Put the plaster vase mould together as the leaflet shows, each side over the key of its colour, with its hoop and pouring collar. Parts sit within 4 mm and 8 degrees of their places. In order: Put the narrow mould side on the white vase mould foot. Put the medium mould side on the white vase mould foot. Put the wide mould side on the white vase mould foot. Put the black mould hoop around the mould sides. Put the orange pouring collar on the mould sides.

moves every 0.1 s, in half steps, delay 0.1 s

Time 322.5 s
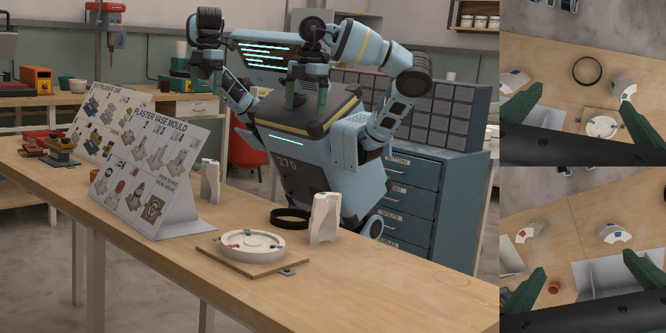C514 R470550692501600500563500423110e463531760 L542553638500600500563500422110e615522642

hold
R493504504501514498500
R480508509505534495491
R464512513508556490500
R452514516509576486488
R448514513508584484500e487506515
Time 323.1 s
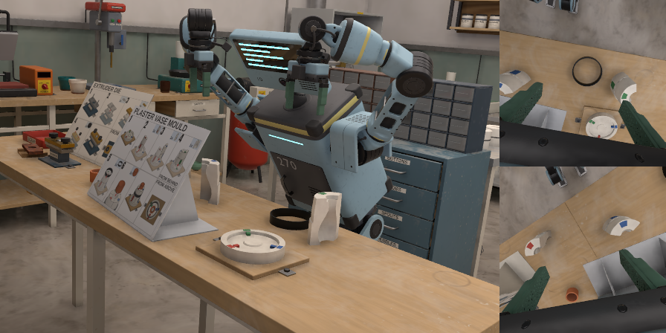C514 R463553695509600503528501404089e461533762 L542553638500600500563500422110e615522642

R444510507506586482487
R444502499502586481500
R443496493498586482494
R443490487496584483500
R444486483492584483500
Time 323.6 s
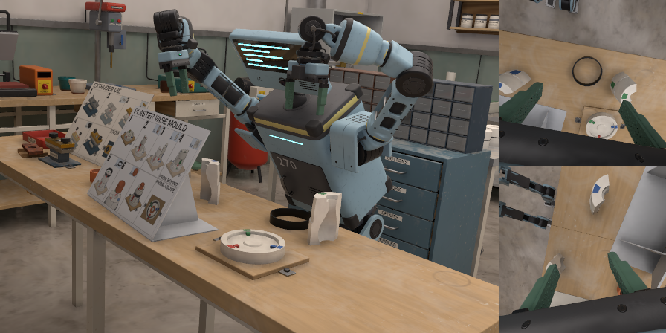C514 R448553694525596490450504413070e457535764 L542553638500600500563500422110e615522642

R443484479490586486500
R442480475488586486500e500494516
R442476473485584489500
R440474473482584492500
R439474476480584495500
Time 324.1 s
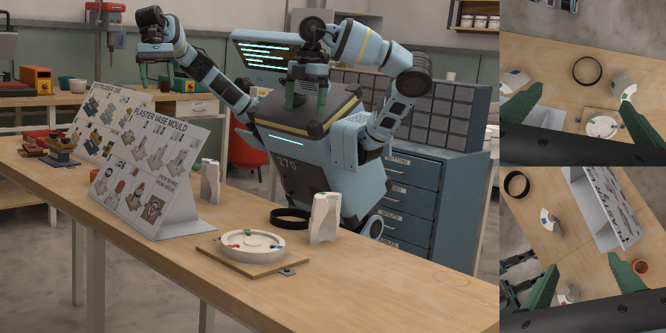C514 R432547688517590461403507475070e456534768 L542553638500600500563500422110e615522642

R435474477481586496500e492498525
R440476480484572500500e490506511
R451482483488550501500e495508495
R467486492492530502500e498502492
R487494497
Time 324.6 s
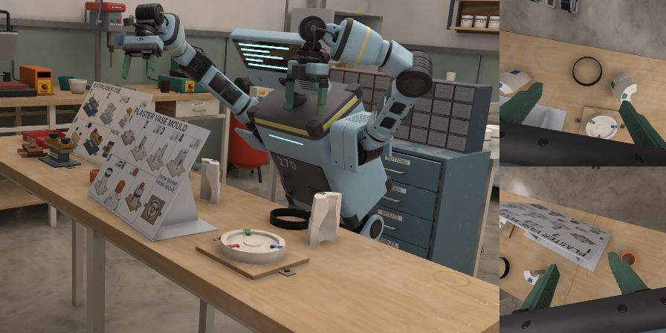C514 R418542683491584447405509530070e455535770 L542553638500600500563500422110e615522642

hold
hold
R500504502502502500500 L504502499
R508516515506514499500e489506521 L523514492500496500500
R516530531510530498500e477512541 L547530482500490500500
R525546552515550494500e471520552 L574546474500484500500
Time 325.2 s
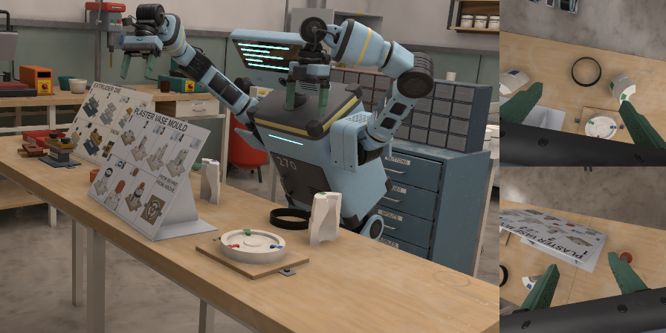C514 R418544685487586450408508538070e453536774 L545555637500600500564500423110e620525641

R535558568518566491500e469528549 L591556468500480500496
R542568578520576487500e476522547 L600562463500478500500
R544572582519580483500 L600562463500478500494e587588485
R537562569515566484500 L581552470500482498500e566578490
R529546551511548485500 L559538480500488498500e540566488
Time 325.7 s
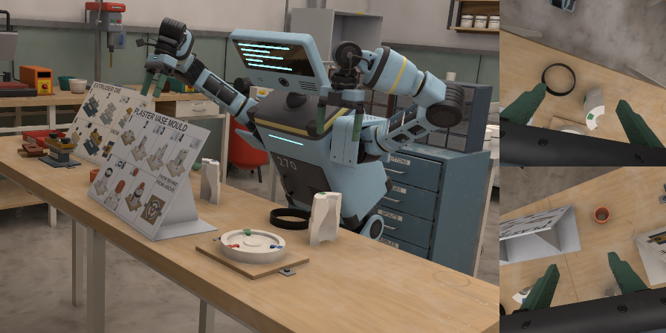C514 R429561704473594478450506586070e447540787 L570571628499600500577501437100e642547635

R522538540507538486500 L545532483501490498500e530564487
R523534536507536488500 L543530483500490498500e527558491
R525534535505536488500 L545530483500490498495e530544505
R524532533503534489500 L546528485500490500500e535530518
R523532534503534489500 L542526486500492500500e536526522
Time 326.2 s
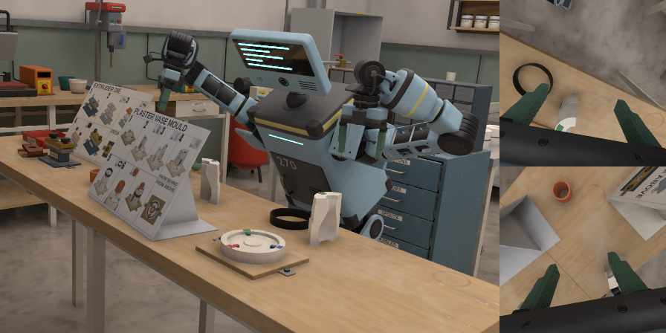C514 R436571715479598492485504599070e446542793 L582579624500600501583500444095e651561635

R523532534503534489500 L540526486500492500500e535520526
R524534531503532489500 L542530486500490498500e539502540
R527536535501536487500 L549534482500488498494e549476564
R535544541498544484500 L563546479500486500500e555456592
R538548544498550482500 L574554474500484500495e548456595
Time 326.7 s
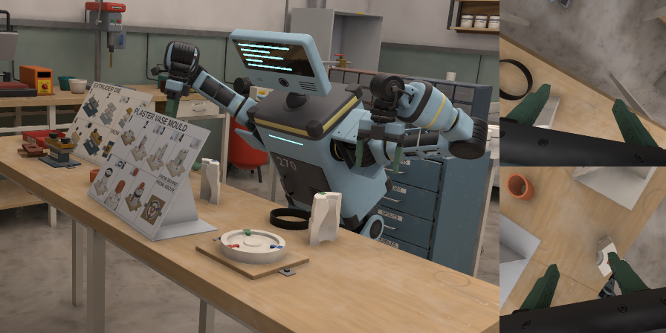C514 R443581724489599500519502598070e445545800 L594588619500600501588500452089e663559650

R536544539498546484500e490528535 L583564470500482500500e541478583
R529534526499536488500e488532526 L585576467500478500494
R516520515500520492500e491524514 L556588478500478498500
L515590494500478498495
L457562517498478499500
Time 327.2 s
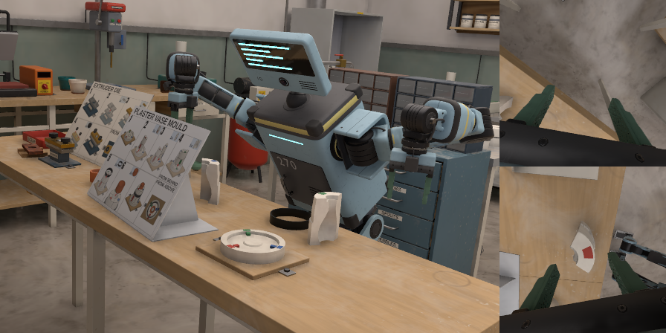C514 R450590732500600501549499587070e443551806 L612608613500600501595500469073e670557664

R500500500500500500500 L410524534498478500497
R500500500 L383500543500478500500e462514421
L381490545500478500500e450530403
L398488539500482500500
L421488531500486500500
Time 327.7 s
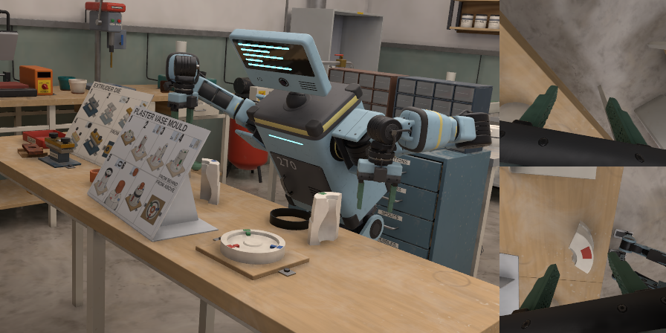C514 R450590732500600501549499587070e443551806 L587612623500600500599500489070e659562644

L432490527502488501500
L438490525502488501500
L447492521500490500500
Re500500502 L457494517500492500500e419600437
L461494516500492500500e434550458
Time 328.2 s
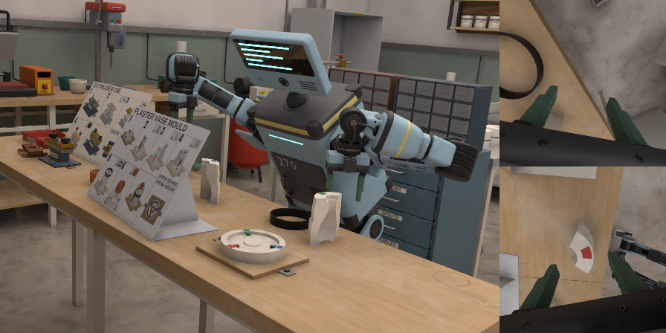C514 R450590732500600501549499587070e443551806 L570610629500600500600500500070e640585624

L459490518500492500500e443514469
L459492516500492500500e446504474
L453492518500492500500e444498474
L430486527500488500500e416492467
L410480536500484500500e391480467
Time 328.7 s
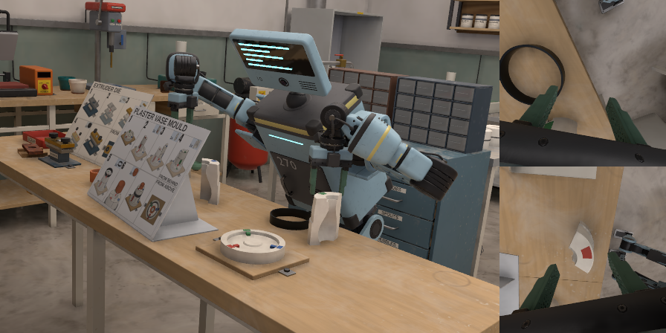C514 R450590732500600501549499587070e443551806 L559607634500600500600500508070e622587615

L395476542500480500500e380468473
L388476546500478502500e381448486
Re500504498 L384474549500478502500e387432499
L384472549500478502500e396420511
L382470549500480502500e399406526
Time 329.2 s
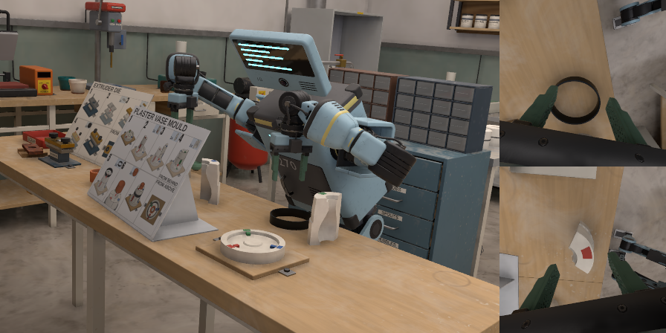C514 R450590732500600501549499587070e443551806 L529601646501600500596499527070e590571613

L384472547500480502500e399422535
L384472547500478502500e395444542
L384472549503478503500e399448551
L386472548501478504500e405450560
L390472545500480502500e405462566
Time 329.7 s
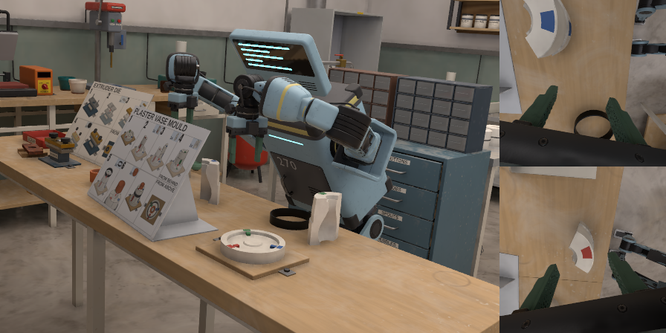C514 R450590732500600501549499587070e443551806 L498593659501600500589499547070e562553626

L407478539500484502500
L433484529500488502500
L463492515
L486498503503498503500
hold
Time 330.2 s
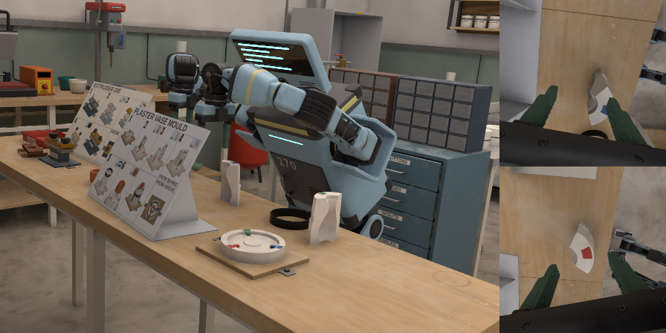C514 R450590732500600501549499587070e443551806 L480589668501600499583500556070e549550636

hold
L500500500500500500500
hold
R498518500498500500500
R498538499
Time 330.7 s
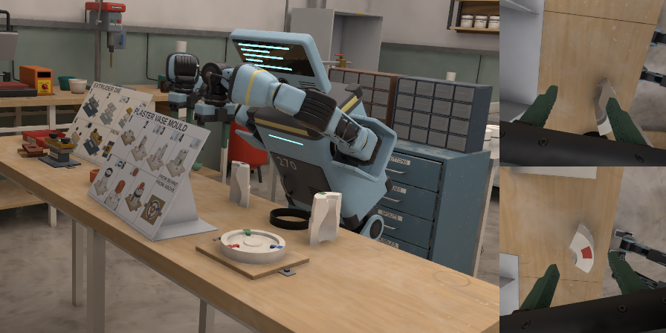C514 R450590732500600500549500587070e442552807 L480589667500600500582500557070e549550636

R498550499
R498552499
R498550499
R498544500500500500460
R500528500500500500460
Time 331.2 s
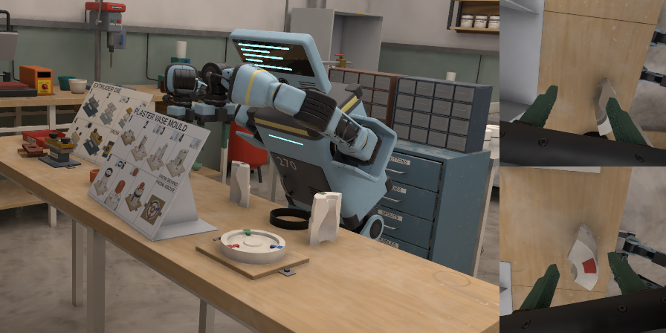C514 R450603732500600500549500587070e440558808 L480589667500600500582500557070e549550636

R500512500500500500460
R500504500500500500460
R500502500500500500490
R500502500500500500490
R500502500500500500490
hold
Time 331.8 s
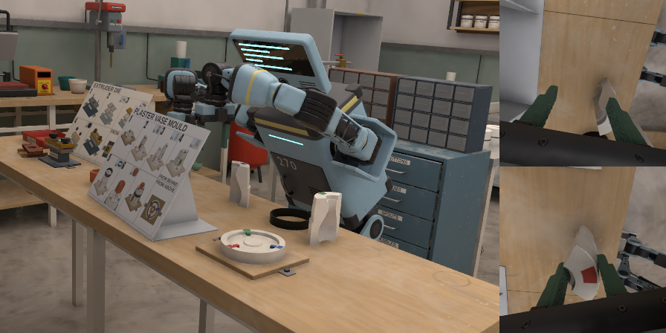C514 R450606732500600500549500587042e440558808 L480589667500600500582500557070e549550636

hold
R500478500 L522492497500502500500
R500452500 L548488495500504500500
R504416499e513462495 L576490492500504500500
R506390499e518450489 L591500492500506500500
R502376500e521446487 L579510495
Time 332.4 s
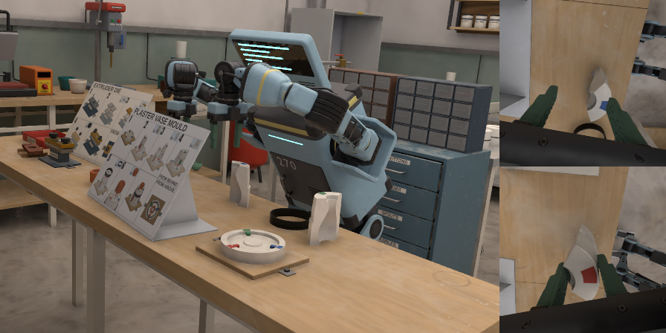C514 R450590732500600500549500587042e443552806 L494587666499600500584500554070e560550629

R499380502 L555516499500504498500
R499402502 L527512502500502498500
R500430502
R500464500
R500488500
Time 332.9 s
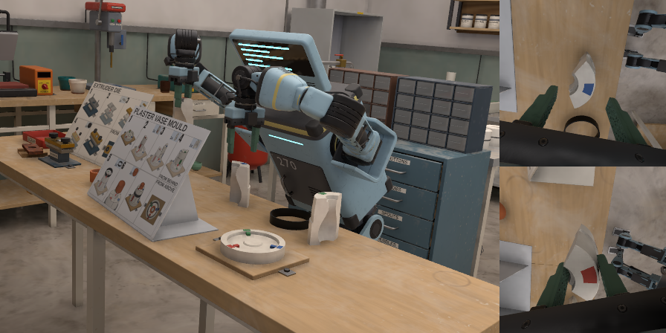C514 R450567732500600500549500587042e447542802 L502590666500600500585500553070e566551625

hold
hold
L500520502
L500542502
L502552500
L501552498
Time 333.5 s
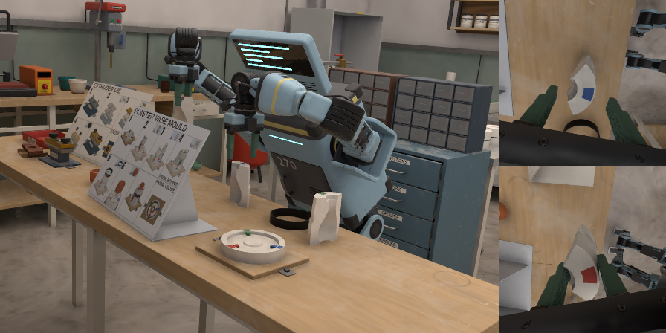C514 R450567732500600500549500587041e447542802 L502597666500600500585500553070e566555624

L500548498e501516494
L500542500500500500460
L500526500500500500460
L500510500500500500460
L500502500500500500460
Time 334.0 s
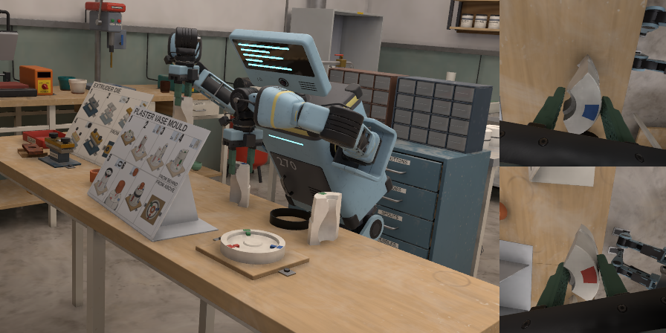C514 R450567732500600500549500587041e447542802 L502606666500600500585500553042e566558622

L500500500500500500490
L500500500500500500490
L500500500500500500490
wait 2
L500480500500504500500
L502454500500508500500
L501424498500526500500
L500402492500546500500
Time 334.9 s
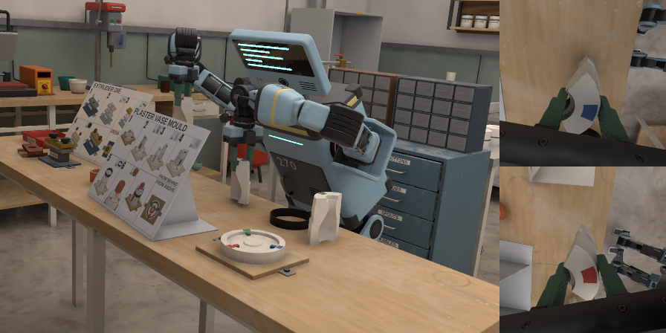C514 R450567732500600500549500587041e447542802 L502600665500600500588500548042e566555623

L499386486500560500500
L498380482500566500500e495460522
L497380480500566500500e490458527
L495390479500562500500e487460530
L495416481500548500500e496458528
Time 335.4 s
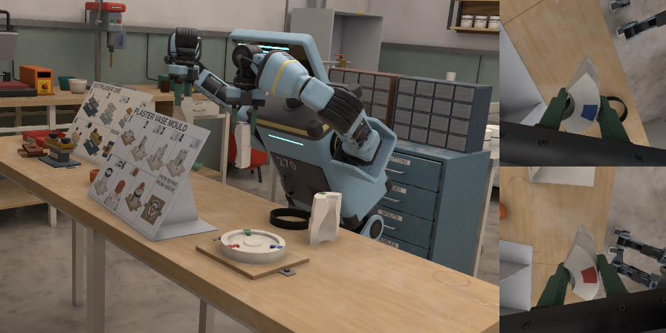C514 R450567732500600500549500587041e447543802 L501569661501600500600499493042e563545630

L496442484500532502500e508458523
L498470492499516502500e507476513
Le503492505
L500498498500500500500
hold
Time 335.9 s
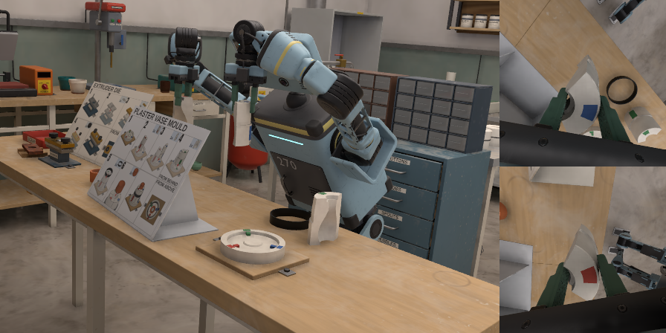C514 R450567732500600500549500587041e447543802 L500559658500600500596500473042e564539633

hold
hold
B501502501
B502505502
B503508504
B504512506
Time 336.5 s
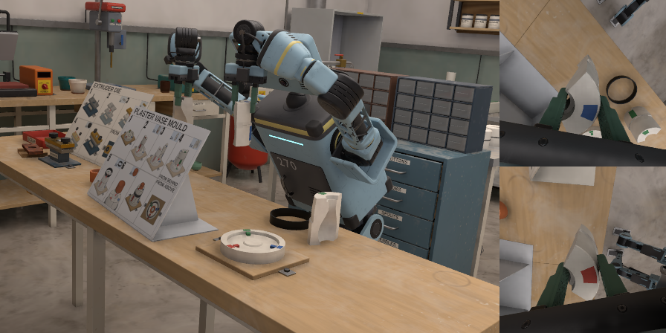C514 R450567730500600500548500588041e447542800 L501559656500600500596500473042e566539631

R502498500 B505515507
B506519508
B507522510
B508524512
B509527513
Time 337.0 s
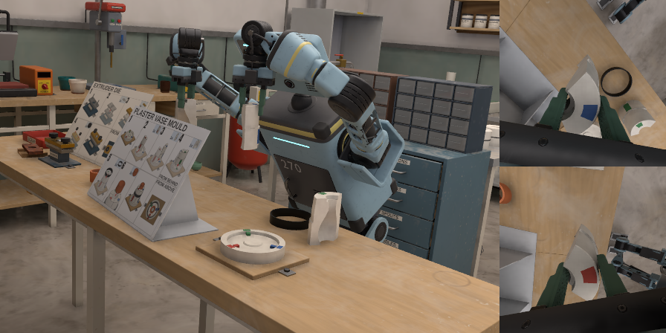C514 R455567717500600500545500589041e450542785 L508559644500600500597500477042e574539620

B510529514
B510532515
B511534516
B511535516
B512536517
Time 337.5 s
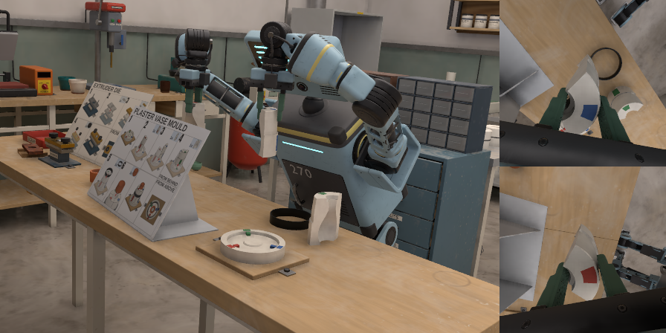C514 R464567693500600500540500591041e455542761 L521559624500600500598500482042e589539604

B512538518
B513539518
B513539518
B513539518
B512539518
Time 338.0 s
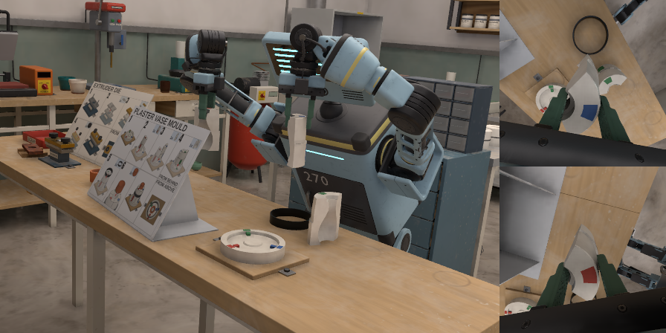C514 R477567665500600500534500594041e463542732 L538559600500600500599500489042e608539584

B512538518
B512538518
B512537517
B512535517
B511533516
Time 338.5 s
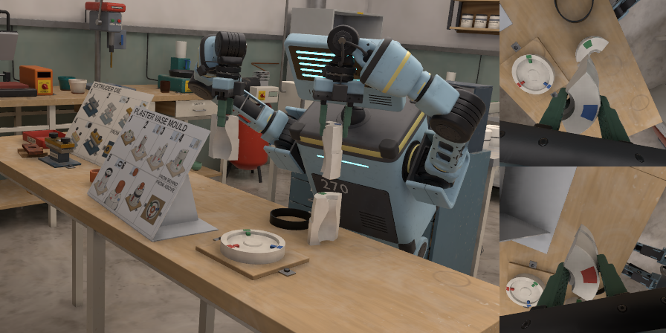C514 R491567639500600500528500596041e473542705 L557559578500600500600500495042e627539567

B510531515
B509529513
B509527512
B508524511
B507521510
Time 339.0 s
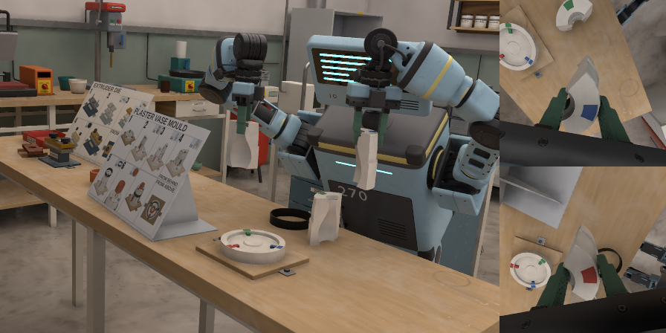C514 R504567619500600500523500597041e482542685 L573559562500600500600500501042e643539555

B506518509
B505515507
B504511505
B503508504
B502504503
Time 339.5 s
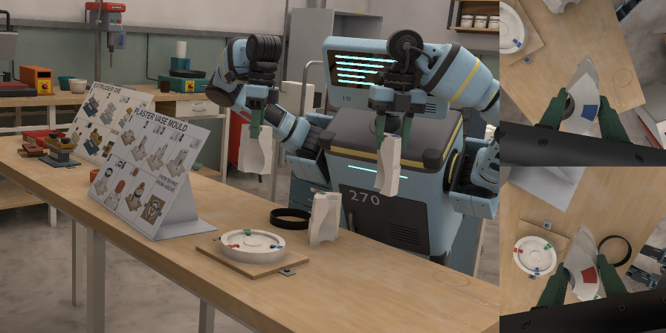C514 R511567609500600500520500598041e487542675 L581559553500600500600500503042e650539549

hold
hold
R503506487500482500500 L502510481
R507514468500462500500 L508524457
R509520451500442500500 L514538429
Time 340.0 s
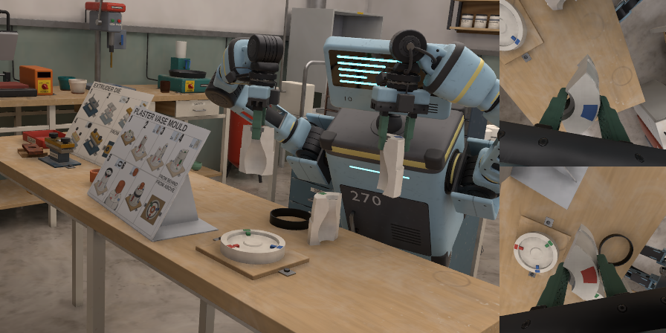C514 R511568607500600500510500599041e487543671 L582560550500600500600500504042e652541548

R507524445500426500500 L516546414500500502500
R505528443500418502500 L518550405
R501528444500416502500 L520550403
R497528445500416500500e508518455 L518548405e511528487
R493528446500416500500 L514546412e504522491
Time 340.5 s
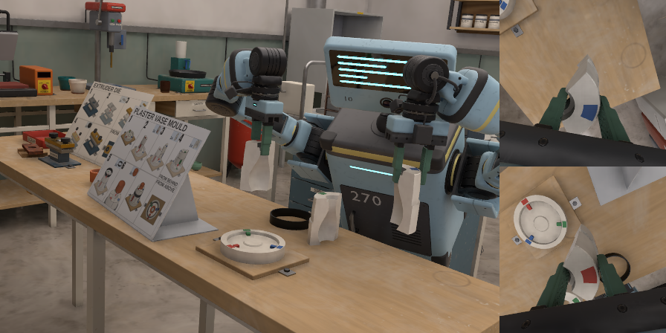C514 R512576591500600499442500582041e488549657 L586574526499600500600501504042e656551542

R491528447500416500500 L508538432
R489528445500416500500 L503526454
R487528446500416500500e518506463 L501510477
R485526446500416500500e520504464
R485524446498416500500e521508460
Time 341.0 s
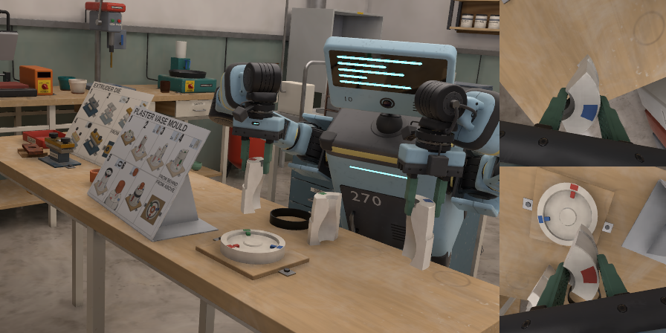C514 R509584576501600500401501516041e492553646 L588582512499600500600501504042e655554541

R485526446500416500500
R484522444500418500500
R487520448500420500500
R490514457498434500500
R492508469498454500500
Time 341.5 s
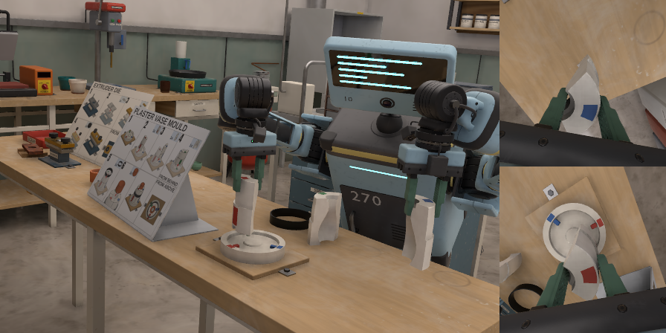C514 R505591561502600500417501444041e499558634 L588582512499600500600501504042e655554541

R496502484500476500500
hold
hold
hold
hold
hold
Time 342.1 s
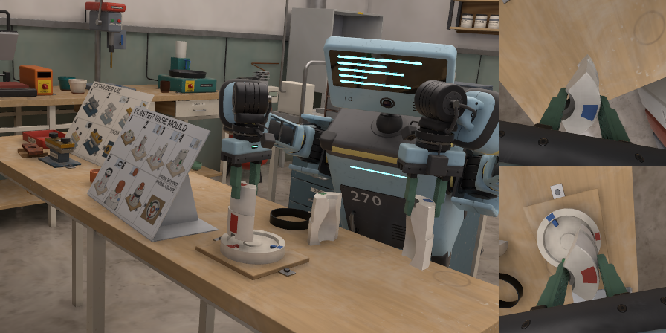C514 R504592558502600500427501432041e501558632 L588581512499600500600501504042e655554541

hold
R502496501
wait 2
R500498500
R500500500500498500500
R503506497500496500500
R507512494498496500500
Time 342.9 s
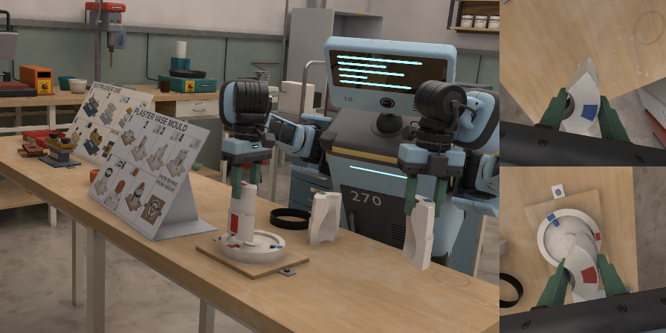C514 R505592558502600500428501431041e501559631 L588581512499600500600501504042e655554541

R505514497 L500498500
R502512500
R500510500500500500500
R500510500
R500512502
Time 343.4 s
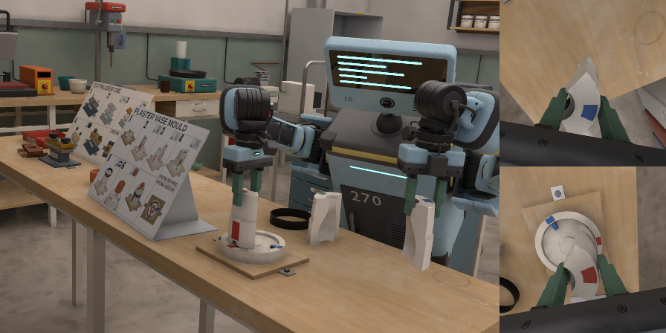C514 R505596557501600499429500430041e500561632 L588582512499600500600501504042e655554541

R500512502
hold
R500502500
hold
hold
R500504500500500500510 L519492512500498500500
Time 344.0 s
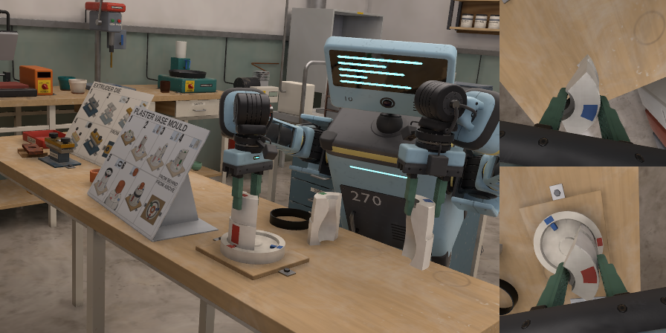C514 R505597557502600499429501430041e500561632 L588581512499600500600501504042e655554541

R500500500500500500509 L541486523
R500478500 L562480534500498500500
R502450501500496502500 L571478540
R505440503500484500500 L562478536500498500500
R505442503500466500500 L545484526e545494508
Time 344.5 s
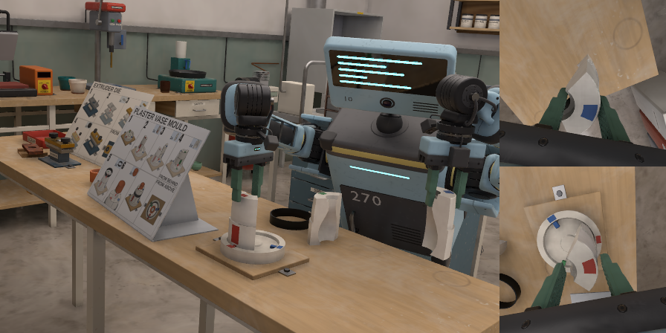C514 R506589557501600500432501426050e503557631 L603577521499600499600501505042e671555541

R511448503500442500500 L522492513
R522450505500420502497e523464501
R529454507500410502500e522460499
R533456508500410500500
R534460506502410500500
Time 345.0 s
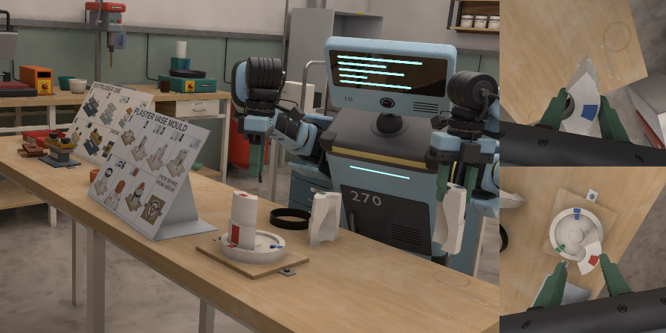C514 R512576559501600500497500400047e508549630 L606576522499600500600501506042e674554541

R534460504500408500500
R536460504500408500500
R536458504500410500497
R535458502500410500500
R533460502500412500500
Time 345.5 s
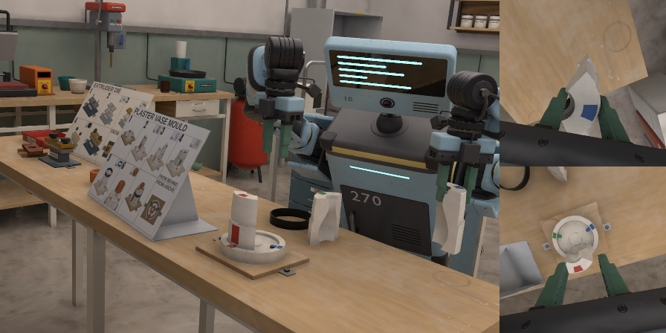C514 R521565559500600500574500432044e515544628 L606576522499600500600501506042e674554541

R529468501500426500500
R523478503500446500500
R513488501500470500500
hold
hold
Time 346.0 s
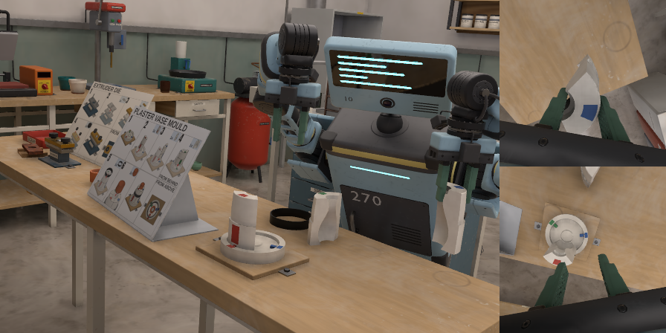C514 R526559560500600500595500469044e520540628 L606576522499600500600501506042e674554541

hold
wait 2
B499500493
B496500479
B494500464
B491501451
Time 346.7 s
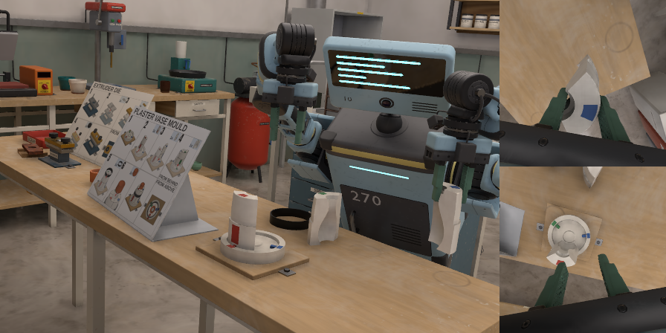C514 R522559564500600500594500465044e519540635 L600577523499600500600501502042e667554540

L500496502 B489501441
B488501433
B488501429
R500500502 B487501427
B488500430
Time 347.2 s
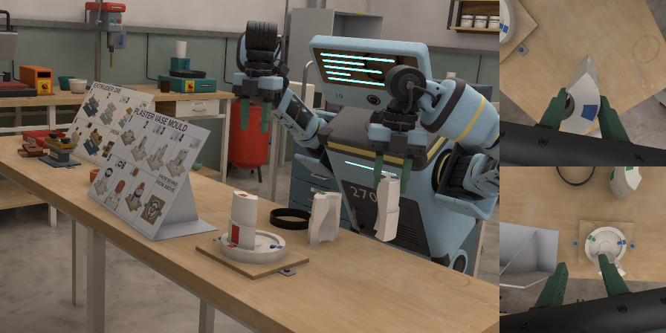C514 R504559596500600500582500443044e517540666 L570576537499600500597501478042e638554537

B489500435
B490501442
B491501453
B494500466
B497500480
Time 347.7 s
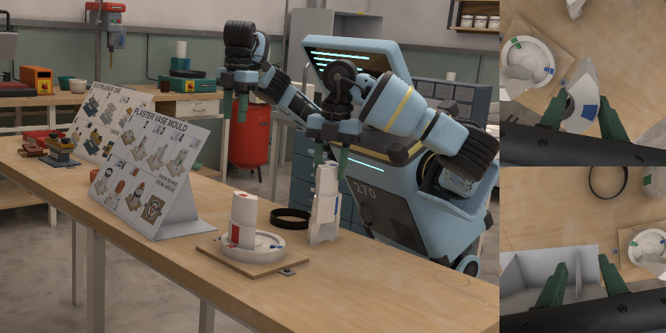C514 R494559627500600500568500427044e522540691 L546576556499600500590501457042e614554541

hold
hold
hold
hold
hold
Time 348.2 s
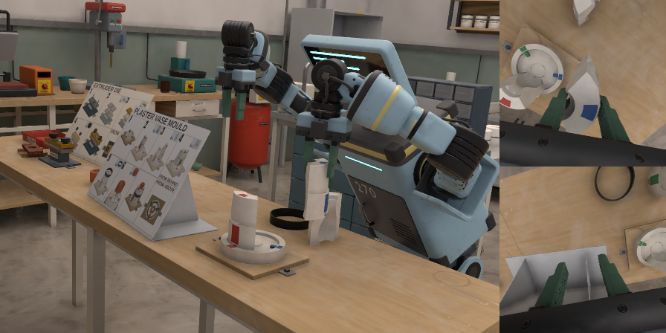C514 R494559630500600500567500425044e522540692 L544576558499600500589501455042e613554541

hold
hold
R520516505 L480514501
R540536511500496500500 L457530500
R554554518500490500500 L437546503
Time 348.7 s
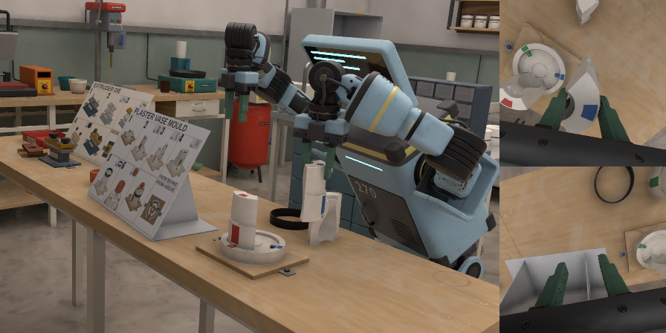C514 R498563632500600500567500426044e519541698 L540580558499600500589501455042e609555542

R566566519500484500500 L426554501
R577574520500480500500 L436550497
R582580523500478500500e472528548 L449536494500498502500
R584584525500478498500e477528541 L469520493
R584588525500478498500e478532530
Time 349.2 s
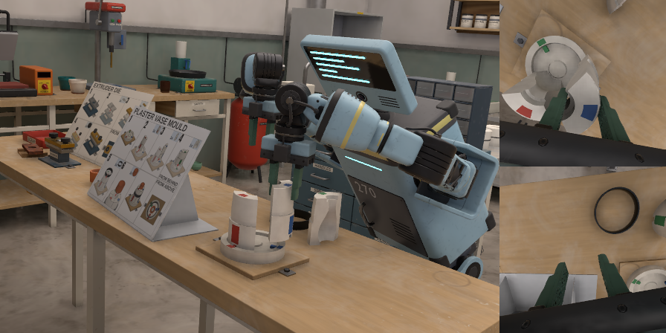C514 R518584638499600500579501439044e511548711 L524591557499600501590501456042e598560546

R582590525500476500500e481534517
R582590523500476500500e483536508
R579592520500478498500e485536499
R574588517500478498500e489532490
R563574516500484498500
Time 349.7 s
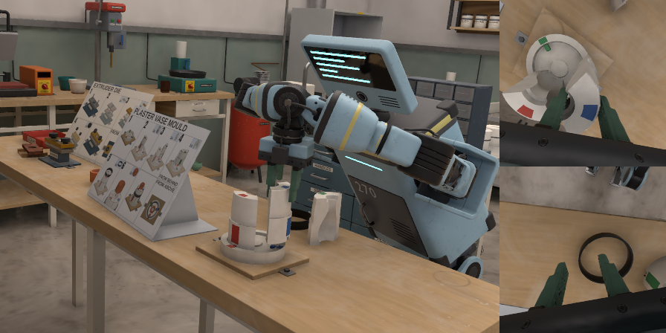C514 R540608644499600500591500458044e507557713 L524591557498600501590502456042e598560546

R548554511
R526532506500498500500
hold
hold
hold
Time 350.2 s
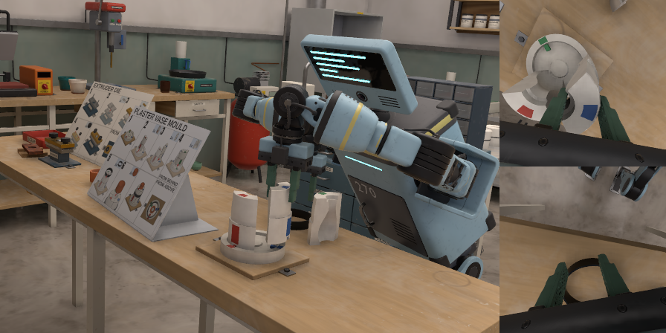C514 R547616646500600500592500460044e506561710 L524591557498600501590502456042e598560546

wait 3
R500500498
hold
R500502500
hold
L498498500
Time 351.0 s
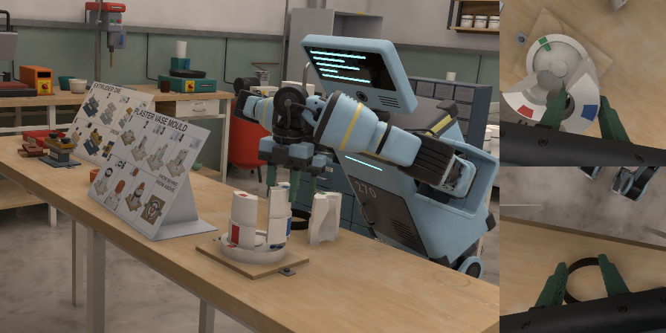C514 R547616645500600500592500460044e506561710 L524591557498600501590502456042e598560546

L491500504500502500500
L480502509
L472504511500502500500
L472506511500502500500
L483508508500502500500
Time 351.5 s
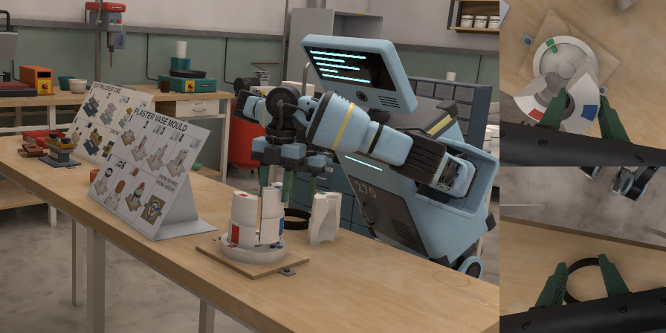C514 R547616645500600500592500460044e506561710 L519593559499600501589502454042e593560549

L495510503
L500512500
L502512500
L500512500e505502497
L500512500e503502497
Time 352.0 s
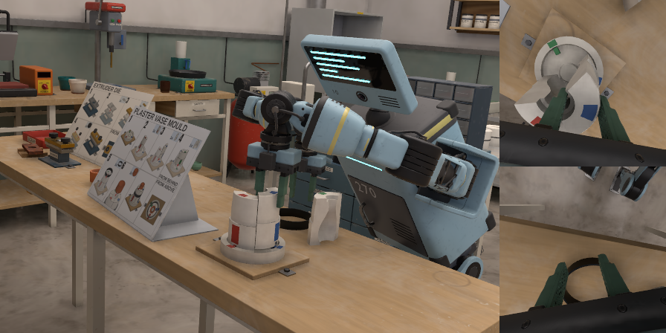C514 R547616645500600500592500460044e506561710 L518597560498600501589502454042e593562549

L500508500e502498500
Le502500500
hold
hold
L500500502500500500510
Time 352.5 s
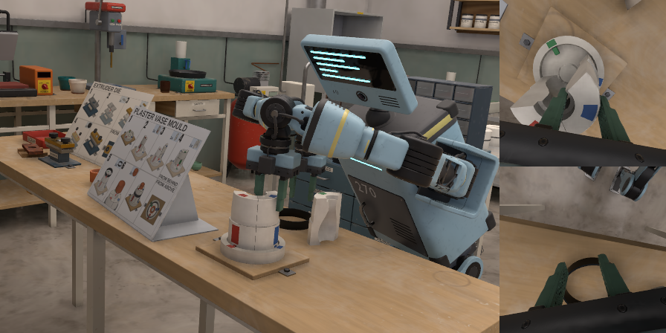C514 R547616645500600500592500460044e506561710 L518598560499600501589502454042e593562548

R500498502 L500498502500500500509
L502480500
L502458500
L503442505500502500500
L510442514500504500500
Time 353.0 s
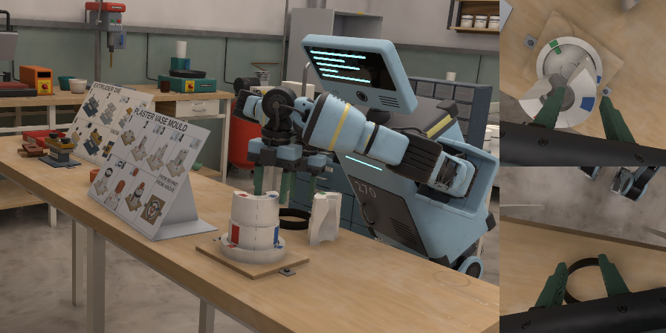C514 R547616646500600500592500460044e506561710 L519590560498600501588502453051e593558550

L532458538498510499500
L557480564498518499508e535486481
R502500500 L574496575500522498500e545494473
L582504577500522498511e543500473
L584510576500520498500e539502476
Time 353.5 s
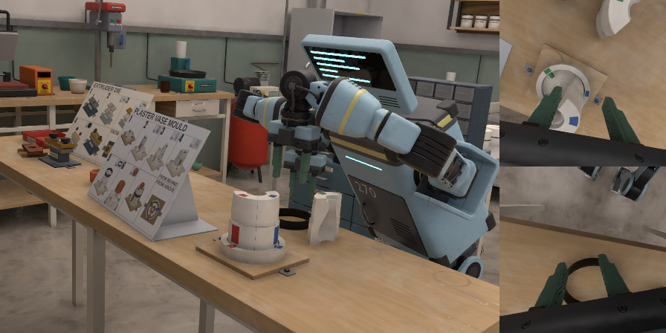C514 R547616646500600500592500460044e506561710 L534585576499600499580500440069e601555546

L582512577501520498500e533500482
L580516575501522498500e525502486
L575518572501520498500e517500492
L555518559501514498500
L535516541501510498500
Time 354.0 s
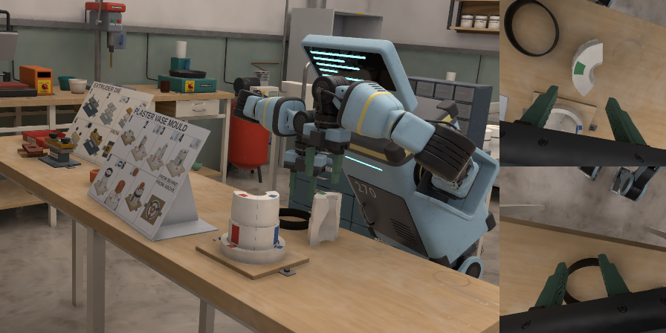C514 R547616646500600500592500460044e506561710 L554588595500600499568500427069e607555543

L518510522
hold
L500500500500500500500
hold
L500504500
L498522500
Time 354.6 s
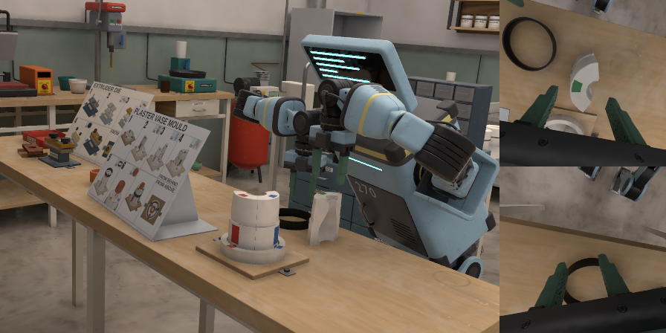C514 R547616646500600500592500460044e506561710 L556590597500600499567499425069e607556543

L496542501500502500500
L498552499
L498552499
L498548500
L500542500500500502460
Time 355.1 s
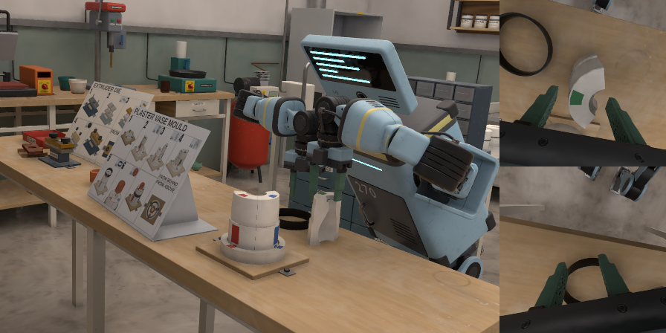C514 R547616646500600500592500460044e506561710 L556602598500600499566499425069e606562541

L500526500500500500460
L500510500500500500460
L500502500500500500460
L500500500502500500490
L500500500500500500490
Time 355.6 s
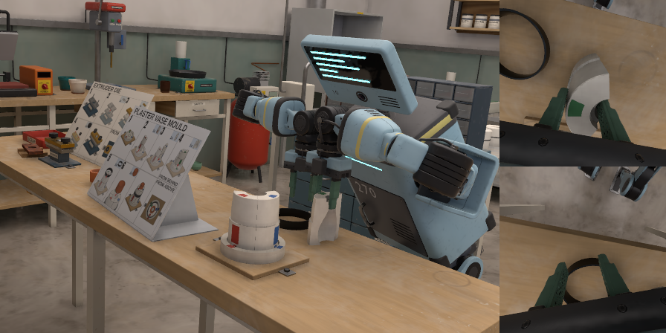C514 R547616646500600500592500460044e506561710 L556606597500600500566500425042e606564540

L500500500500500500490
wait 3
L500478500e503484503
R500500498501500498500 L494454501e500472508
L465432500500504502500e480466521
R500500500500500500500 L433424496500510500500e460468532
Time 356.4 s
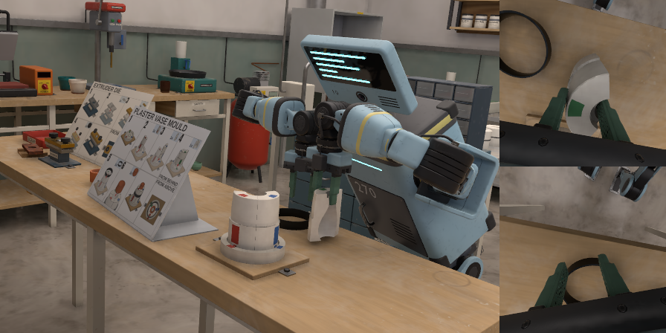C514 R547616645501600501592500461044e506561710 L554600597500600500565500424042e605559542

L406432484500520500500e446474542
L393448473500532502500e445480544
L389464457500536502500e452476547
L390478444499536502500e454484546
L396500437499536502500e451504543
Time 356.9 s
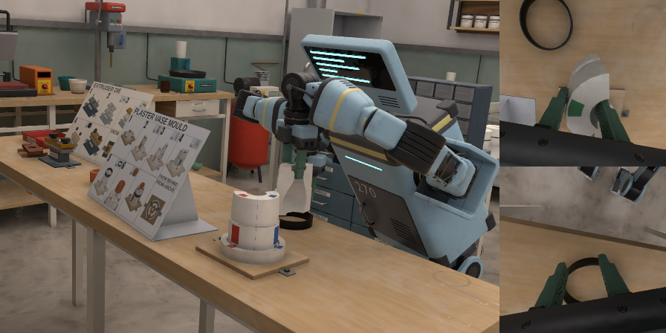C514 R547616645500600500592500461044e506561710 L527586590500600501545500411042e590553555

L408522434499534502500e451518536
L433534444498526500500e463520527
L458532461498520500500
L481518480
hold
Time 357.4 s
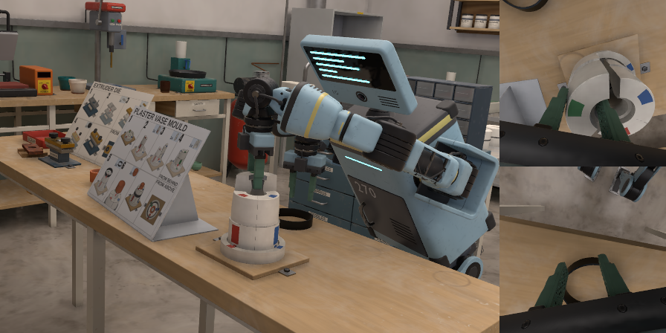C514 R547616645500600500592500460044e506561710 L508592577500600500521500402042e581558561

L500498500
hold
L501500498
L503502485
L504504474
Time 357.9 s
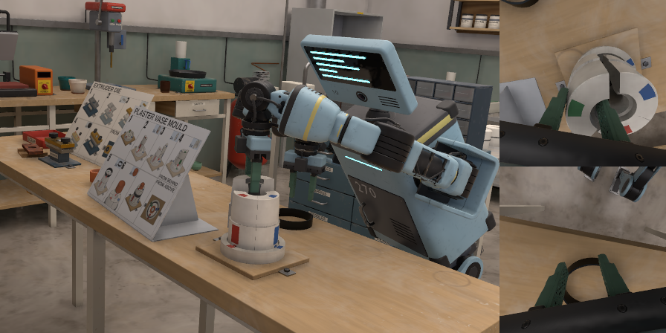C514 R547616645500600500592500460044e506561710 L508592576500600500521500402042e582558561

L505506476502500500500
L503510485
L501512494
L502512500
L502514500
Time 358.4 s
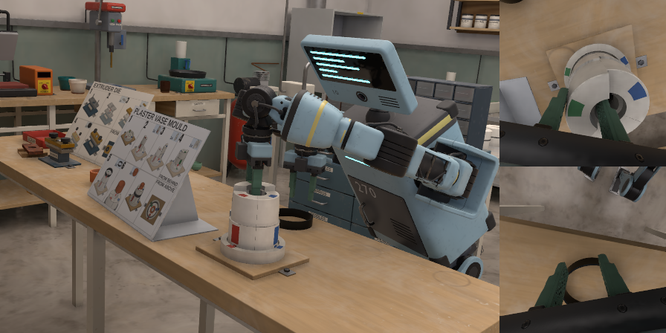C514 R547616645500600500592500460044e506561710 L509596572500600501521501402042e583560558

L500514500
L500508500
hold
hold
L500502500500500500510
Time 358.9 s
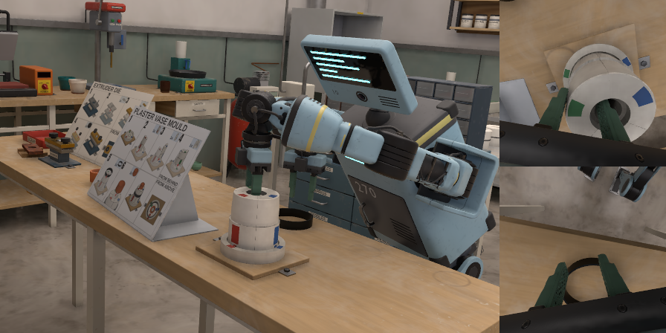C514 R547616645500600500592500460044e506561710 L509598572500600501521501402042e583562558

L500502500500500500509
hold
hold
L500488500
L500464502
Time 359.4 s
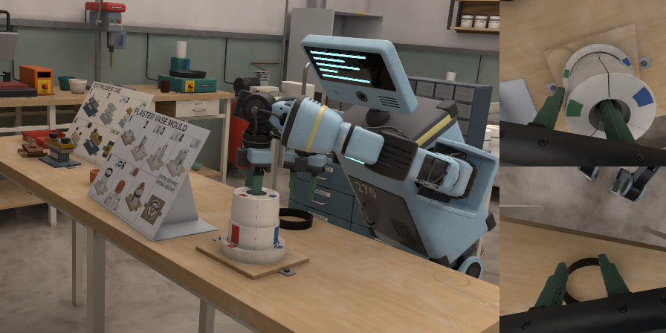C514 R547616645500600500592500460044e506561710 L509597571500600501521501402051e583561558

L502444501500506500500
L502436501500516500500
L509430512500536500500e499460523
L523428527498562500500e510458514
L536446549498580500500e518468500
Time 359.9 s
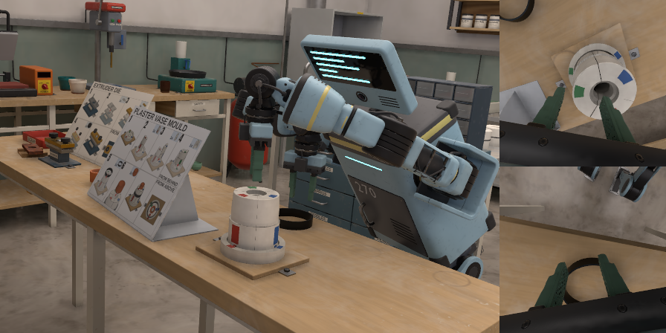C514 R547616645500600500592500460044e506561710 L511580574500600500494500400051e583552563

L543480568500588500500e525480486
L545516574500588500496e521500476
L538546573500588500500e513516476
L533566568500588498495
L527576561500588498500
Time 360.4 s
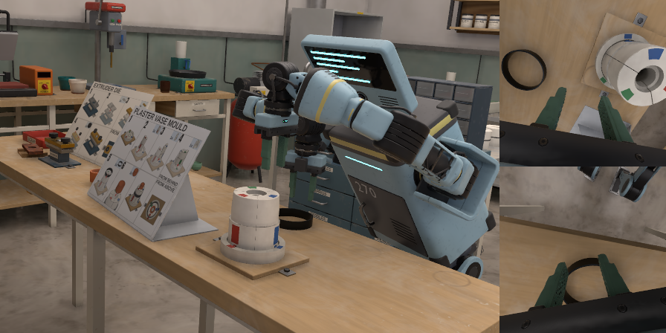C514 R547616645500600500592500460044e506561710 L522585593500600499422500438045e587553558

L523580554500588500500
L522586548500588500500e492550485
L522586542500584500500e491546490
L521586536500582498500e495546489
L517574529500570500500
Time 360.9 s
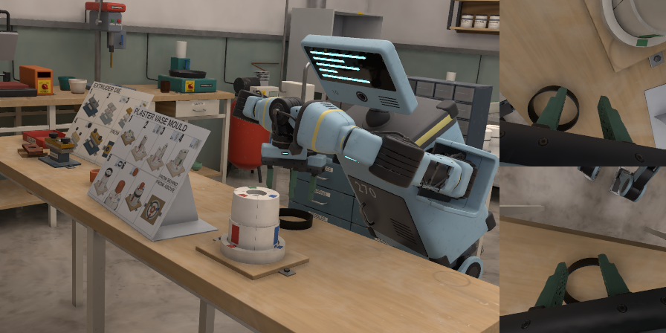C514 R547616645500600500592500460044e506561710 L529608606500600499401500514045e585566554

L513558520500552500500
L509534510500530500500
L503514503500512500500
L500502502
hold
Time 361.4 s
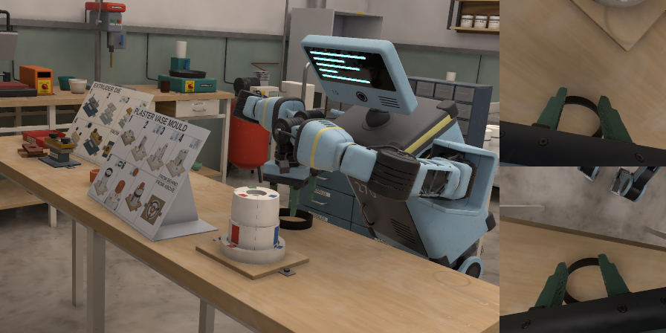C514 R547616645500600500592500460044e506561710 L531616609499600499408500540045e584572553

hold
R500520500 L503516505501500498500
R500538500 L505534511
R500546498 L502544510
R497544497498500500500 L502542508
R496538491e499512494 L505532511
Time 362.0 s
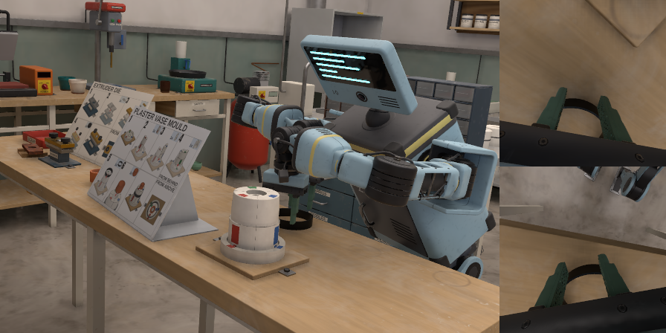C514 R547625645500600500592500461044e505566709 L532625611501600500408501540045e583576553

R494526485e501510487 L508524515
R495512487e500506492 L505512513
R496504491 L502504510
R496500493 L504500507
R496500493 L504500507
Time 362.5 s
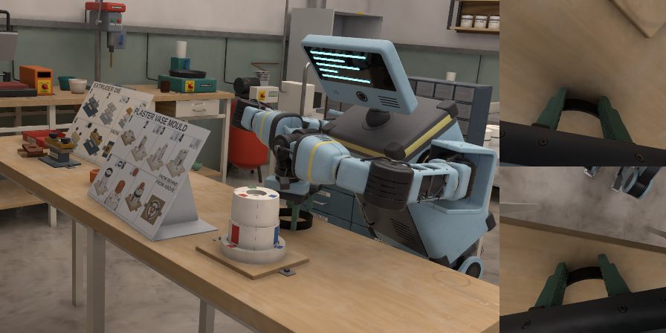C514 R546628643501600500592500461045e505567707 L533628613500600499408500540046e583578554

hold
L502500510502500500500
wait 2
R496482491 L502482510
R495464489 L501464506e499476504
R490444478 L497446495e504466501
R483434463 L489436480
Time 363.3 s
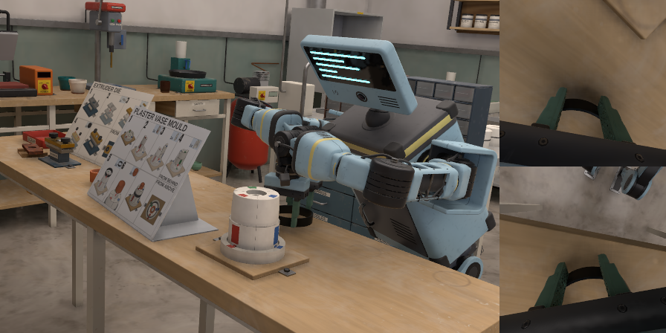C514 R545624642501600501592500461045e506564707 L533623612500600499408501539046e583573554

R475430448 L483432465
R473432441498500500500 L479434456
R473430439 L479432454
R473428441 L481428455e511462502
R474428443 L481428455e515446504
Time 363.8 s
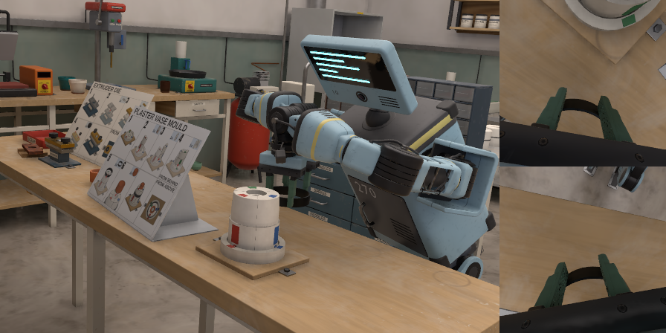C514 R539606629501600501592500461045e511557698 L527605600500600499408501539046e586565553

R474428443 L479428456e511448510
R471430441 L477430454e505460513
R471436441498502500500 L477436454e504456517
R473450447 L479450458e504464516
R477464456 L482464467502500501500e499478513
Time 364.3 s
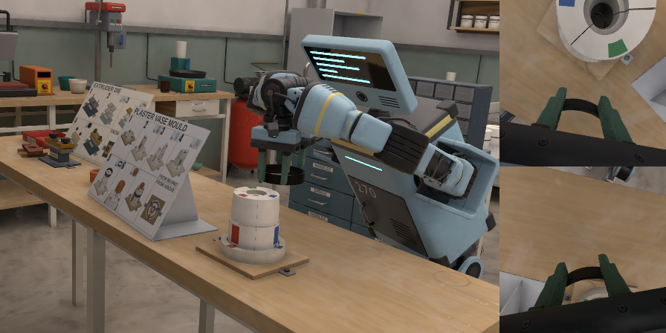C514 R532588615501600501592500461045e519550687 L520588586501600499408501539046e588553557

R483482473 L490482484
hold
L501496506
R497498497
L501498506502502500500
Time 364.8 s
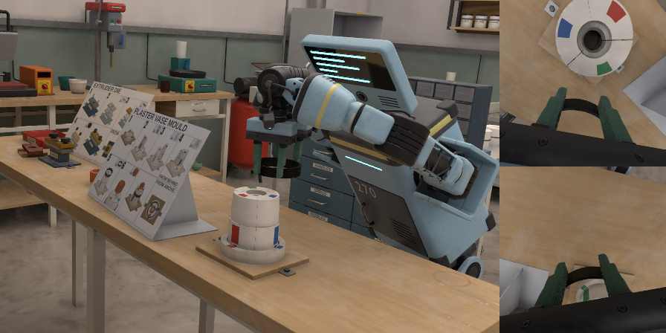C514 R530585611500600501592500461045e521550684 L518585581500600499408500539046e588552558

hold
B501500501
B502499502
B503498504
B505498505
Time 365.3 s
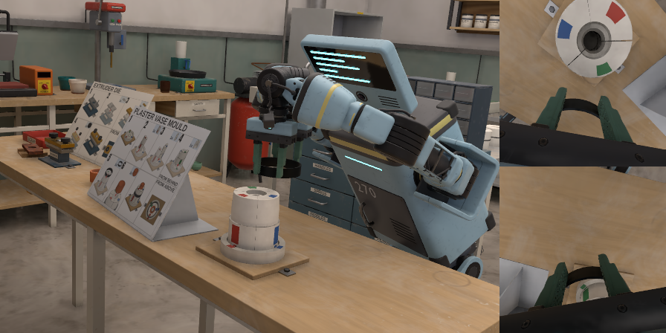C514 R530585610500600501592500462045e520550683 L517585581500600500408500539046e587553557

B506497506
B507497507
B508497509
B509496510
B509496510
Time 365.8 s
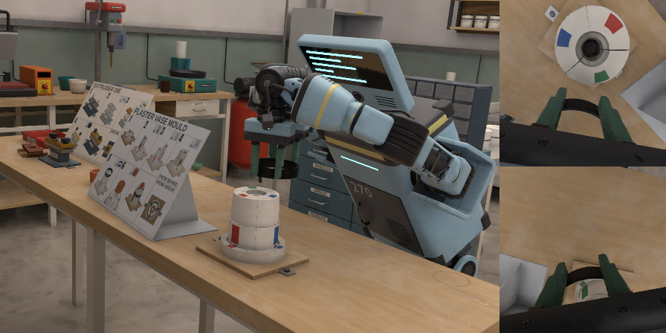C514 R528585607500600501593500464045e516550680 L516585578500600500407500536046e587553556

L502498508 B509496509
B509496509
B509496510
B509496510
B508497509
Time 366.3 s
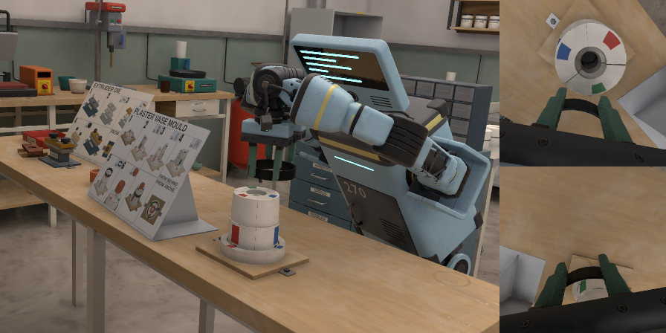C514 R525585603500600501595500468045e510550675 L514585573500600500405500532046e586553554

B507497507
B506497506
B505498505
B504499504
hold
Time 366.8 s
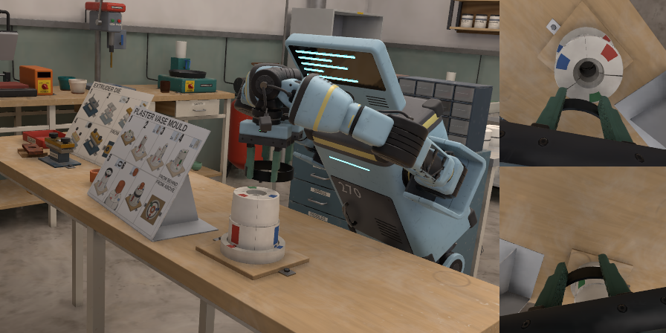C514 R523585600500600501595500470045e507550672 L513585570500600499405500530046e585553553

B502499503
B510495511
B525489526
B538485539
B544482546
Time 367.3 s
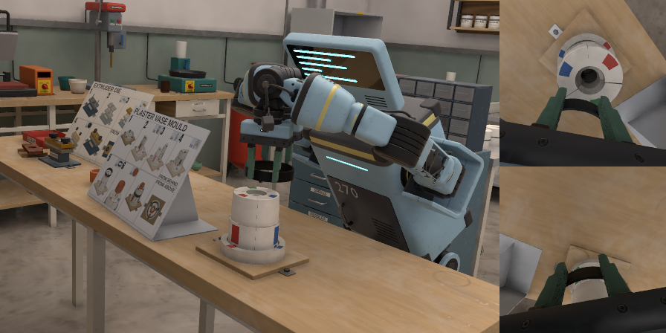C514 R521585594500600500597500475045e498549663 L513584564500600499403500525046e584553549

B542483544
B532487534
B517493517
hold
hold
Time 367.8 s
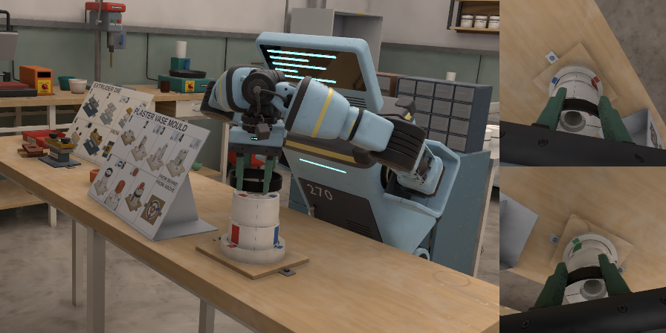C514 R512586579500600501599500487045e485550648 L508585547500600500401500513046e582553543

hold
hold
hold
hold
hold
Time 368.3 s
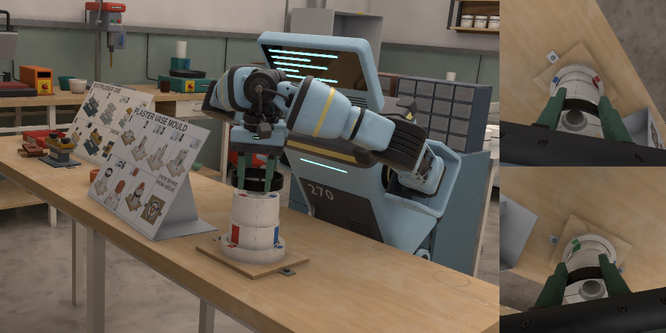C514 R513585580500600501599500487045e485550648 L508585548500600500401500513046e582553544

R501506494 L503504505
R500516492 L503514503
R500518492 L503518503
R499516494 L501516506
R497518497 L500516508
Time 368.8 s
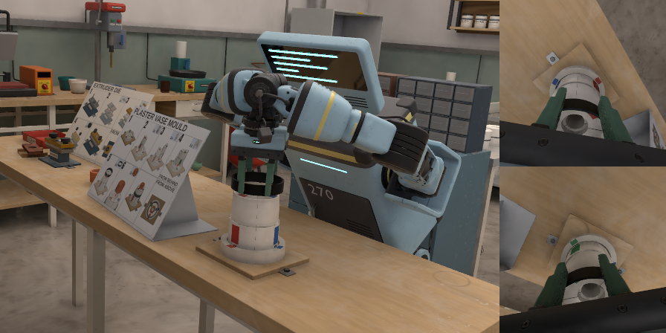C514 R514588579500600501599500487045e485551648 L509588548500600499401500513046e583554542

R497520497 L500520508
R497524495 L499524506
R499530494 L501528506
R499534494 L502534508
R497536497 L500536508
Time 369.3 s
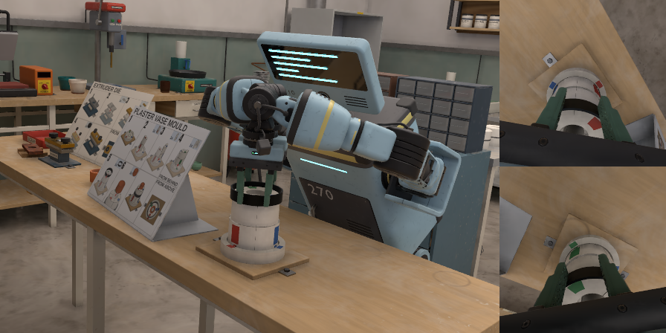C514 R513595579500600501599500487045e482555647 L509595548500600499401500513046e584558540

R497536495 L500536508
R499534494 L500534508e503510495
R499528494 L502528508
R499520496 L501518506
R498510500 L500508502
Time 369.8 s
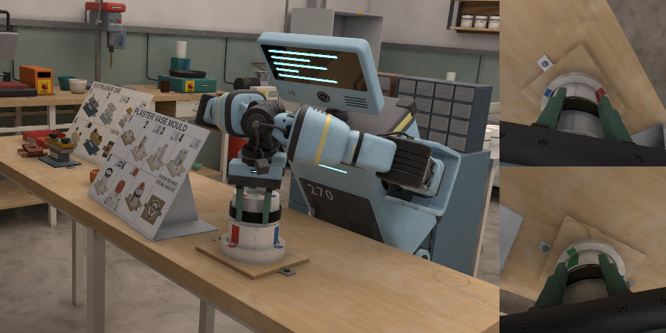C514 R513604579500600501599500487045e480559647 L509604548500600500401500513046e585562539

R499502506 L499502496
R501498512 L498500490
R501498514 L499500488
L500500492
R500500502
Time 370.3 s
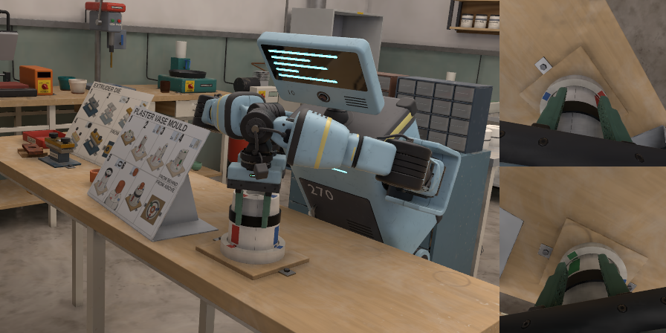C514 R514605581500600500599500486044e479559649 L509604546500600501401500514045e585562538

hold
hold
hold
R502480508 L499484494
R503462520 L497468486
R501454547500502500500e484466535 L493460471
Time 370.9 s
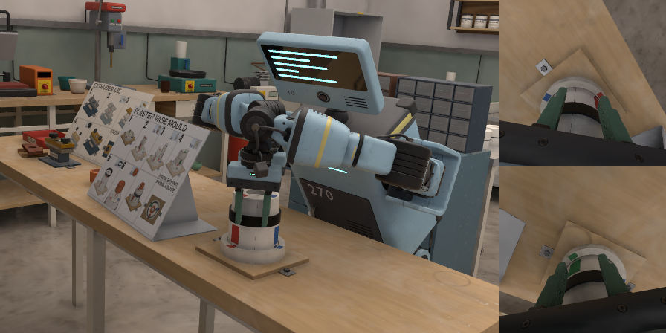C514 R514601583500600500599500486044e478557650 L508601544500600501401500514045e584561539

R499458574500508500500 L487462456
R492478596498522500500 L489468455
R486502612500534500503 L493478465
R475514619500538500500 L497488480
R465518618500540500506e448502607
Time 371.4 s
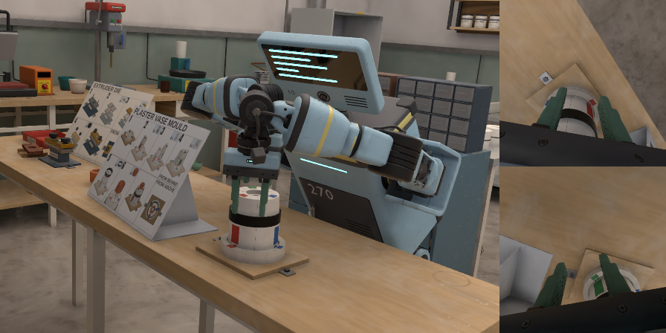C514 R511597610499600499594500465047e466553671 L506594535500600501401500514045e580558542

R451520613501542498500e454506616
R440520607501542498505e461514620 L500500500
R430520601502542500500e468524623
R423520599502544500506e479528626
R423518599502544500500e488534630
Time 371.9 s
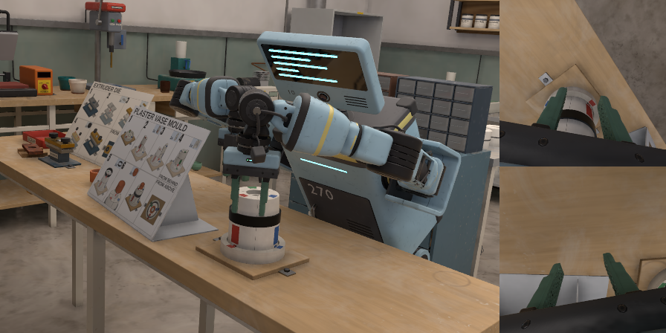C514 R495602638500600499573499431064e456557704 L506594534500600500401500514045e580558542

R427516600500546500506e500536630
R432514603500546500500e513538631
R435514606502548500505e524542626
R436512608502550500500e535546621
R435510606502550501506
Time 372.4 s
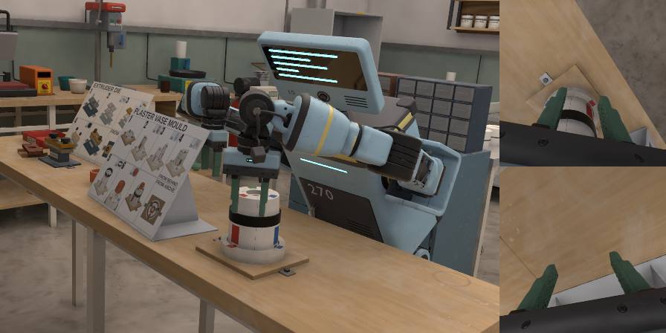C514 R477606666501600499536499407075e461569740 L506594534500600500401500514045e580558542

R430508603502550501500
R426504600500552500500
R421502597500554500500
R418502594502554500500
R414500589502556500500
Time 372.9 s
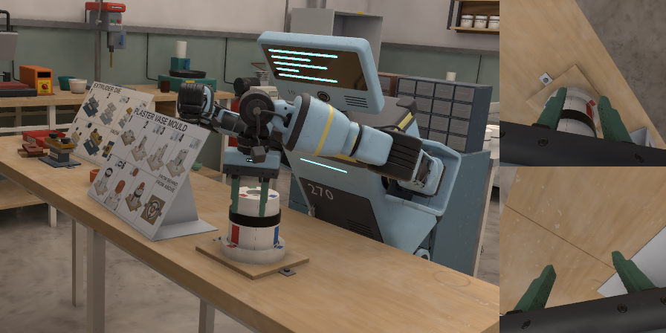C514 R457607693501600499488499401081e475581762 L506593535500600500401500514045e580558542

R412500585500558502500
R406498580500558502500
R401498575502560500500
R394498565502560500500
R389500552500560502500
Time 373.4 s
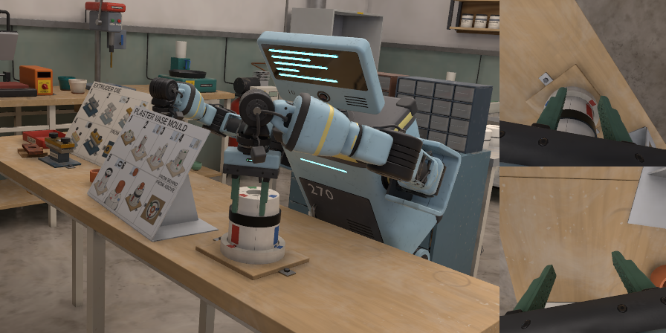C514 R431607714501600499437500422081e478583766 L506593535500600500401500514045e580558542

R385502528500560502500
R381504502500558502500
R388508463502542501500e439468420 Le500502500
R401512431502526501500e438466406
R421512410501516504500e446470404
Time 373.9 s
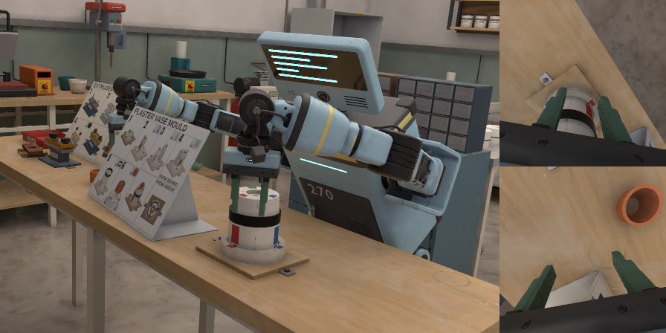C514 R402609711502600500410501457081e465576748 L506594535500600500401500514045e580559542

R441516401501512504500
R458512413500510502500
R472510435500506502500
R485504464
R495500487
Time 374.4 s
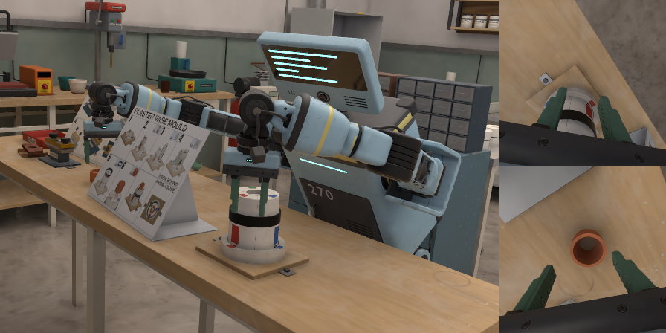C514 R392612693501600500407501464081e457573730 L506594534500600500401500514045e580559542

hold
R500500498
R500504498
R497516495
R492530494
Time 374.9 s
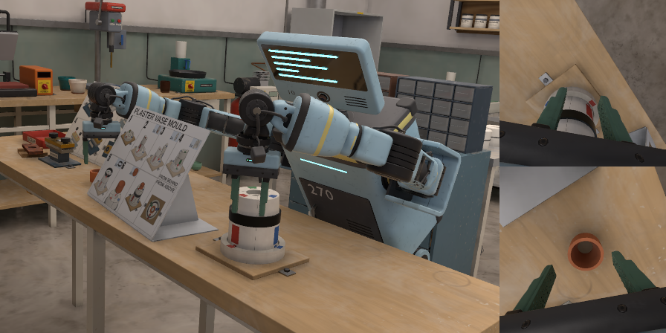C514 R391613692500600500407500464081e457574730 L506593534500600500401500514045e580559542

R494540493
R497542497
R500538500
R500534500498502500460
R500522500498502500460
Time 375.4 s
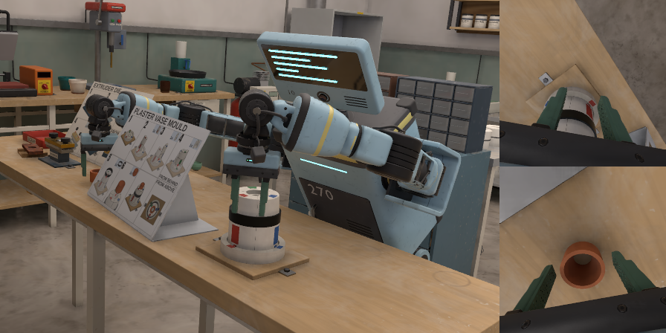C514 R391624692500600500407500464080e456578730 L506593534500600500401500514045e580559542

R498508500500500500460
R500502498500500500460
R500502498500500500490
R500502500500500500490
R500502500500500500490
hold
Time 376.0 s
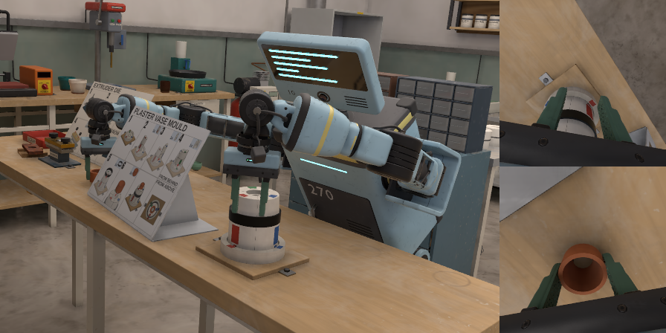C514 R390625692500600499407500464056e456578731 L506593534500600500401500514045e580559542

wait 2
R501480504
R508460515
R527456543
R547462573500498500500
R565472591
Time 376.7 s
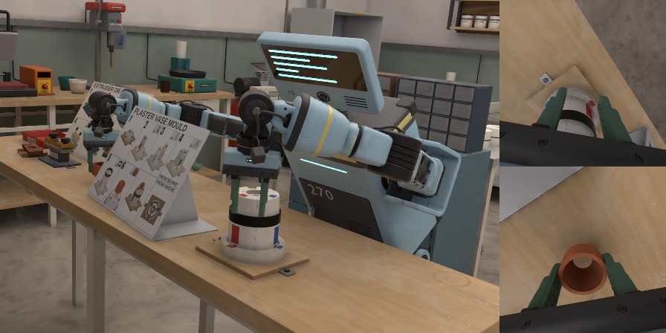C514 R394618698500600499407499464056e460577740 L506594534500600501401500514045e580559542

R578478594502498500500
R591482585
R600484573
R610484554500498498500
R617484533
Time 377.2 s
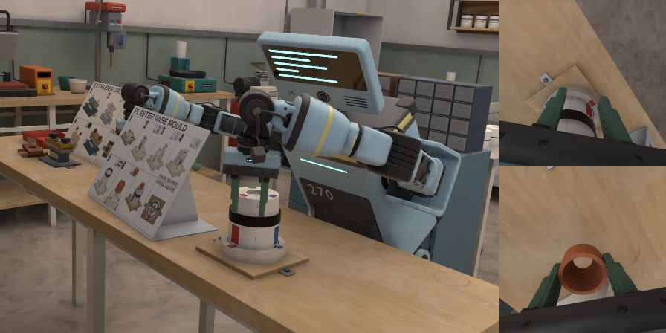C514 R418612720499600500407499463056e478583765 L506594534500600500401500514045e580559542

R620482504500498498500
R618480476
R609478447501498498500
R598478427
R586476411500498498500
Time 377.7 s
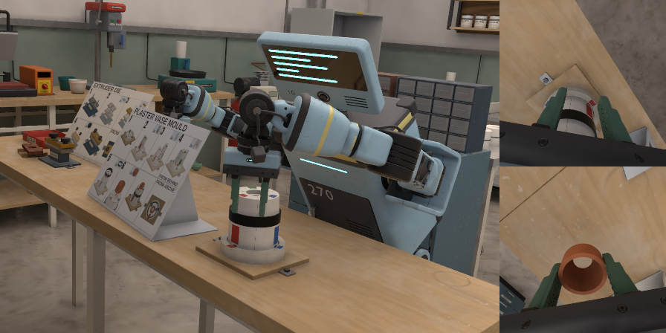C514 R449607714499600501408499461056e486585772 L506593535500600500401500514045e580559542

R576474399
R564474390498498499500
R552472384
R540468383500498498500e425456401
R528466388
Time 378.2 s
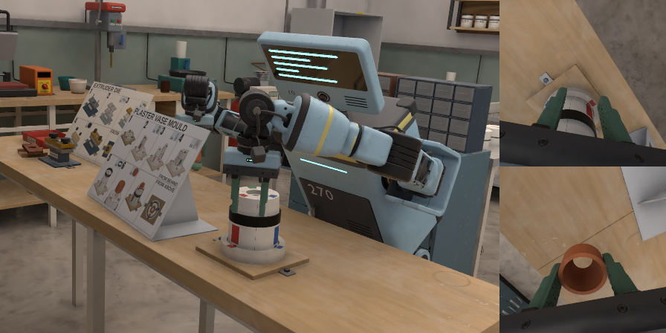C514 R466600687500600500408500460056e468577753 L506593535500600500401500514045e580559542

R517470409
R507478437498498500500
R502486467
hold
hold
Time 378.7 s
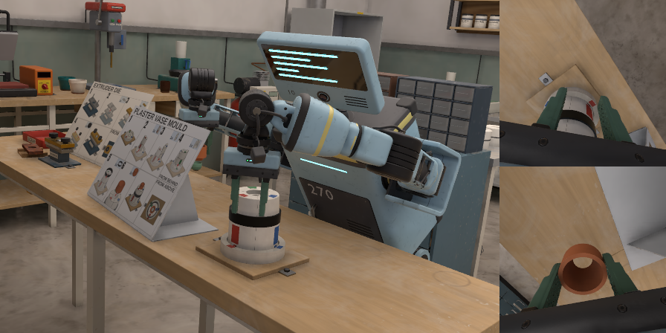C514 R469594669500600500409500459056e460571738 L506594534500600500401500514045e580559542

hold
hold
hold
R500500502
hold
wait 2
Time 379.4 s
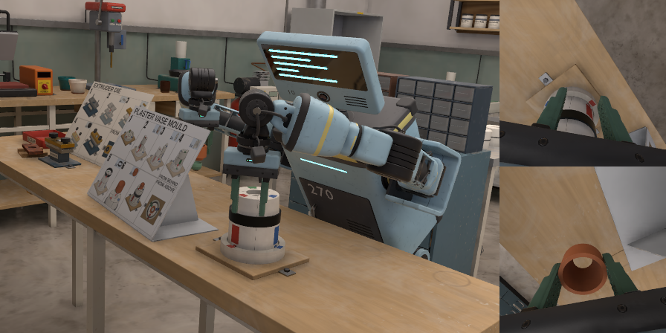C514 R469594670500600500409500459056e460571739 L506593534500600500401500514045e580559542

B499502502
R500500500 B498508509
B496516518
B494524526
B493529531
B493530532
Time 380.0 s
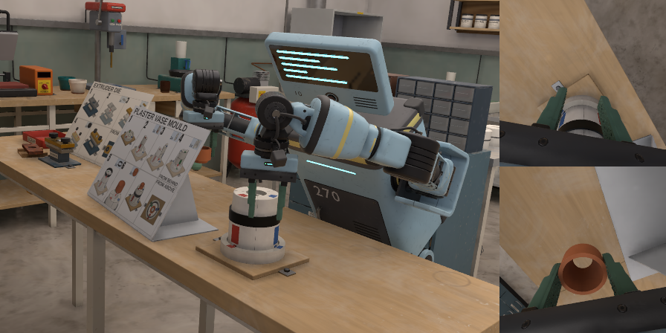C514 R476594658500600500411500454056e464571723 L521594525500600500400500508045e598559536

B493528531
B494523527
B496517519
B498509510
hold
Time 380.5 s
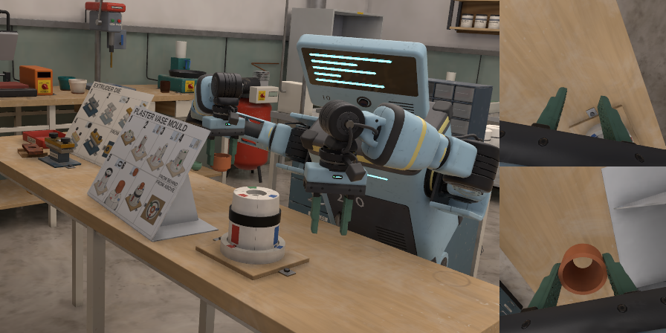C514 R490594639499600500416500445056e470571706 L547593511500600501400500498045e619559531

hold
hold
hold
hold
hold
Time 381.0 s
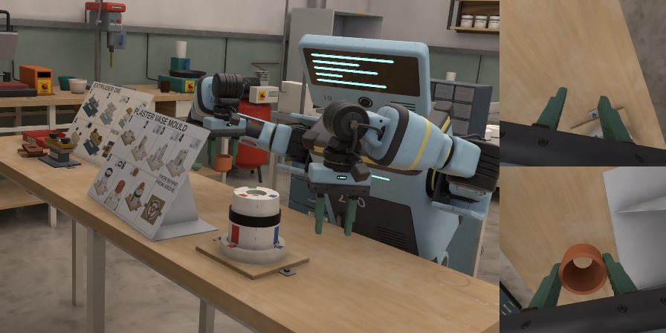C514 R489594639500600500416500445056e469571706 L547594512500600500400500498045e619559531

hold
R519490485
R541478467
R559464447
R569456430
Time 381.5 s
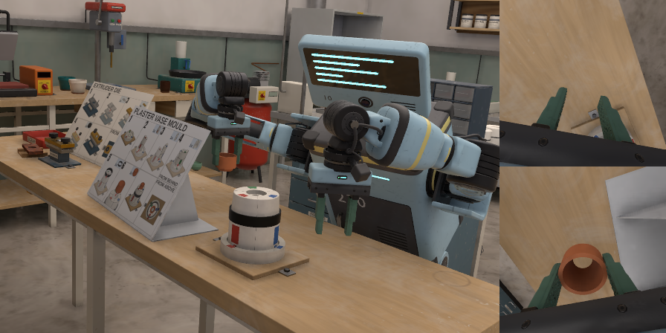C514 R495591635499600500416500445056e468566696 L547593512500600500400500498045e619559531

R568454416e507446393
R562456407e518444395
R552458401
R541464396
R531472390e539464406
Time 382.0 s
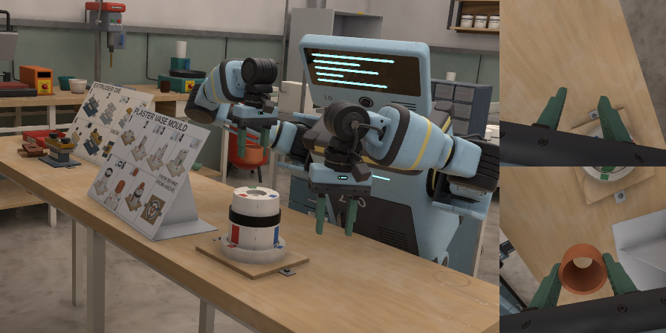C514 R511579610500600501416500445056e474553666 L547593512500600500400500498045e619558531

R522480386e548458416
R511488384e550470418
R502500382e548490416
R491518387e544506419
R485528395
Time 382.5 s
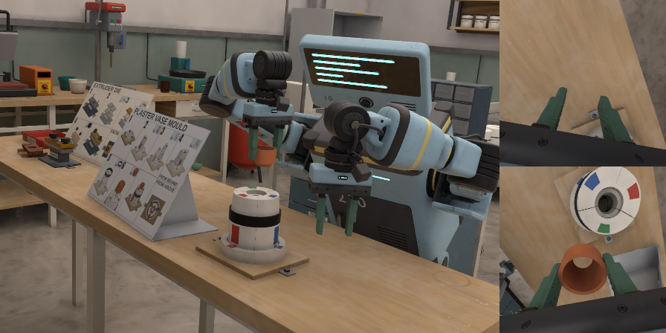C514 R515576579500600501416500445056e487547642 L547593512500600500400500498045e619558531

R483532420
R485526446
R488516474
R494506493
hold
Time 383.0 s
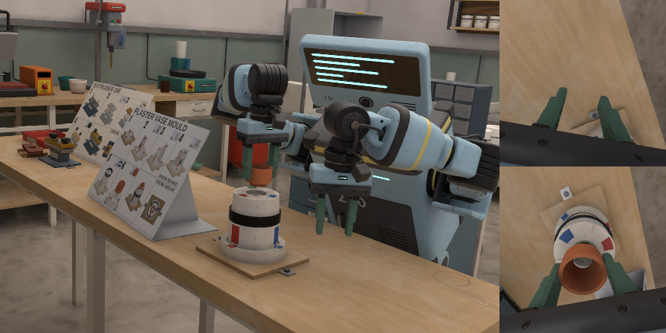C514 R511582563499600500416499445056e492551633 L547594512500600500400500498045e619558531

hold
hold
hold
R500506498
R499512496500502498500
R499516496
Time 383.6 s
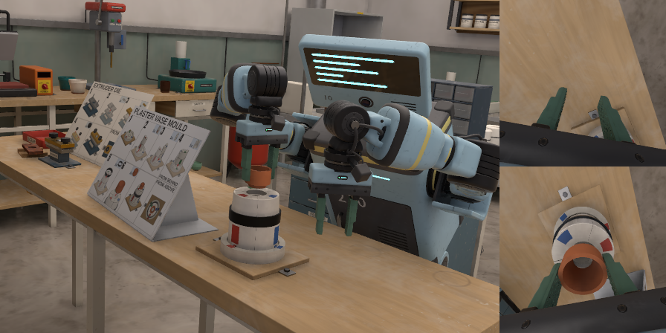C514 R511583563500600500416500446056e492551633 L547593512500600500400500498045e619558531

R498514499
R500512500
R500512500
R500516500
R500516500
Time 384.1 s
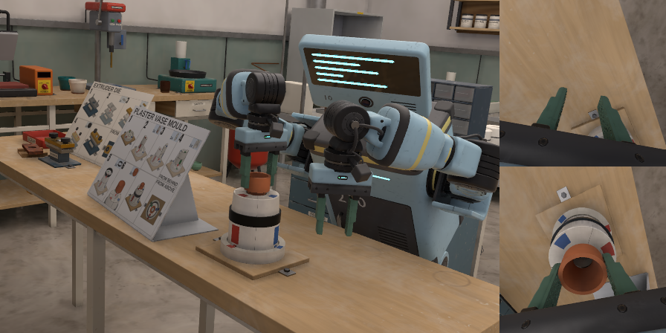C514 R511587562500600500416500446056e491553633 L547593512500600500400500498045e619558531

R500510500
hold
hold
R500502500500498500520
hold
R500500500
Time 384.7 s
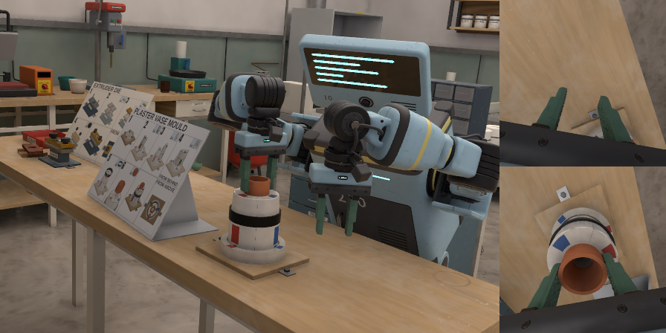C514 R511589562500600500416500445070e490554633 L547594512500600500400500498045e619558531

hold
R500486500
R500464500
R502440501
R502426501
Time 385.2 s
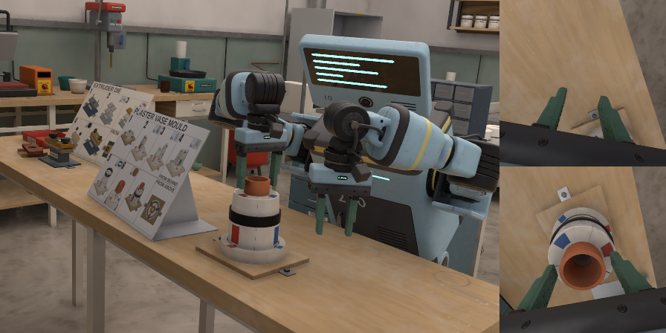C514 R511583562500600500416500445076e492551633 L547594512500600500400500498045e619558531

R500426502
R500436502
R500456500
R500480500
R500496500
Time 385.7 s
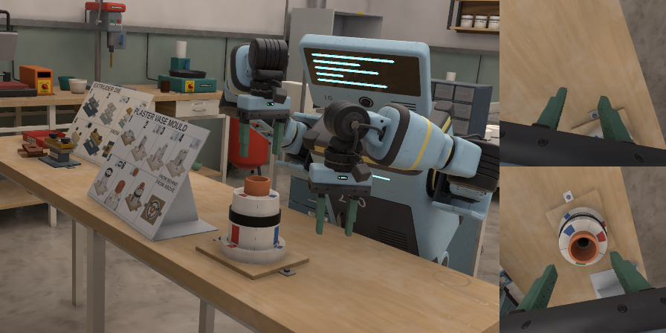C514 R511567563500600499416500445076e499544631 L547593512500600500400500498045e619558531

hold
hold
hold
hold
hold
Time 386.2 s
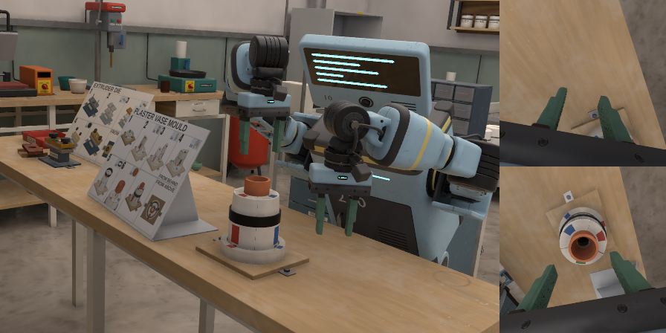C514 R511567563500600499416500445076e499544631 L547593512500600500400500498045e619558531

hold
hold
hold
hold
hold
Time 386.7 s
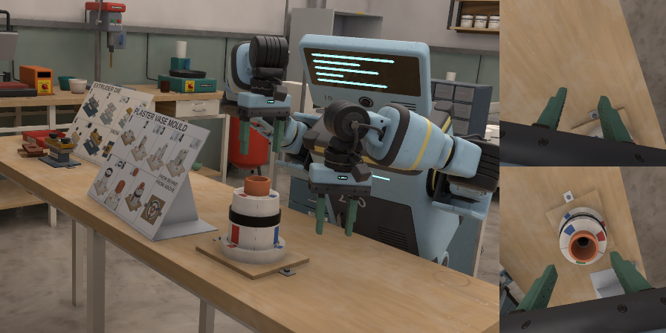C514 R511567563500600499416500445076e499544631 L547594512500600500400500498045e619558531

done
